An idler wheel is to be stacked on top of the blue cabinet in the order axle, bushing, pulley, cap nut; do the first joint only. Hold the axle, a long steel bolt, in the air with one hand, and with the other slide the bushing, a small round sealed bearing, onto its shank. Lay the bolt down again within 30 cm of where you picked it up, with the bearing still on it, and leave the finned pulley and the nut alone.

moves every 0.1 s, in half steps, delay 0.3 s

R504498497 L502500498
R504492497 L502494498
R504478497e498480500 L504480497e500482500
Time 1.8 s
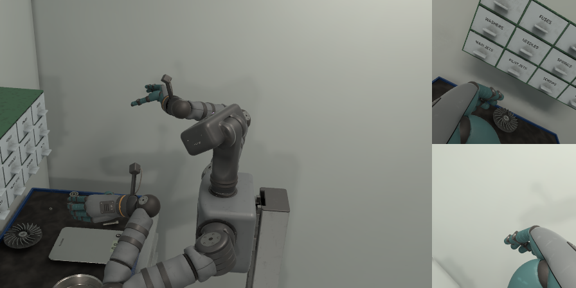C527 R448669661411530533530486594096t515488623i521606624m504606625r487607622l472604602e536683653 L426707556457542580589505545096t515512623i521394624m504394625r487393622l472396602e457722473

R502464498e498464500 L504464497e500464500
R503456496e498458500 L504456497e500458500
R503458496e498460500 L504458497e500462500
R502468498e498464502 L502466498e502466498
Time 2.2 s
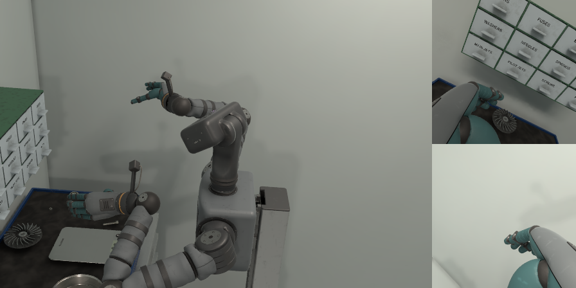C527 R448664661411531533530486594096t515488623i521606624m504606625r487607622l472604602e536679653 L426703556457542580589505545096t515512623i521394624m504394625r487393622l472396602e457718473

R502484498 L502484498
hold
hold
hold
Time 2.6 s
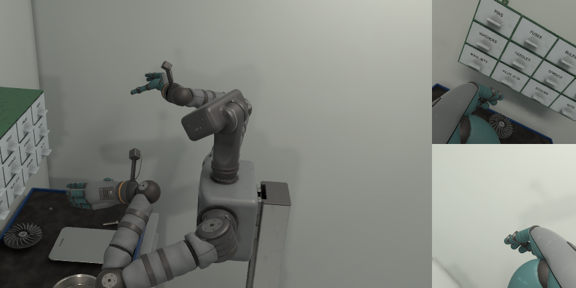C527 R448657661411531533530486594096t515488623i521606624m504606625r487607622l472604602e535671653 L426696556457542580589505545096t515512623i521394624m504394625r487393622l472396602e457711473

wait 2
Ri498500500m500487500r500495501
Ri496500500m500461491r500472499l501485506
Ri495500500m501444468r501440477l505454502
Rm502454454r502442452l507437477
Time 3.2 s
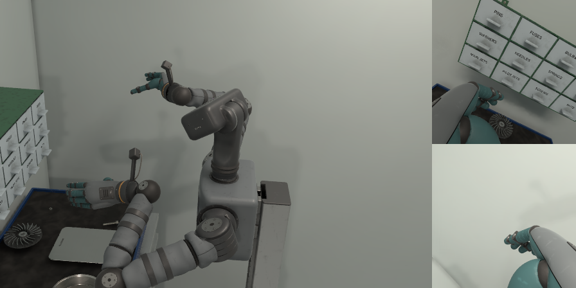C527 R448657661411531533530486594096t515488623i521606624m504606625r487607622l472604602e535672653 L426696556457542580589505545096t515512623i521394624m504394625r487393622l472396602e457711473

Ri498500500m502477460r505467448l506453454
Rm501494479r503492468l504482458
Rr500499492
Rr500500498l501500496
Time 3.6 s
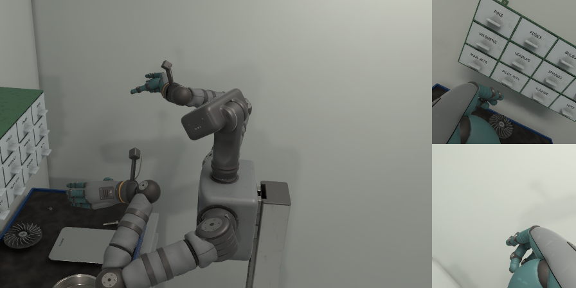C527 R448657661411531533530486594072t515488623i516604624m505546587r490542587l477546594e535672653 L426696556457542580589505545096t515512623i521394624m504394625r487393622l472396602e457711473

R500506498502496498500t500504501i500496501r499501498l501500497
R488524498505490491500t500510501i500490501
R477540497508482485500t500511501i500489501r500500498l500501498
R469552496509476479500t500513500i500487500
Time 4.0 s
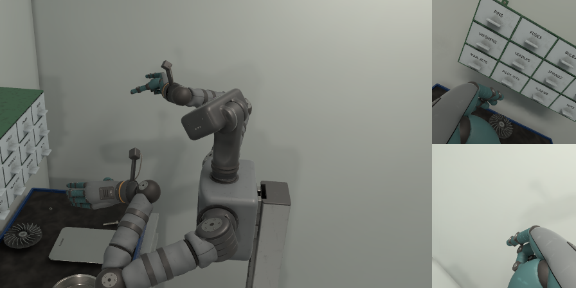C527 R448658661411531533530485594072t515488623i516605624m506543575r490540568l479538562e536672653 L426696556457542580589505545096t515512623i521394624m504394625r487393622l472396602e457711473

R465558497511474478500t500512500i500487500
R465560497513474478500t500513500i500487500e513496494
R465560497513474476500t500513500i500489500
R463560497511474476500t500509500i500493500m500500499l500500499
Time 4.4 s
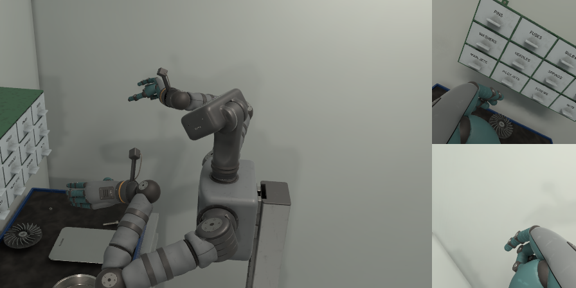C527 R442668660411541522513477596050t515502624i516590625m506543575r490540566l479539560e538676654 L426696556457542580589505545096t515512623i521394624m504394625r487393622l472396602e457711473

R463560497511474476500t500499500i500499500l501500500
R463560497511474476500t500501500i500499500l500500501
R463558495511474476500t500509499i500490499r500500499l500500499
R461558495513474476500t499500500i500499500m500500501r499500500l499500500
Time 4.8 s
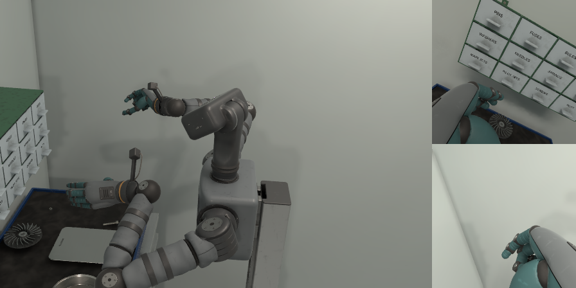C527 R433682659417555508488468594030t515516624i516577625m506543574r490540566l479539559e539675654 L426696556457542580589505545096t515512623i521394624m504394625r487393622l472396602e457711473

R461560495513472478500t500503500i500497500r499500500l501500500
R463560495511472478500t500498500i499504500r500500501l500500501
R463560495511474476500
R461558495511474476500
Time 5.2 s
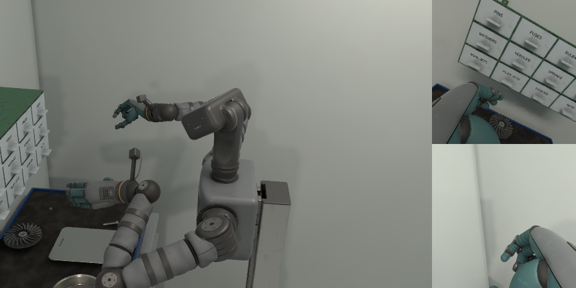C527 R424697659428570498463464586025t515518624i516573625m506543574r490540565l478539559e533677656 L426696556457542580589505545096t515512623i521394624m504394625r487393622l472396602e457711473

R461560495511474478500
R461560495513474478500l501500500
R461558495513474476500
R461560495513474476500
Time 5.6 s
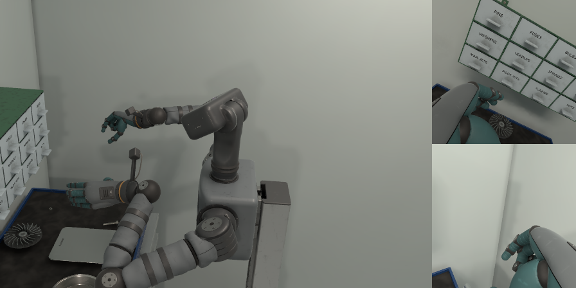C527 R416711658443582490440467573027t515518624i515576625m506543575r490540566l478539560e523684658 L426696556457542580589505545096t515512623i521394624m504394625r487393622l472396602e457711473

R461560495513474478500
R461560493513474478500
R459560493513474476500
R457558492513474476500
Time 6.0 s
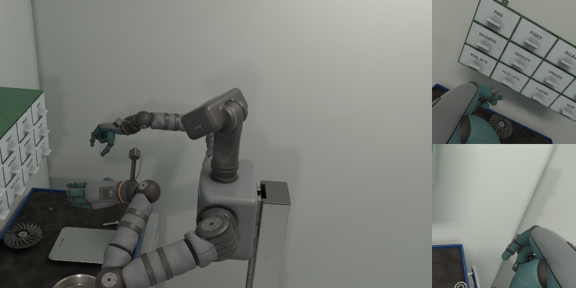C527 R407726657461591488421474556027t515518624i515576625m506543575r490540566l479539560e510700658 L426696556457542580589505545096t515512623i521394624m504394625r487393622l472396602e457711473

R455558492513472478500
R451556492513472478500
R451552492513474478500
R457544492512478482500
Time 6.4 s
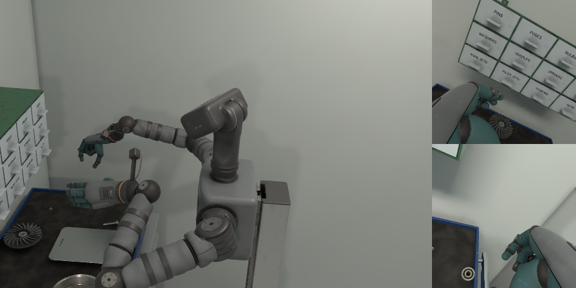C527 R397739656481598490408486536027t515518624i515576625m506543575r490540566l479539560e493711651 L426696556457542580589505545096t515512623i521394624m504394625r487393622l472396602e457711473

R469530494510484487500
R488512498
hold
hold
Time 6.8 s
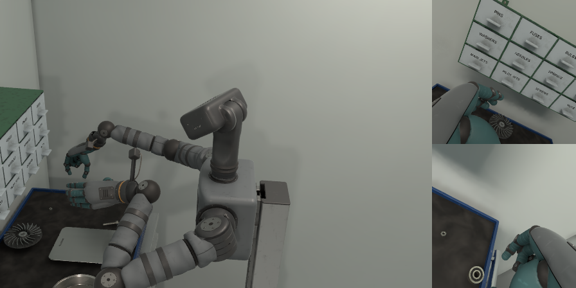C527 R387751655498600496402499517027t515518624i515576625m506543575r490540566l479539560e476711640 L426696556457542580589505545096t515512623i521394624m504394625r487393622l472396602e457711473

hold
R504500497500500500500
hold
R503510492498496500500
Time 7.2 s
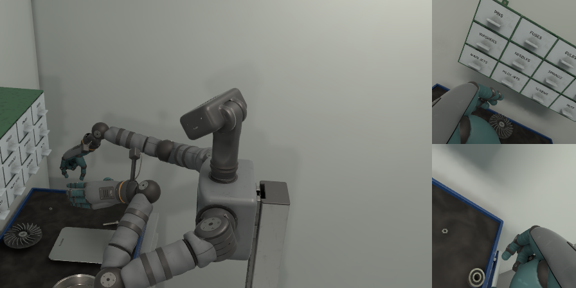C527 R386752655500600498401500516027t515518624i515576625m506543575r490540566l479539560e475710639 L426696556457542580589505545096t515512623i521394624m504394625r487393622l472396602e457711473

R503526490496492501500
R500544488494490501500
R500552486492488503500
R500550488494490503500
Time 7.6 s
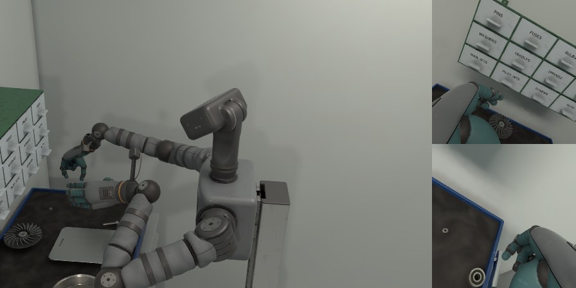C527 R386754655500600497401500514027t515518624i515576625m506543575r490540566l479539560e475711639 L426696556457542580589505545096t515512623i521394624m504394625r487393622l472396602e457711473

R503542494498494500500
R505528493
R505516495
R506508497
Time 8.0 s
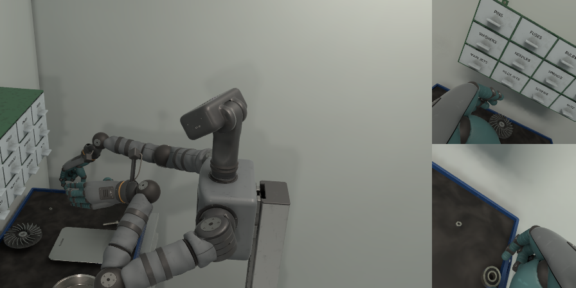C527 R385765653499600492400500506027t515518624i515576625m506543575r490540566l479539560e472714635 L426696556457542580589505545096t515512623i521394624m504394625r487393622l472396602e457711473

hold
hold
hold
hold
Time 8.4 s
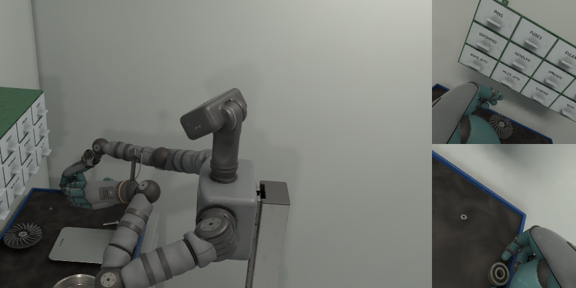C527 R385769653499600492400500505027t515517624i515576625m506543575r490540566l479539560e471715634 L426696556457542580589505545096t515512623i521394624m504394625r487393622l472396602e457711473

Rt500504501i500497501
Rt500505500i500496500
Ri500495500
Rt500505500i500494500
Rt500504500
Rt500504500i500495500
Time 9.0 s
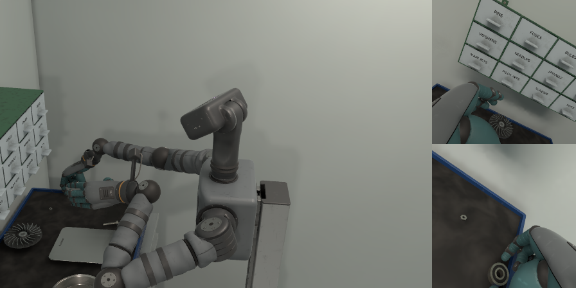C527 R385769653500600492400500506023t515521624i515573625m506543575r490540566l479539560e471715634 L426696556457542580589505545096t515512623i521394624m504394625r487393622l472396602e457711473

Rt500504500i500494500
Rt500504500i500494500
Rt500504500i501493500
Rt500502499i501495499
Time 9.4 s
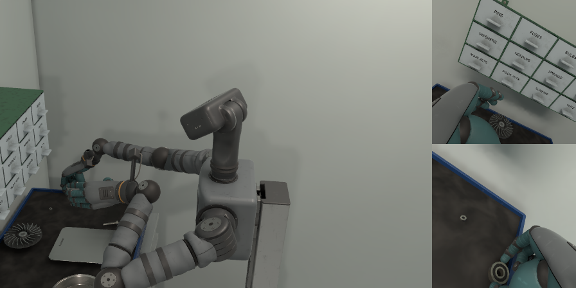C527 R385769653499600492400500505016t515525624i515570626m506543575r490540566l479539560e471715634 L426696556457542580589505545096t515512623i521394624m504394625r487393622l472396602e457711473

Rt501509498i502488497m500500498r500500498l500500498
Rt501517495i502482494m500500497r500500497l500500497
Rt502521494i503480493m500500497r500500497l501500497
Rt502521494m500500497r500500497l501500497
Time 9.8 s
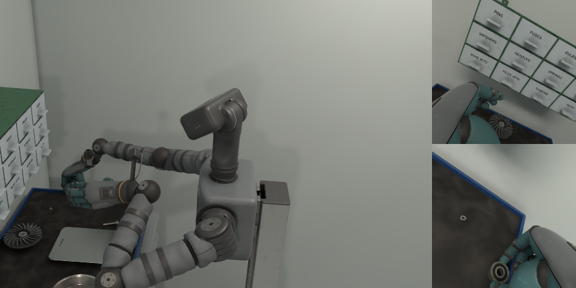C527 R385769653499600492400500505014t515526624i515567626m506543574r490540566l479539559e471715634 L426696556457542580589505545096t515512623i521394624m504394625r487393622l472396602e457711473

Ri503480494m500500497r500500497
Rm500500497r500500497l500500498
Rm500500497r500500497l500500498
hold
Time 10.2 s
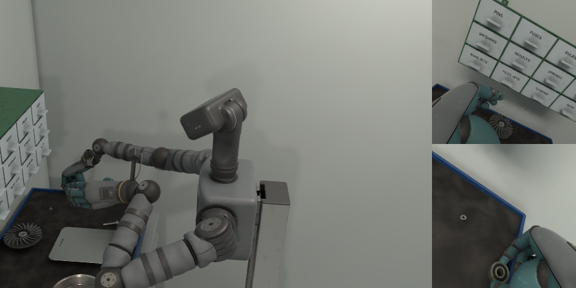C527 R385769653499600492400500506013t515527624i516566625m506544570r490540562l479539556e471715634 L426696556457542580589505545096t515512623i521394624m504394625r487393622l472396602e457711473

Rm500500497r500501497l500501498 Li499500500m500513500r500505501
Li496500500m500539491r500528499l501515506
Rm500500497l500501498 Li495500500m501556468r501560478l505546502
Li495500500m502546454r502559452l507563477
Rm500501498r499501499l500501499 Lm502523460r504534448l506547454
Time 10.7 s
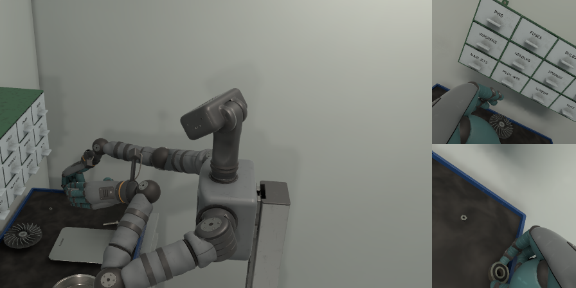C527 R385769653499600492400500505013t515527624i515566625m506544566r490540558l479540553e471715634 L426696556457542580589505545096t515512623i521394624m504402625r487397622l472396602e457711473

Lm501506479l504518458
Li500499500l500500480
Rm500501499r500502499l500501499 Lr500499497l501500496
Ll501500498
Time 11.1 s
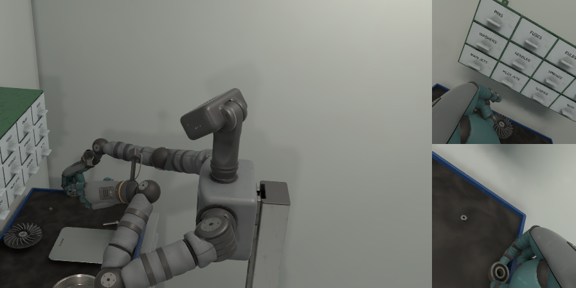C527 R385769653499600492400500505013t515527624i515566625m506544564r490541557l478541551e471715634 L426696556457542580589505545072t515512623i515395624m506456578r490461573l479463573e457711473

R505492495498502498500 L500506498502502502500t500496501i500504501r500500499l501500497
R507472493493508495500 L494524499506508503500t500490501i500509501
R510448485487514494500 L486544502511516505500t500489501i500512501
R515432474481518490500 L480562503513522508500t500487500i500510500
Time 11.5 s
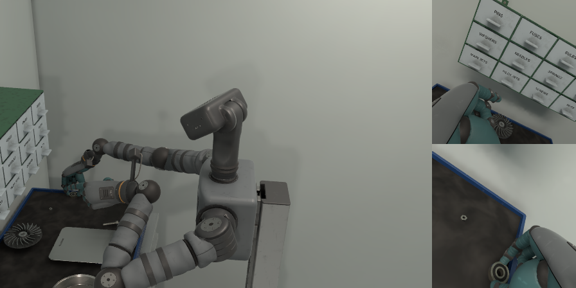C527 R385769653500600492400500506014t515527624i515566626m506545563r490543556l478542551e471715634 L426696556457542580589505545071t515512623i515395624m506457575r490460567l479461562e457712472

R518434467476520487500 L476574503515526510500t500488500i500510500
R521446461474522485500 L474578503517528510500t500487500i500511500e563546455
R524460452474522485500 L475580507517528510500t500488500i500511500e551538473
R528470450476522485500 L474578514517528510500t500495500i500504500e536538495
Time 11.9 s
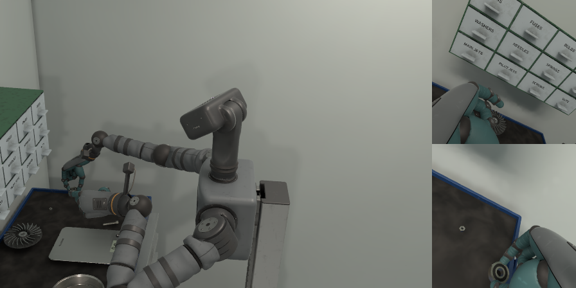C527 R387758649504598480402508516014t515527624i515566626m506545563r490543556l478542551e472711637 L422707558467533589594505533050t515498624i515409626m506457575r490460566l479461560e469723462

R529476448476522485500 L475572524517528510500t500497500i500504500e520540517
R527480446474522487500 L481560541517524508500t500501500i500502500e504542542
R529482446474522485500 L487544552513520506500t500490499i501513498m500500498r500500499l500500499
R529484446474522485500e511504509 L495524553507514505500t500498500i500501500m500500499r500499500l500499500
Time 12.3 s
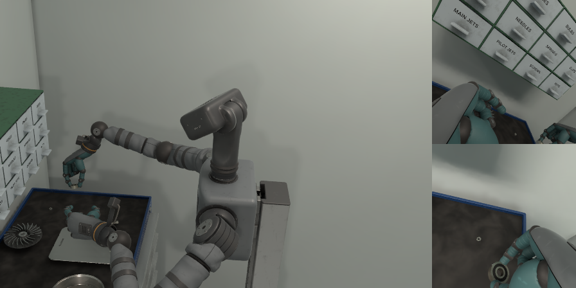C527 R392749638510591460407523530014t515527624i515566626m506545563r490543556l478542551e476712639 L416724561486519597599509513033t515486624i515420626m506457575r490460566l479461560e477732460

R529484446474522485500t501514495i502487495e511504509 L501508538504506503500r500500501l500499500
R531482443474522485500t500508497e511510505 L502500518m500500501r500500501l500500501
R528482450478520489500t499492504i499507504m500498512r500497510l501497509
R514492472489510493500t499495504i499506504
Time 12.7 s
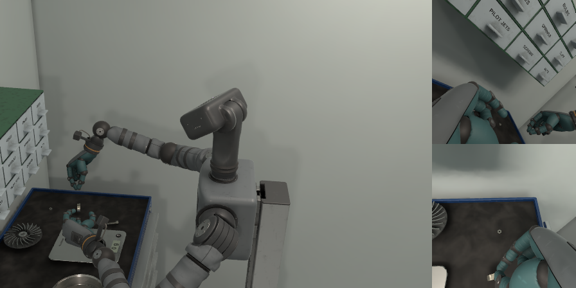C527 R397745626510580441417539539000t516541621i517552622m506545562r490543556l478542551e480714642 L414732572499511599599513500025t515482624i516426625m506457573r490460566l479461559e475738470

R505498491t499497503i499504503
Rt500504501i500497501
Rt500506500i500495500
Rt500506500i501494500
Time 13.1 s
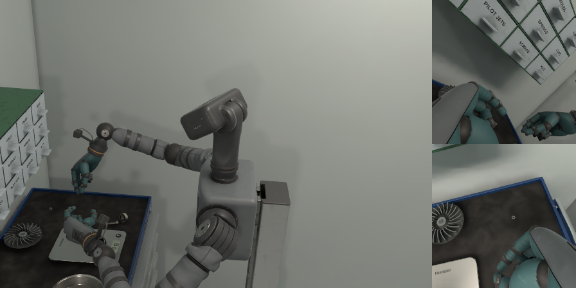C527 R401743617509572431424550543000t515536624i516557625m507543573r490540565l479539558e481715643 L414732574498510600599514500029t515484624i515422626m506457574r490460566l479461560e475739471

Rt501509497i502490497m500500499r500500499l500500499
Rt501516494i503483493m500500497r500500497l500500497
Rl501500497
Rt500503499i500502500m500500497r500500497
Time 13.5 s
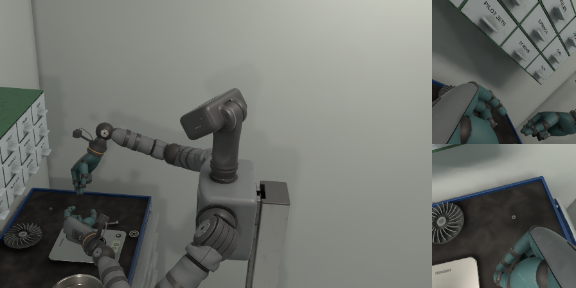C527 R401743617509572431424550542000t515541625i516554626m506543574r490540566l479539559e481715643 L414732574498510599599514500029t515484624i515422626m506457574r490460566l479461560e475739471

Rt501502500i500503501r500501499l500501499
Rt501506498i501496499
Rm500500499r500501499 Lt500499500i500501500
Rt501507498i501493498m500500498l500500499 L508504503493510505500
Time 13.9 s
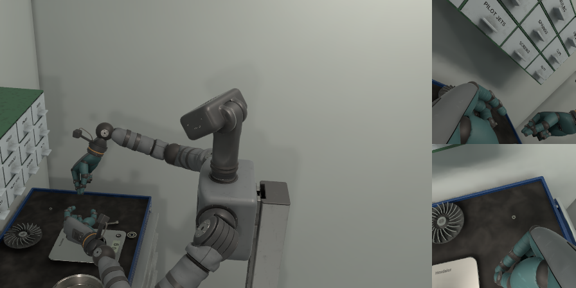C527 R401743617509572431424550542000t514541625i517552626m506543571r490540562l479539556e481715643 L414732574498510599599514500029t515484624i515422626m506457574r490460566l479461560e475739471

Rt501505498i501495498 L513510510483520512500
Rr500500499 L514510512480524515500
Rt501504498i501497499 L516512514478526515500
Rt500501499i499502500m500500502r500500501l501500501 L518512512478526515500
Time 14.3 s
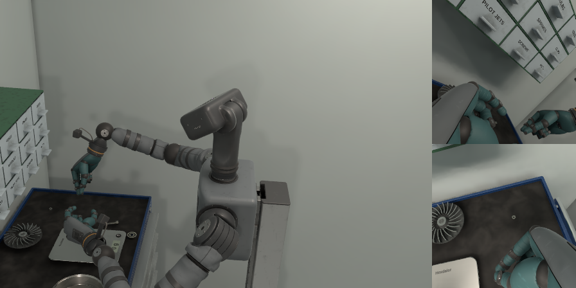C527 R401742617509572431424550542000t514541625i517552626m506544569r490541562l478540556e481715643 L415733575503514599598516494028t515483624i515423626m506457574r490460566l479461560e472734469

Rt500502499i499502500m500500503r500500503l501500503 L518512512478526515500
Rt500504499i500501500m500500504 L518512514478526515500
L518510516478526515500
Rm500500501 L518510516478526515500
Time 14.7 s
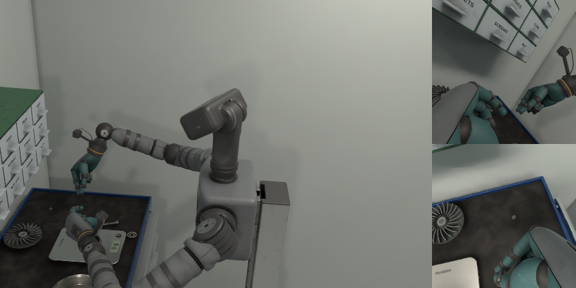C527 R401743617509572431424550542000t514539625i517550625m506543569r490541562l479540556e481715643 L419736578520531593593525472028t515483624i515423626m506457574r490460566l479461560e463720469

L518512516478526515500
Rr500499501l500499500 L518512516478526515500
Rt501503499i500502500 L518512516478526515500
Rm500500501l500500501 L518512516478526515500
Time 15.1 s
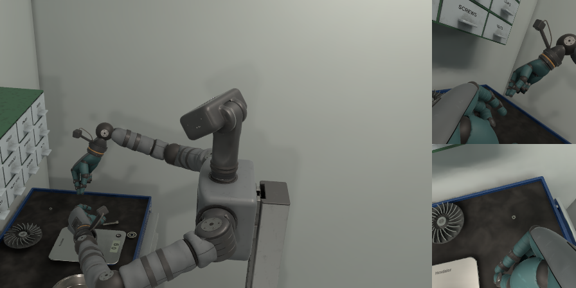C527 R401743617509572431424550542000t514539625i518550625m506543572r490541564l479540558e481715643 L423740581533549581582528450028t515483624i515423626m506457574r490460566l479461560e456707474

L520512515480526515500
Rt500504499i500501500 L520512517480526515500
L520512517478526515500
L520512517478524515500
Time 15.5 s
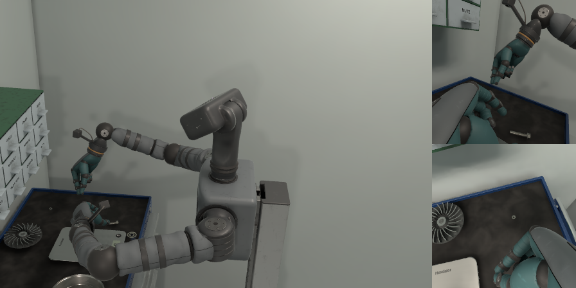C527 R401743617509572431424550542000t515539625i518550625m506543573r490540565l479539559e481715643 L427744585541566563566527430028t515483624i515423626m506457574r490460566l479461560e451696483

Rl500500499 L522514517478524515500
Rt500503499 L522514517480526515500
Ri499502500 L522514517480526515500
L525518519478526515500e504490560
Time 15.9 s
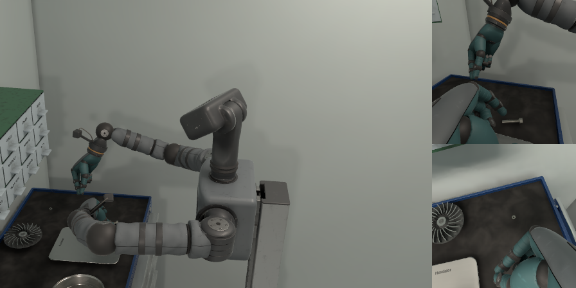C527 R401743617509572431424550542000t514539625i518550625m506543573r490540565l479540559e481715643 L431748588543580543548520415028t515483624i515423626m506457574r490460566l479461560e450688495

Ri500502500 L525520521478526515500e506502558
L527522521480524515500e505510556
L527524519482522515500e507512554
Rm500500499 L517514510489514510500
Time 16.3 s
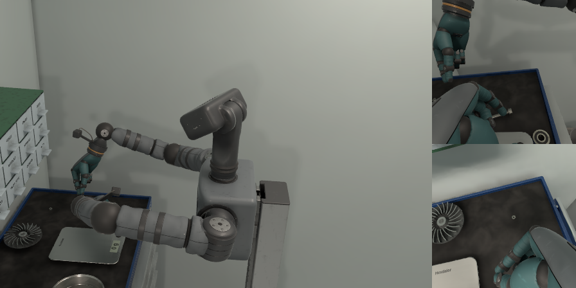C527 R401743617509572431424550542000t514539625i517550625m506543573r490540565l479540558e481715643 L436752592540590520527509404028t515483624i515423626m506457574r490460566l479461560e450685507

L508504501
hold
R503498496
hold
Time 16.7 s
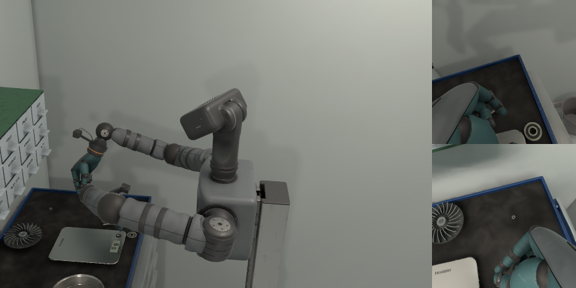C527 R401743618509572431424550542000t514539625i518550625m506543573r490540565l479540558e481715643 L439756595533594505514500401028t515483624i515423626m506457574r490460566l479461560e451685514

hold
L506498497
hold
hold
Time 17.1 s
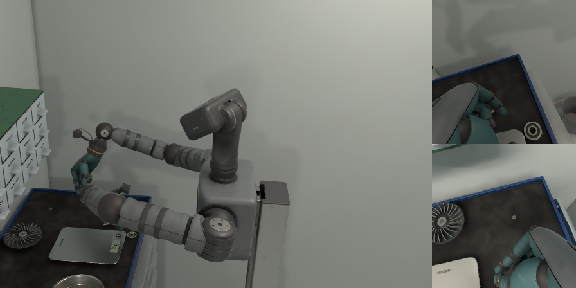C527 R401742617509572431424550542000t514539625i518550625m506543572r490540565l479540558e481715643 L439756595533594505514500401028t515483624i515423626m506457574r490460566l479461560e451686514

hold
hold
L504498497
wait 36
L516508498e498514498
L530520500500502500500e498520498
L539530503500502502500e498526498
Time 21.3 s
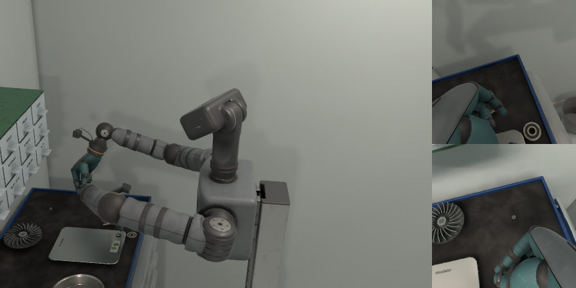C527 R401742617509572431424550542000t514539625i518550625m506543572r490540565l479540558e481715643 L440756595534594505514500401028t515483624i515423626m506457574r490460566l479461560e451685514

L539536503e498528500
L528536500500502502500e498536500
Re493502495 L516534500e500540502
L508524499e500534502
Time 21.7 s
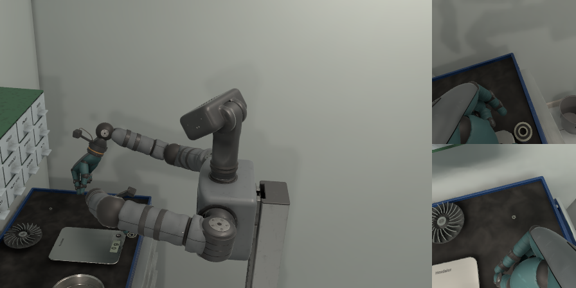C527 R401743617509572431424550542000t514539625i518550625m506543572r490540565l479540558e481715643 L446761596533594505513500401028t515483624i515423626m506457574r490460566l479461560e451689512

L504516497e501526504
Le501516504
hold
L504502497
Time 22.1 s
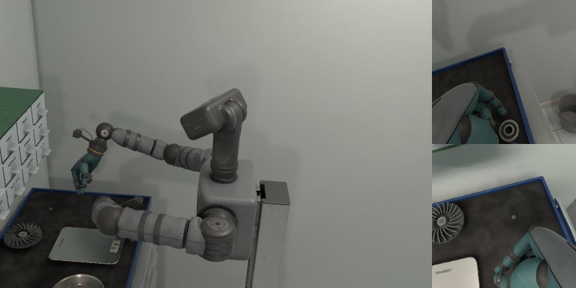C527 R401743617509572431424550542000t514539625i518550625m506543572r490540565l479540558e481715643 L448768596533594504512500401028t515483624i515423626m506457574r490460566l479461560e451696512

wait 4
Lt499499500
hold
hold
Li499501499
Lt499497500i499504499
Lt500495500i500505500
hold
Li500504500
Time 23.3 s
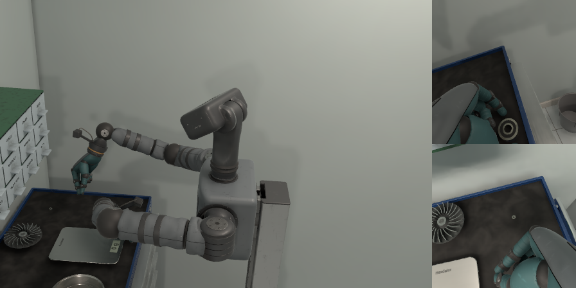C527 R401742617509572431424550542000t514539625i518550625m506543572r490540565l479540558e481715643 L448769596532594504512500401028t515483624i515424625m506457574r490460566l479461560e451696512

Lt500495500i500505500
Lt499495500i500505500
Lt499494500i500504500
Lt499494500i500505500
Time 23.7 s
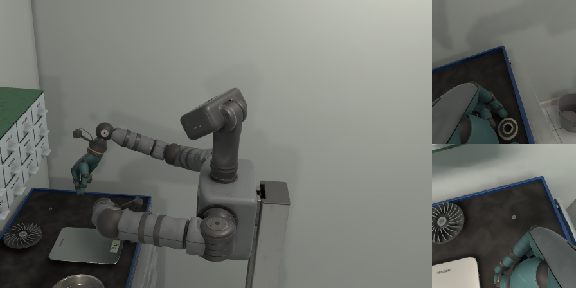C527 R401742617509572431424550542000t514539625i518550625m506543572r490540565l479540558e481715643 L448769596532594504512500401024t516481625i515429625m506457574r490460566l479461560e451696512

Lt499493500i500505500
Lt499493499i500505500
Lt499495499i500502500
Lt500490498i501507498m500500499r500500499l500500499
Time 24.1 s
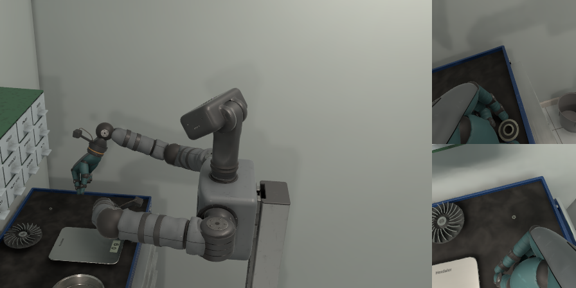C527 R401742617509572431424550542000t514539625i518550625m506543572r490540565l479540558e481715643 L448768596533594504512500401019t516479625i515434626m506457574r490460566l479461560e451696512

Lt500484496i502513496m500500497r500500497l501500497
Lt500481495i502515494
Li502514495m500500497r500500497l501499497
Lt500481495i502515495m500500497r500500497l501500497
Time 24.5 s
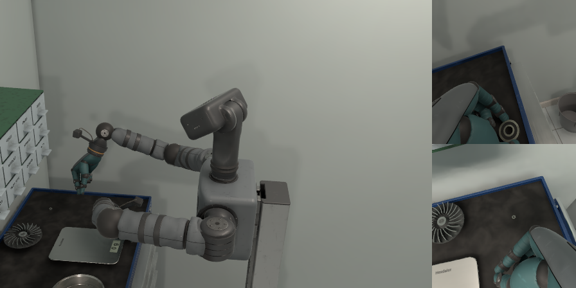C527 R401743617509572431424550542000t514539625i518550625m506543572r490540565l479540558e481715643 L448768596532595504512500401016t516478625i515436626m506457574r490460566l479461560e451696512

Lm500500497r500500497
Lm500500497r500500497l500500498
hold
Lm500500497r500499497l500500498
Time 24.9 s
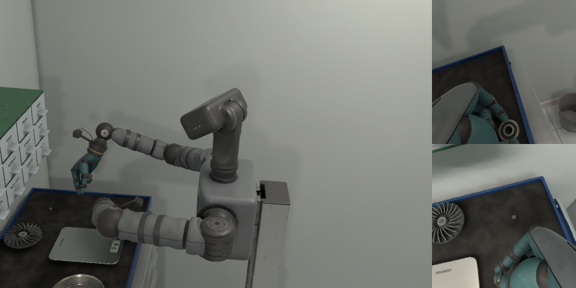C527 R401742617509572431424550542000t514539625i518550625m506543572r490540565l479540558e481715643 L448769596532594504512500401015t516477624i515437625m506456570r490460562l479461556e451696512

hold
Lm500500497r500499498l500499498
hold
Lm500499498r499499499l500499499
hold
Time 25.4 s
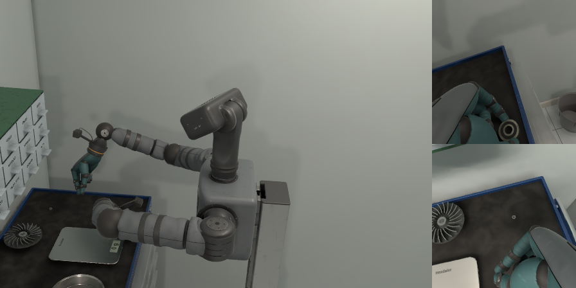C527 R401742617509572431424550542000t514539625i518550625m506543572r490540565l479540558e481715643 L448769596532594504512500401015t516476624i515436625m506456565r490459558l479460552e451696512

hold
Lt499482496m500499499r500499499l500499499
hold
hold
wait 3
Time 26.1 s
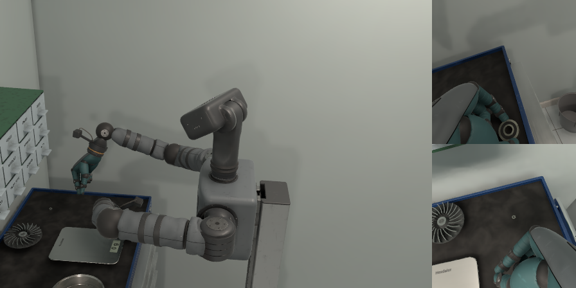C527 R401742617509572431424550542000t514539625i518550625m506543572r490540565l479540558e481715643 L448769596533594504512500401016t516476625i515436625m506455563r490458556l478458551e451696512

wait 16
Ri500503501
Rt500493501i499515503
Rt500477502i497532503m500500501
Rt500459501i498542500l500500501
Rt501460499i499540497m500500502r500500501
Rt501468496i500526496
Ri500518495
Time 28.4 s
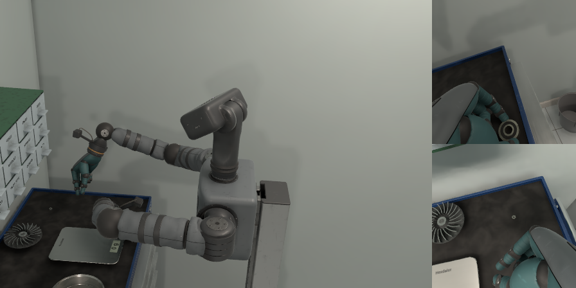C527 R401742617509572431424550542016t514525626i516569629m506543573r490540565l479540558e481715643 L448769596533594504512500401016t516476625i515436625m506455563r490458556l478458551e451696512

Rt500493498
hold
Ri500501500
hold
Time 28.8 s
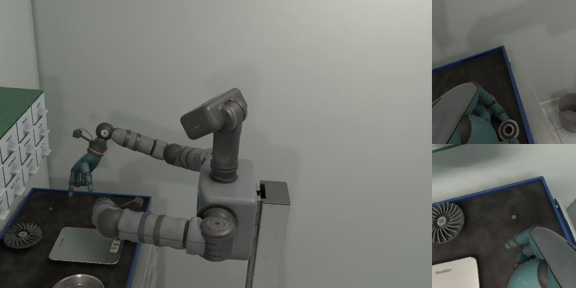C527 R401742617509572431424550542071t515488623i516604624m506543574r490540566l478539559e481715643 L448769596533594504512500401016t516476625i515436625m506455563r490458556l478458551e451696512

Rt500501500
R510500497502504502500t500505502i499489502 L504492497504498499500
R526502497509514505500t500510502i499488502 L505474495512498496500e496510472
R544504496515522506500t500514501i499489501 L503450494520498495500t499487497i502513496r500499499e494512456
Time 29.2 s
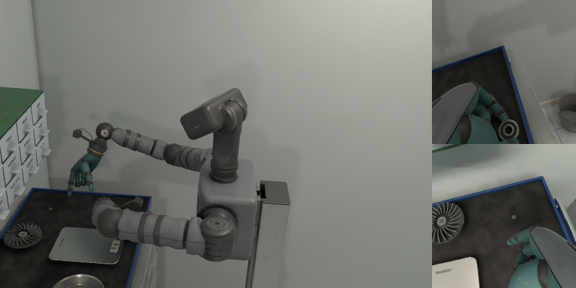C527 R401742617509572431424550542073t515487623i516606623m506543574r490540566l478540559e481715643 L448769596533594504512500401016t516476625i515436625m506455563r490458556l478458551e451696512

R554506493517526508500t500513498i500490495 L500436486525496493500t499492498i501508498e495512444
R555506491517526508500t500510494i500489489 L491432481531494490500m500500501r500499500e498524438
R553508491517526508500t500510488i501488484 L481442476535496487500t501490498i502510498r500500501e504542439
R552508493517528510500t501511485i501490487 L472454469535496487500t501487498i502511497e509554446
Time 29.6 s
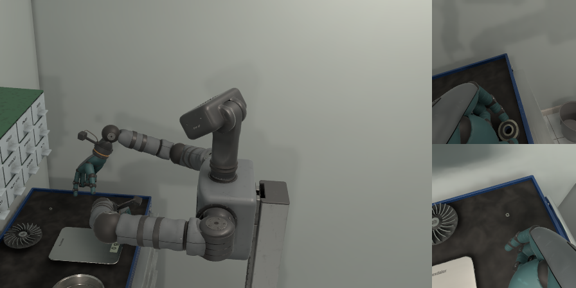C527 R407744617498577437429543555054t515500625i515593625m506543574r490540566l478540559e492716649 L448761596535593514514510402016t515476625i515436625m506455563r490457556l478458551e449696503

R552508493517528510500t501510488i501490493 L465464466533494488500t501486497i502513496
R553510491515526508500t501512493i501490498 L463468465533494488500t501485497i502515496r500500499
R553512491515526508500t501510497i501494499 L461470465533496488500t502483496i502516495m500500499
R556516493517528508500t501504499i501495500 L459472463533496488500t502482496
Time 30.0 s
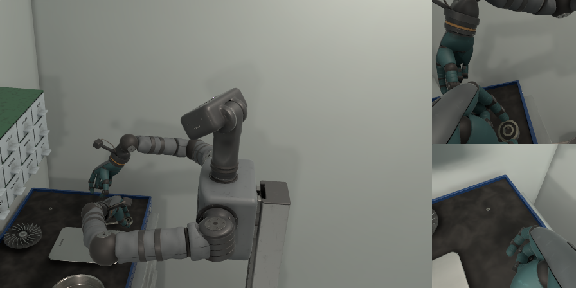C527 R418746617480584450440529574031t516514611i516577609m506543574r490540566l478540559e502712654 L443749591542582538520533408016t514476625i516436626m506455563r490457556l478458551e451706489

R556520493517528508500 L459472461535494487500t502487497i502512496
R553526491517528508500t500499500 L459474463535494489500t501492499i501508498
R553540491517526508500t500501500 L461474463533496490500m500500501r500500501
R549548491515522508500t500503500 L461472465533496488500l500500501
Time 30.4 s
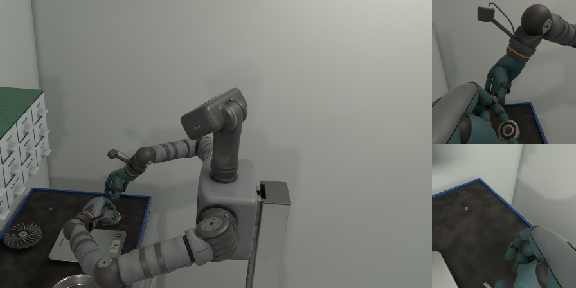C527 R429749616465588468455515588017t517524606i517568608m506543574r490540566l478540559e506713655 L434741584547566559528553420016t515476625i515436626m507455562r490457556l478458551e456718484

R540544495511516507500t500501500i500498499 L461472465533494488500m500501501
R528534496506510503500i499500500 L463474467531496490500
Rt500501500i500501500 L466476470529496490500m500500501
R504504497i500501500 L475482477523496491500
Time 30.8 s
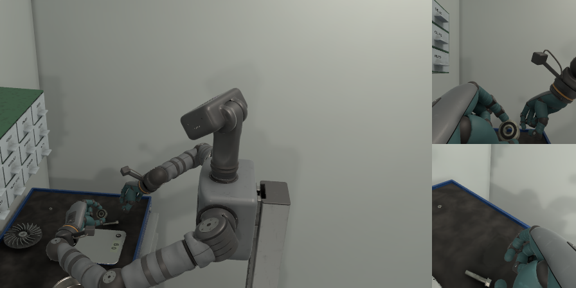C527 R439758615455588485472502596016t517525606i518567608m506543574r490540566l478540559e507721652 L424735577549544575536568437016t515477625i515436626m507455563r490457557l478458551e458724486

L490492487m500500501
L501496496
hold
hold
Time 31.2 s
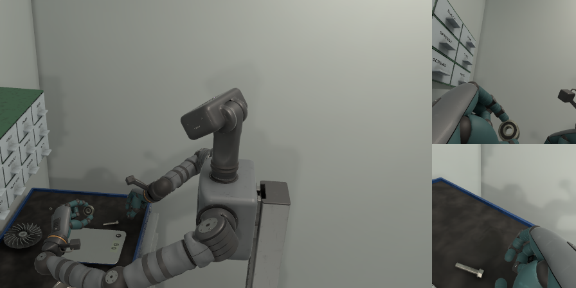C527 R442762615454588488475500597015t517526606i517567608m506543574r490540566l478540559e507723651 L417730572549525584543576452016t515477625i515436626m507455564r490457557l478458552e458725491

hold
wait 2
R504498497
hold
hold
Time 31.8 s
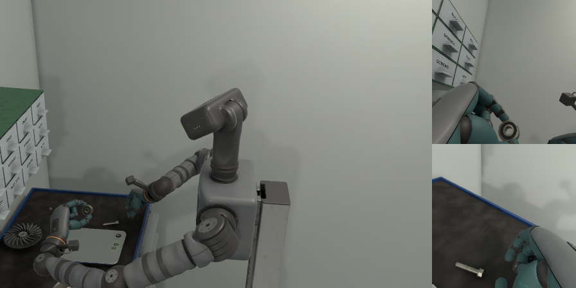C527 R442762615455588488475500597014t517526606i517567608m506543574r490540566l478540559e507723651 L417730572549525583543576452016t515477625i515436626m507456564r490457557l478458552e458725491

R489506495500502500500
R475516491
R466524488e473526479
R464530489500502500500e473526477
R475532491e483522480
R489530493
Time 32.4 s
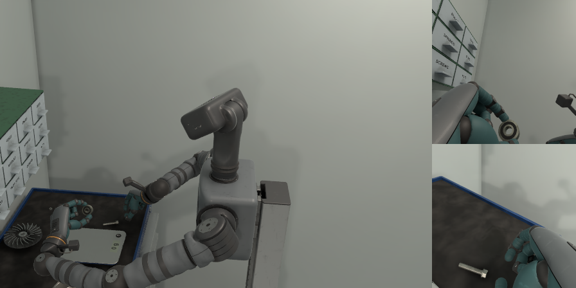C527 R438764614455588488475500597014t517526606i517567608m506543574r490540566l478540559e504727648 L417730572549525583543576452016t515477625i515436626m507456564r490457557l478458552e458725491

R497522496
R502516498
R502508498
hold
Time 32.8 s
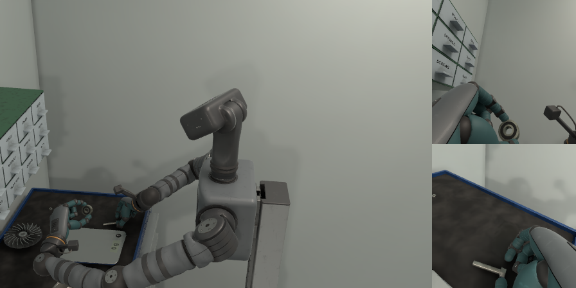C527 R433771613455588489476500597014t517526606i517567608m506543574r490540566l478540559e502730645 L417730572549525583543576452016t515477625i515436626m507456564r490457557l478458552e458725491

hold
Lt501491498
hold
hold
R504498497
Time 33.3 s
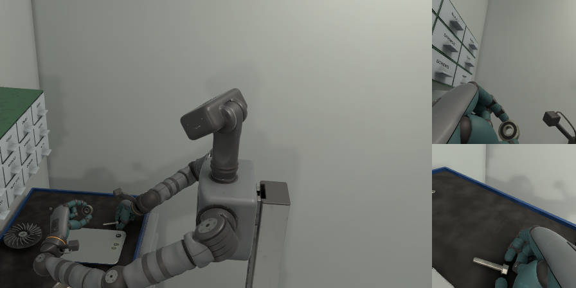C527 R433773612455588489476500597014t517526606i517567608m506543574r490540566l478540559e502731645 L417730572549525583543576452016t515477625i515436626m507456564r490457557l478458552e458725491

hold
hold
hold
Rt500505500i500495500
hold
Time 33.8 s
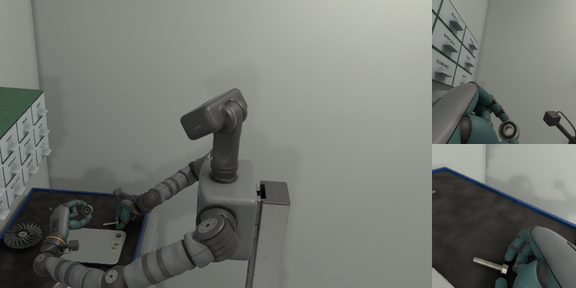C527 R433773612455588489476500597014t517526606i517567608m506543574r490540566l478540559e503731645 L417730572549525583543576452016t516477625i515436626m507456564r490457557l478458552e458725491

Ri501495500
Ri501495500
Rt501501500i501495500
Rt500502500i500495500
Rt500503500i500495500
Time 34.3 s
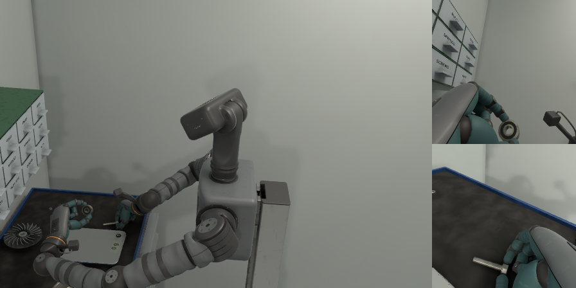C527 R433773612455588489476500597007t517531606i518562608m507543574r490540566l478540559e503731645 L417730572549525583543576452016t516477625i515436626m507456564r490457557l478458552e458725491

Ri499500500
Rt501504497i501495497m500500499r500500499
Rt501510494i502490493m500500497r500500497l501500498
Rt502514492i503486491
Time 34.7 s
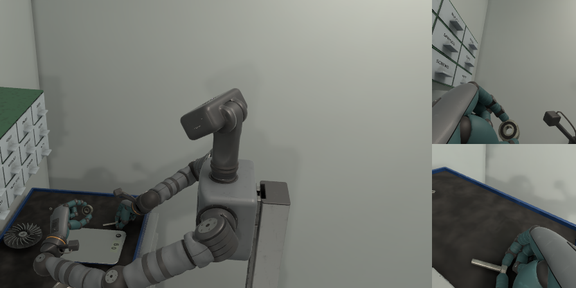C527 R433773612455588489476500597003t517533607i518558608m507543574r490540566l478540559e503731645 L417730572549525583543576452016t516477625i515436626m507456564r490457557l478458552e458725491

Rm500500497r500500497l501500497
Rt502514493i503485492m500500497r500500497
Rm500500497l500500498
Rm500500497r500500497l500500498
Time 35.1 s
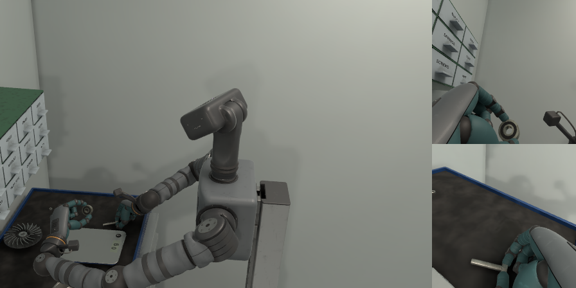C527 R433773612455588489476500597001t518534605i519557607m507543571r490540563l479540557e503731645 L417730572549525583543576452016t516477625i515436626m507456564r490457557l478458552e458725491

Ri503486490m500500497l500501498
Rm500500497r500501497l500501498
Rl502498500
hold
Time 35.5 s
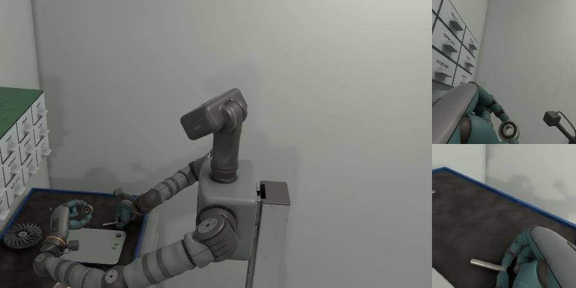C527 R433773612455588489476500597001t518534606i519556608m507544568r490540560l479540554e503731645 L417730572549525583543576452016t516477625i515436626m507456564r490457557l478458552e458725491

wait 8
R502476498499492504500
R501452496495484509500
R501440492491478511500
R498438488487472512500
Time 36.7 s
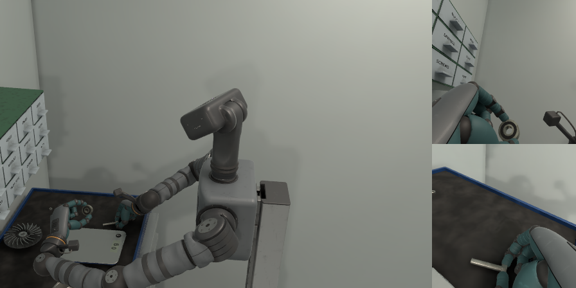C527 R433772612454588488475501597001t518534606i519556608m507543566r491540558l480538554e503730646 L417730572549525583543576452016t516477625i515436626m507456564r490457557l478458552e458725491

R498446484487468512500
R495460480488468514500
R495470476488468514500
R493472475488468514500
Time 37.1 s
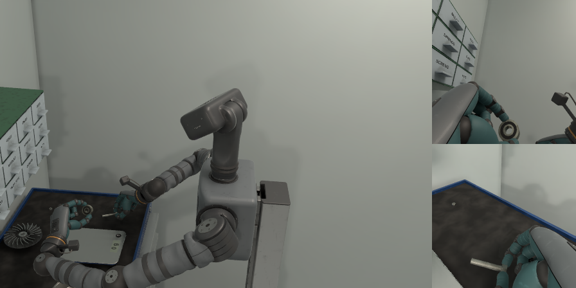C527 R432759610451583473458505590001t518534606i519556608m507543566r491540558l480538554e509717654 L417730572549525583543576452016t516477625i515436626m507456564r490457557l478458552e458725491

R493476475486470514500
R493480475486470514500
R493482475488468514500
R492482473488468514500
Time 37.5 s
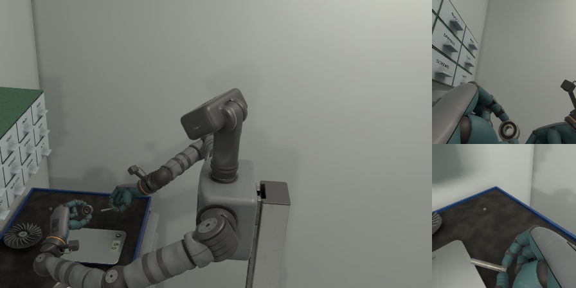C527 R430752605452574453436507577001t518534606i519556608m507543566r491540558l480538554e514705658 L417730572549525583543576452016t516477625i515436626m507456564r490457557l478458552e458725491

R492480471486468514500
R492480471486468514500
R490480469488468514500 L502504498499498492500
R490480467488470514500 L500508498498496486500
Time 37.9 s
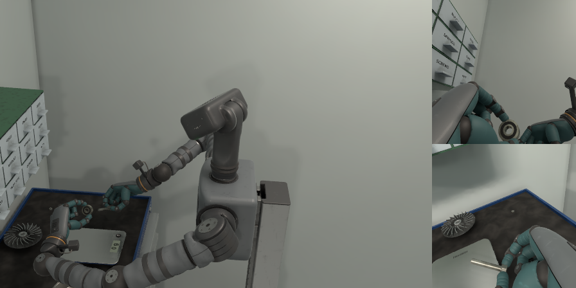C527 R428748598458564435419507559001t518534606i519556608m507543566r491540558l480538554e516699659 L417730572549525583543576452016t516477625i515436626m507456564r490457557l478458552e458725491

R491480463489476511500 L500506498499498490500
R493480463493482509500
R497488476495488507500
R503496492498496502500
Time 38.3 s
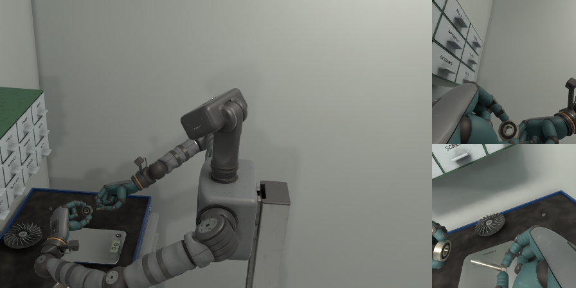C527 R425744591469553421407503538001t518534606i519556608m507543566r491540558l480538554e514702658 L416731572549523584549573452016t516477625i515436626m507456564r490457557l478458552e458726491

hold
hold
hold
hold
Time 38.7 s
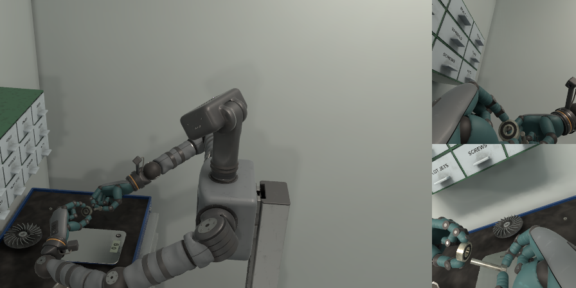C527 R424741587473550418405500531001t518534606i519556608m507543566r491540558l480538554e513704658 L416731572550522584549573452016t516477625i515436626m507456564r490457557l478458552e458726491

R505500495
R505502495
hold
hold
hold
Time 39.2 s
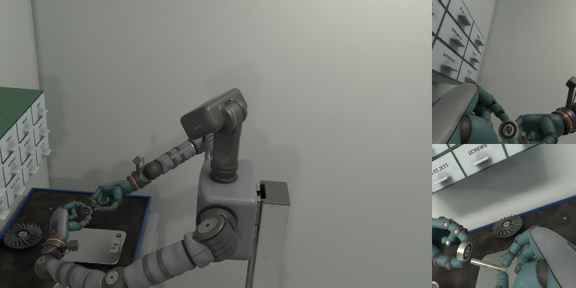C527 R424742587473550418405500531001t518534606i519556608m507543566r491540558l480538554e513704658 L416731572550523584549573452016t516477625i515436626m507456564r490457557l478458552e458726491

L514494500492498503500
L525490503486496504500
L529488502485494506500
L527490503487494506500
L519494504492498503500
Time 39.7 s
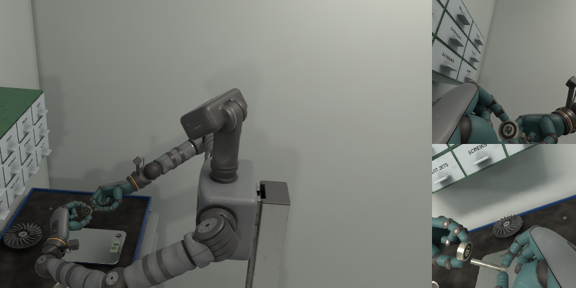C527 R424742587473550418405500531001t518534606i519556608m507543566r491540558l480538554e513704658 L417730573548527583548571449016t516477625i515436626m507456564r490457557l478458552e459726486

L509500505
R504500499
hold
L504500497
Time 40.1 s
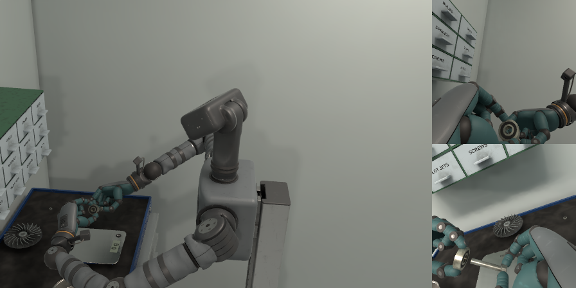C527 R425742587473550418405500531001t518534606i519556608m507543566r491540558l480538554e513704658 L422729574545535582548568445016t516477625i515436626m507456564r490457557l478458552e460725481

hold
hold
L502500498502500500500
L502502498504500499500
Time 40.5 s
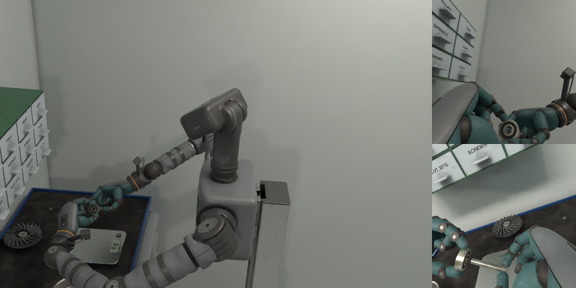C527 R424742587473550418405500531001t518534606i519556608m507543566r491540558l480538554e513704658 L422730574545535582548568445016t516477625i515436626m507456564r490457557l478458552e460725481

L502502500504500499500
L503502504
L505504505
L507504505
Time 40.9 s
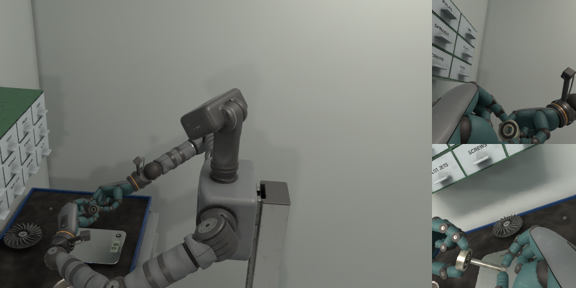C527 R424742587473550418405500531001t518534606i519556608m507543566r491540558l480538554e513704658 L421730574545533583548569446016t516477625i515436626m507456564r490457557l478458552e460726482

L505506505
L505506509
L506508513
L508510515
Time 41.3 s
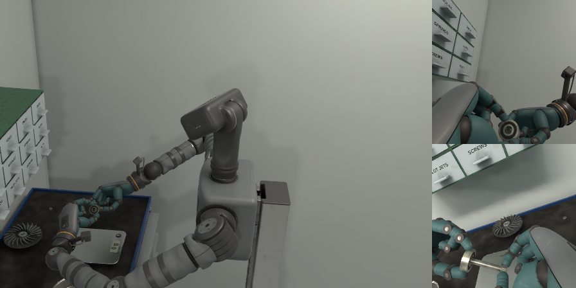C527 R424742587473550418405500531001t518534606i519556608m507543566r491540558l480538554e513704658 L422731576545533583548569446016t516477625i515436626m507456564r490457557l478458552e460727483

L508510515
L508510515
L506510513
L506508511
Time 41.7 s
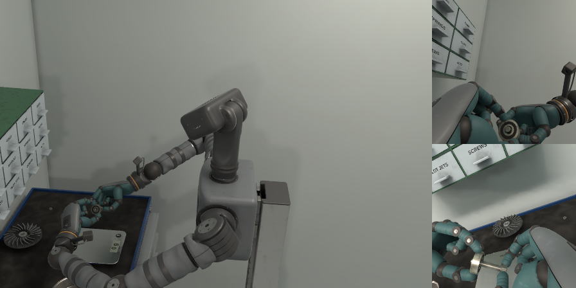C527 R424742587473550418405500531001t518534606i519556608m507543566r491540558l480538554e513704658 L423734580546533583548569446016t516477625i515436626m507456564r490457557l478458552e460728486

L505506509
L505504505
L504502501
hold
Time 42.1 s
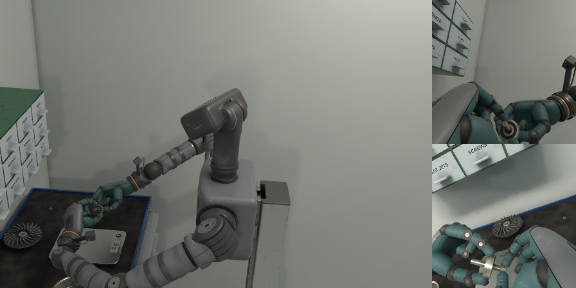C527 R424742587473550418405500531001t518534606i519556608m507543566r491540558l480538554e513704658 L423736583546533583548569446016t516477625i515436626m507456564r490457557l478458552e460729489

hold
hold
hold
hold
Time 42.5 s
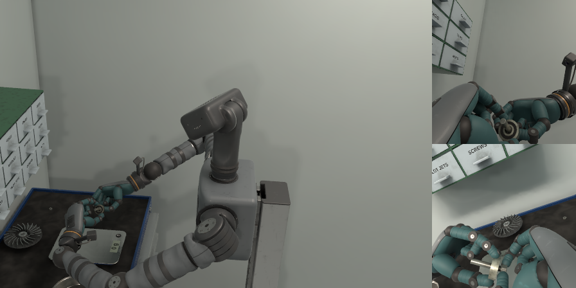C527 R424742587473550418405500531001t518534606i519556608m507543566r491540558l480538554e513704658 L423737584545533583548569446016t516477625i515436626m507456564r490457557l478458552e460729489

hold
L501496496
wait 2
L504500497
Lt501494499i501507498
Lt500498500i500502500
Lt500501500i500499500
Lt500501500i500499500
Lt500502500i500498500
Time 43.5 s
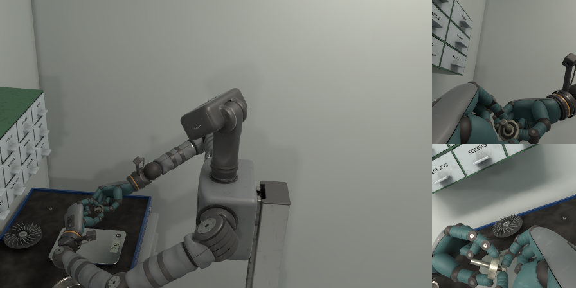C527 R424742587473550418405500531001t518534606i519556608m507543566r491540558l480538554e513704658 L423736584545533583548569446016t516477625i515436626m507456564r490457557l478458552e460729489

Lt500502500i500498500
Lt500505500i500493500m500500501r500501501l500501501
Lt500507500i500489500m500499503r500502503
Lt499504500m500500506r500503504l501502503
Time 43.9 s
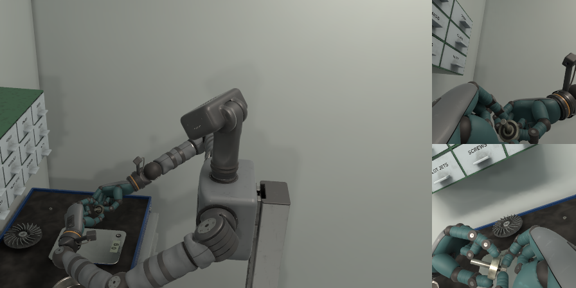C527 R424742587473550418405500531001t518534606i519556608m507543566r491540558l480538554e513704658 L423736584545533583548569446019t516479625i515434626m507456564r490457557l478458552e460729489

Lt499501499m500500506r500501506l501502504
Lm500501505l501501505
Lm500501504r500499503
Lr500500502l500500503
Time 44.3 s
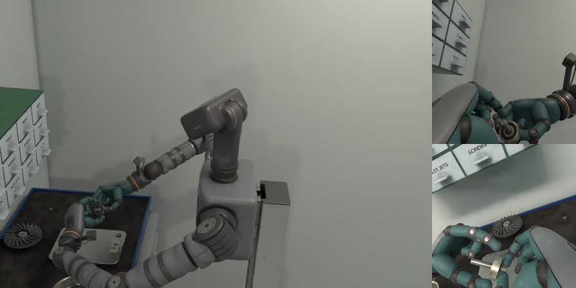C527 R424742587473550418405500531001t518534606i519556608m507543566r491540558l480538554e513704658 L423736584545533583548569446030t515485625i515423626m507455569r490460560l478460554e460729489

Li500501499r500500502
hold
hold
L501496496
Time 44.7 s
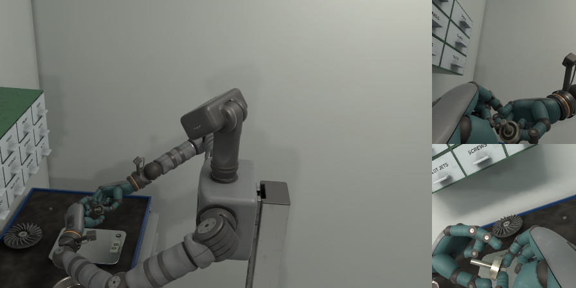C527 R424742587473550418405500531001t518534606i519556608m507543566r491540558l480538554e513704658 L423736584545533583548569446029t515484624i515423625m507457574r490460565l478461559e460729489

L496492482
R506500501 L487486465
R508510517502502500500 L485482450
R511520535508504497500 L488480439
R513524553515510492500 L499482434
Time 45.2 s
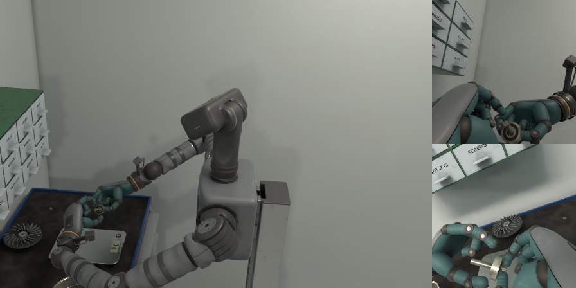C527 R425742587473550418405500531001t518534606i519556608m507543566r491540558l480538554e513704658 L422735580545533583548569446029t515484624i515423625m507457574r490459566l478461559e460728488

R513526567525516489500 L509484434
R513526567528518486500 L515488444
R510524563528518484500 L514492456
R510524561528518486500 L509496475
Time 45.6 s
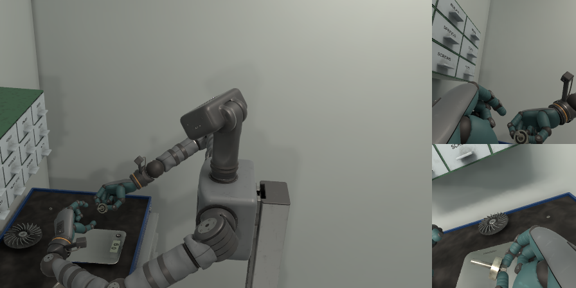C527 R426747599471561426408502538001t518534606i519556608m507543566r491540558l480538554e516696659 L420731567545533583548569446029t515484624i515423625m507457574r490459566l478461559e462726477

R508528559530518486500
R508540557530518484500
R507550550528516486500
R504556532525510489500 L504498497
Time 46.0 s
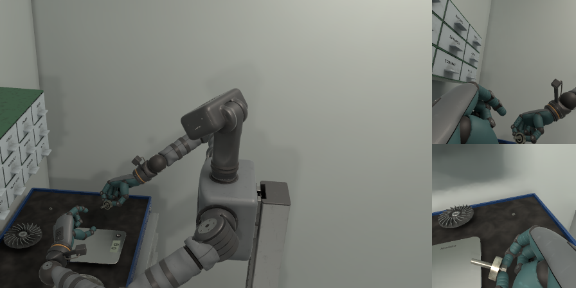C527 R427754614469578446414502551001t518534606i519556608m507543566r491540558l480538554e518692659 L422730561545533583548569446029t515484624i515423625m507457574r490459566l478461559e463725472

R504558516519506491500
R505546507511504494500
R504528503507502495500
R502510500515500492500
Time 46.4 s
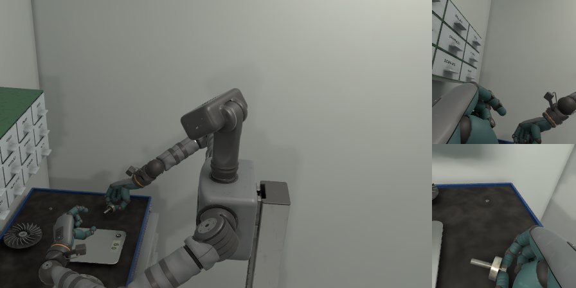C527 R428767623474589464419500559001t518534606i519556608m507543566r491540558l480538554e516700658 L422730561545533583548569446029t515484624i515423625m507457574r490459566l478461559e463725472

R502496498523500489500e477524493
R502492498524500487500
R502494498522500485500
R504496497515500490500
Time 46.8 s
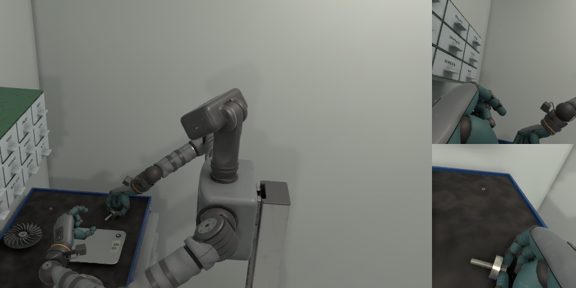C527 R428771624479594474419498559001t518534606i519556608m507543566r491540558l480538554e513706657 L422730561545533583548569446029t515484624i515423625m507457574r490459566l478461559e463725472

hold
hold
hold
hold
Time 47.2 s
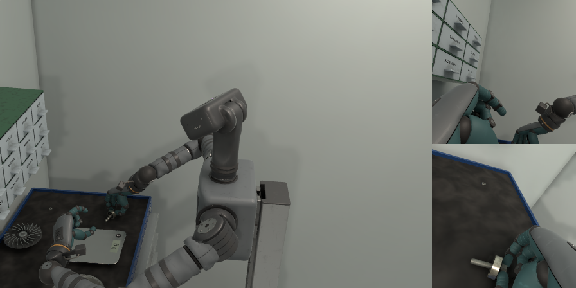C527 R429770625486598485419498559001t518534606i519556608m507543566r491540558l480538554e510709656 L422730561545533583548569446029t515484624i515423625m507457574r490459566l478461559e463725472

hold
hold
R500498500
hold
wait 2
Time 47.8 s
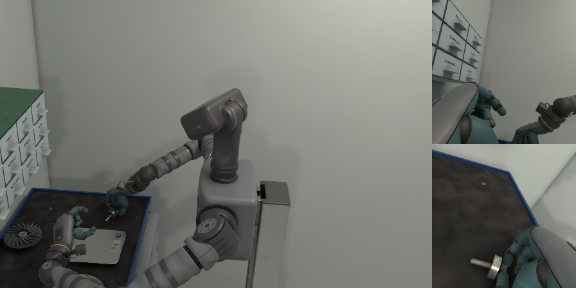C527 R429770625486598485419498559001t518534606i519556608m507543566r491540558l480538554e510709656 L422730561545533583548569446029t515484624i515423625m507457574r490459566l478461559e463725472

Rt501507496i502492495l499500500
Rt499500500i500499500l500500501
Rt500499500i500501500l501500500
Rt500498500i499501500l501500500
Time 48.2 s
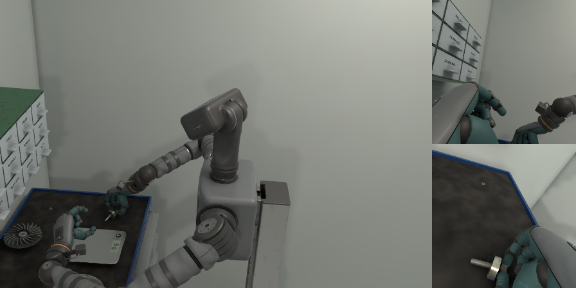C527 R428770625486598485419498559001t518534606i519556608m507543566r491540558l480538554e510709656 L422730561545533583548569446029t515484624i515423625m507457574r490459566l478461559e463725472

Rt500497499i499502499
Rt500497500i499502499
Rt500492500i499510499m500500503r500500502l500500502
Rt499489501i498514499m500500506l500500503
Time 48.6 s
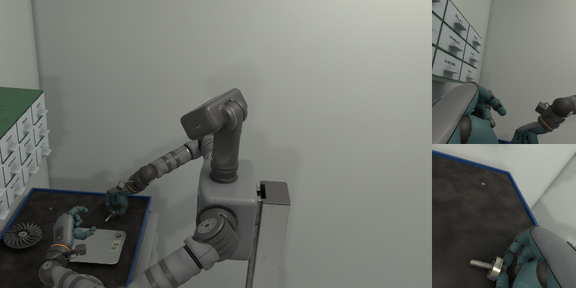C527 R428770625486598485419498559003t518532606i518558609m507543566r491541558l480538554e510709656 L422730561545533583548569446029t515484624i515423625m507457574r490459566l478461559e463725472

Rt499491500i499513500m500500506r499501504
Rt499495500i499507500m500500505r499500504
Rr500500502l500500501
Rr500500502l500500501
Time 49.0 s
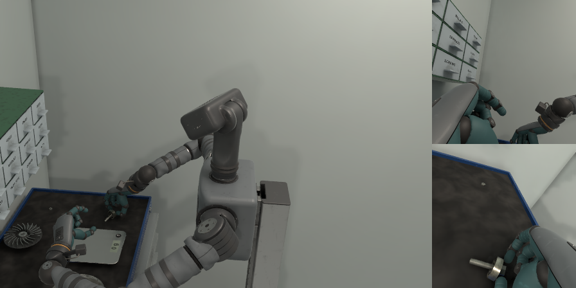C527 R428770625486598485419498559019t517523606i517570607m507543570r491541560l479538556e510709656 L422730561545533583548569446029t515484624i515423625m507457574r490459566l478461559e463725472

Rm500500501r500500502
Rl500501501
Rr500500502
Rl500501501
R504490499
R506472501
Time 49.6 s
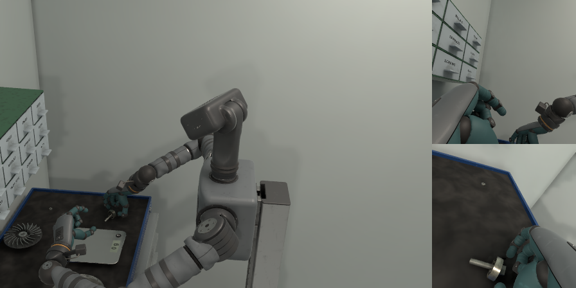C527 R428770625486598485419498559024t517520606i516574608m507543574r490541565l479538558e510709656 L422730561545533583548569446029t515484624i515423625m507457574r490459566l478461559e463725472

R511452507
R518438512
R524432515
R528434516
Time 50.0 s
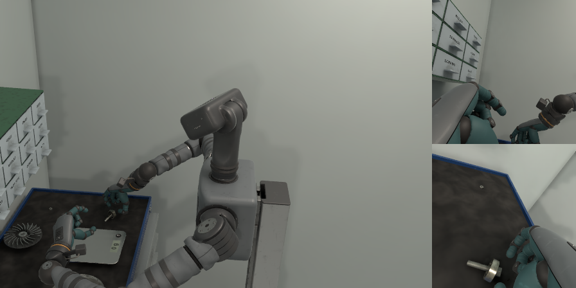C527 R429764626486598485419497559024t517520606i516574608m507543574r490541565l478539559e511705657 L422730561546533583548569446029t515484624i515423625m507457574r490459566l478461559e463725472

R528440514
R524452511
R517470508
R508488503
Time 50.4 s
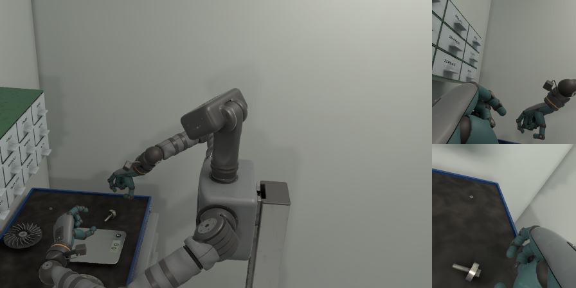C527 R435750630486598485419497559024t517520606i516574608m507543574r490541565l478539559e518691659 L422730561546533583548569446029t515484624i515423625m507457574r490459566l478461559e463725472

hold
hold
hold
hold
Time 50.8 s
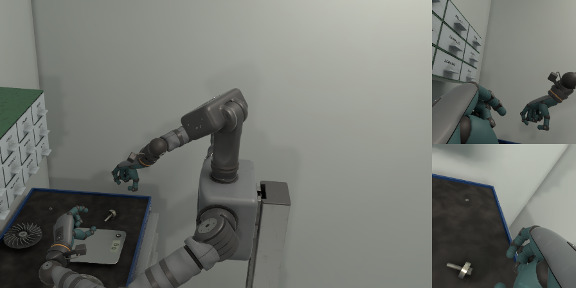C527 R437746631486598485419498559024t517520606i516574608m507543574r490541565l478539559e521687659 L422730561546533583548569446029t515484624i515423625m507457574r490459566l478461559e463725472

R504498497
hold
hold
hold
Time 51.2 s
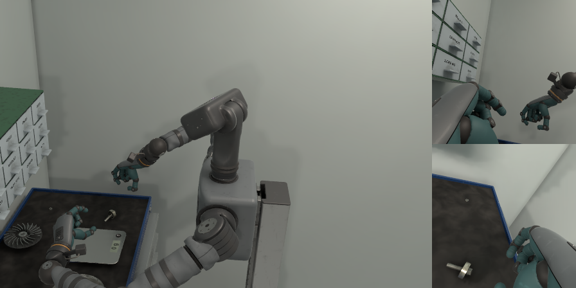C527 R437746631486598485419498559024t517520606i516574608m507543574r490541565l478539559e521687659 L422730561545533583548569446029t515484624i515423625m507457574r490459566l478461559e463725472

hold
hold
hold
hold
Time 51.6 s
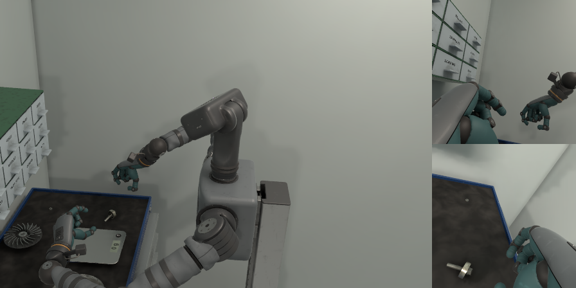C527 R437746631486598485419498559024t517520606i516574608m507543574r490541565l478539559e521687659 L422730561545533583548569446029t515484624i515423625m507457574r490459566l478461559e463725472

done
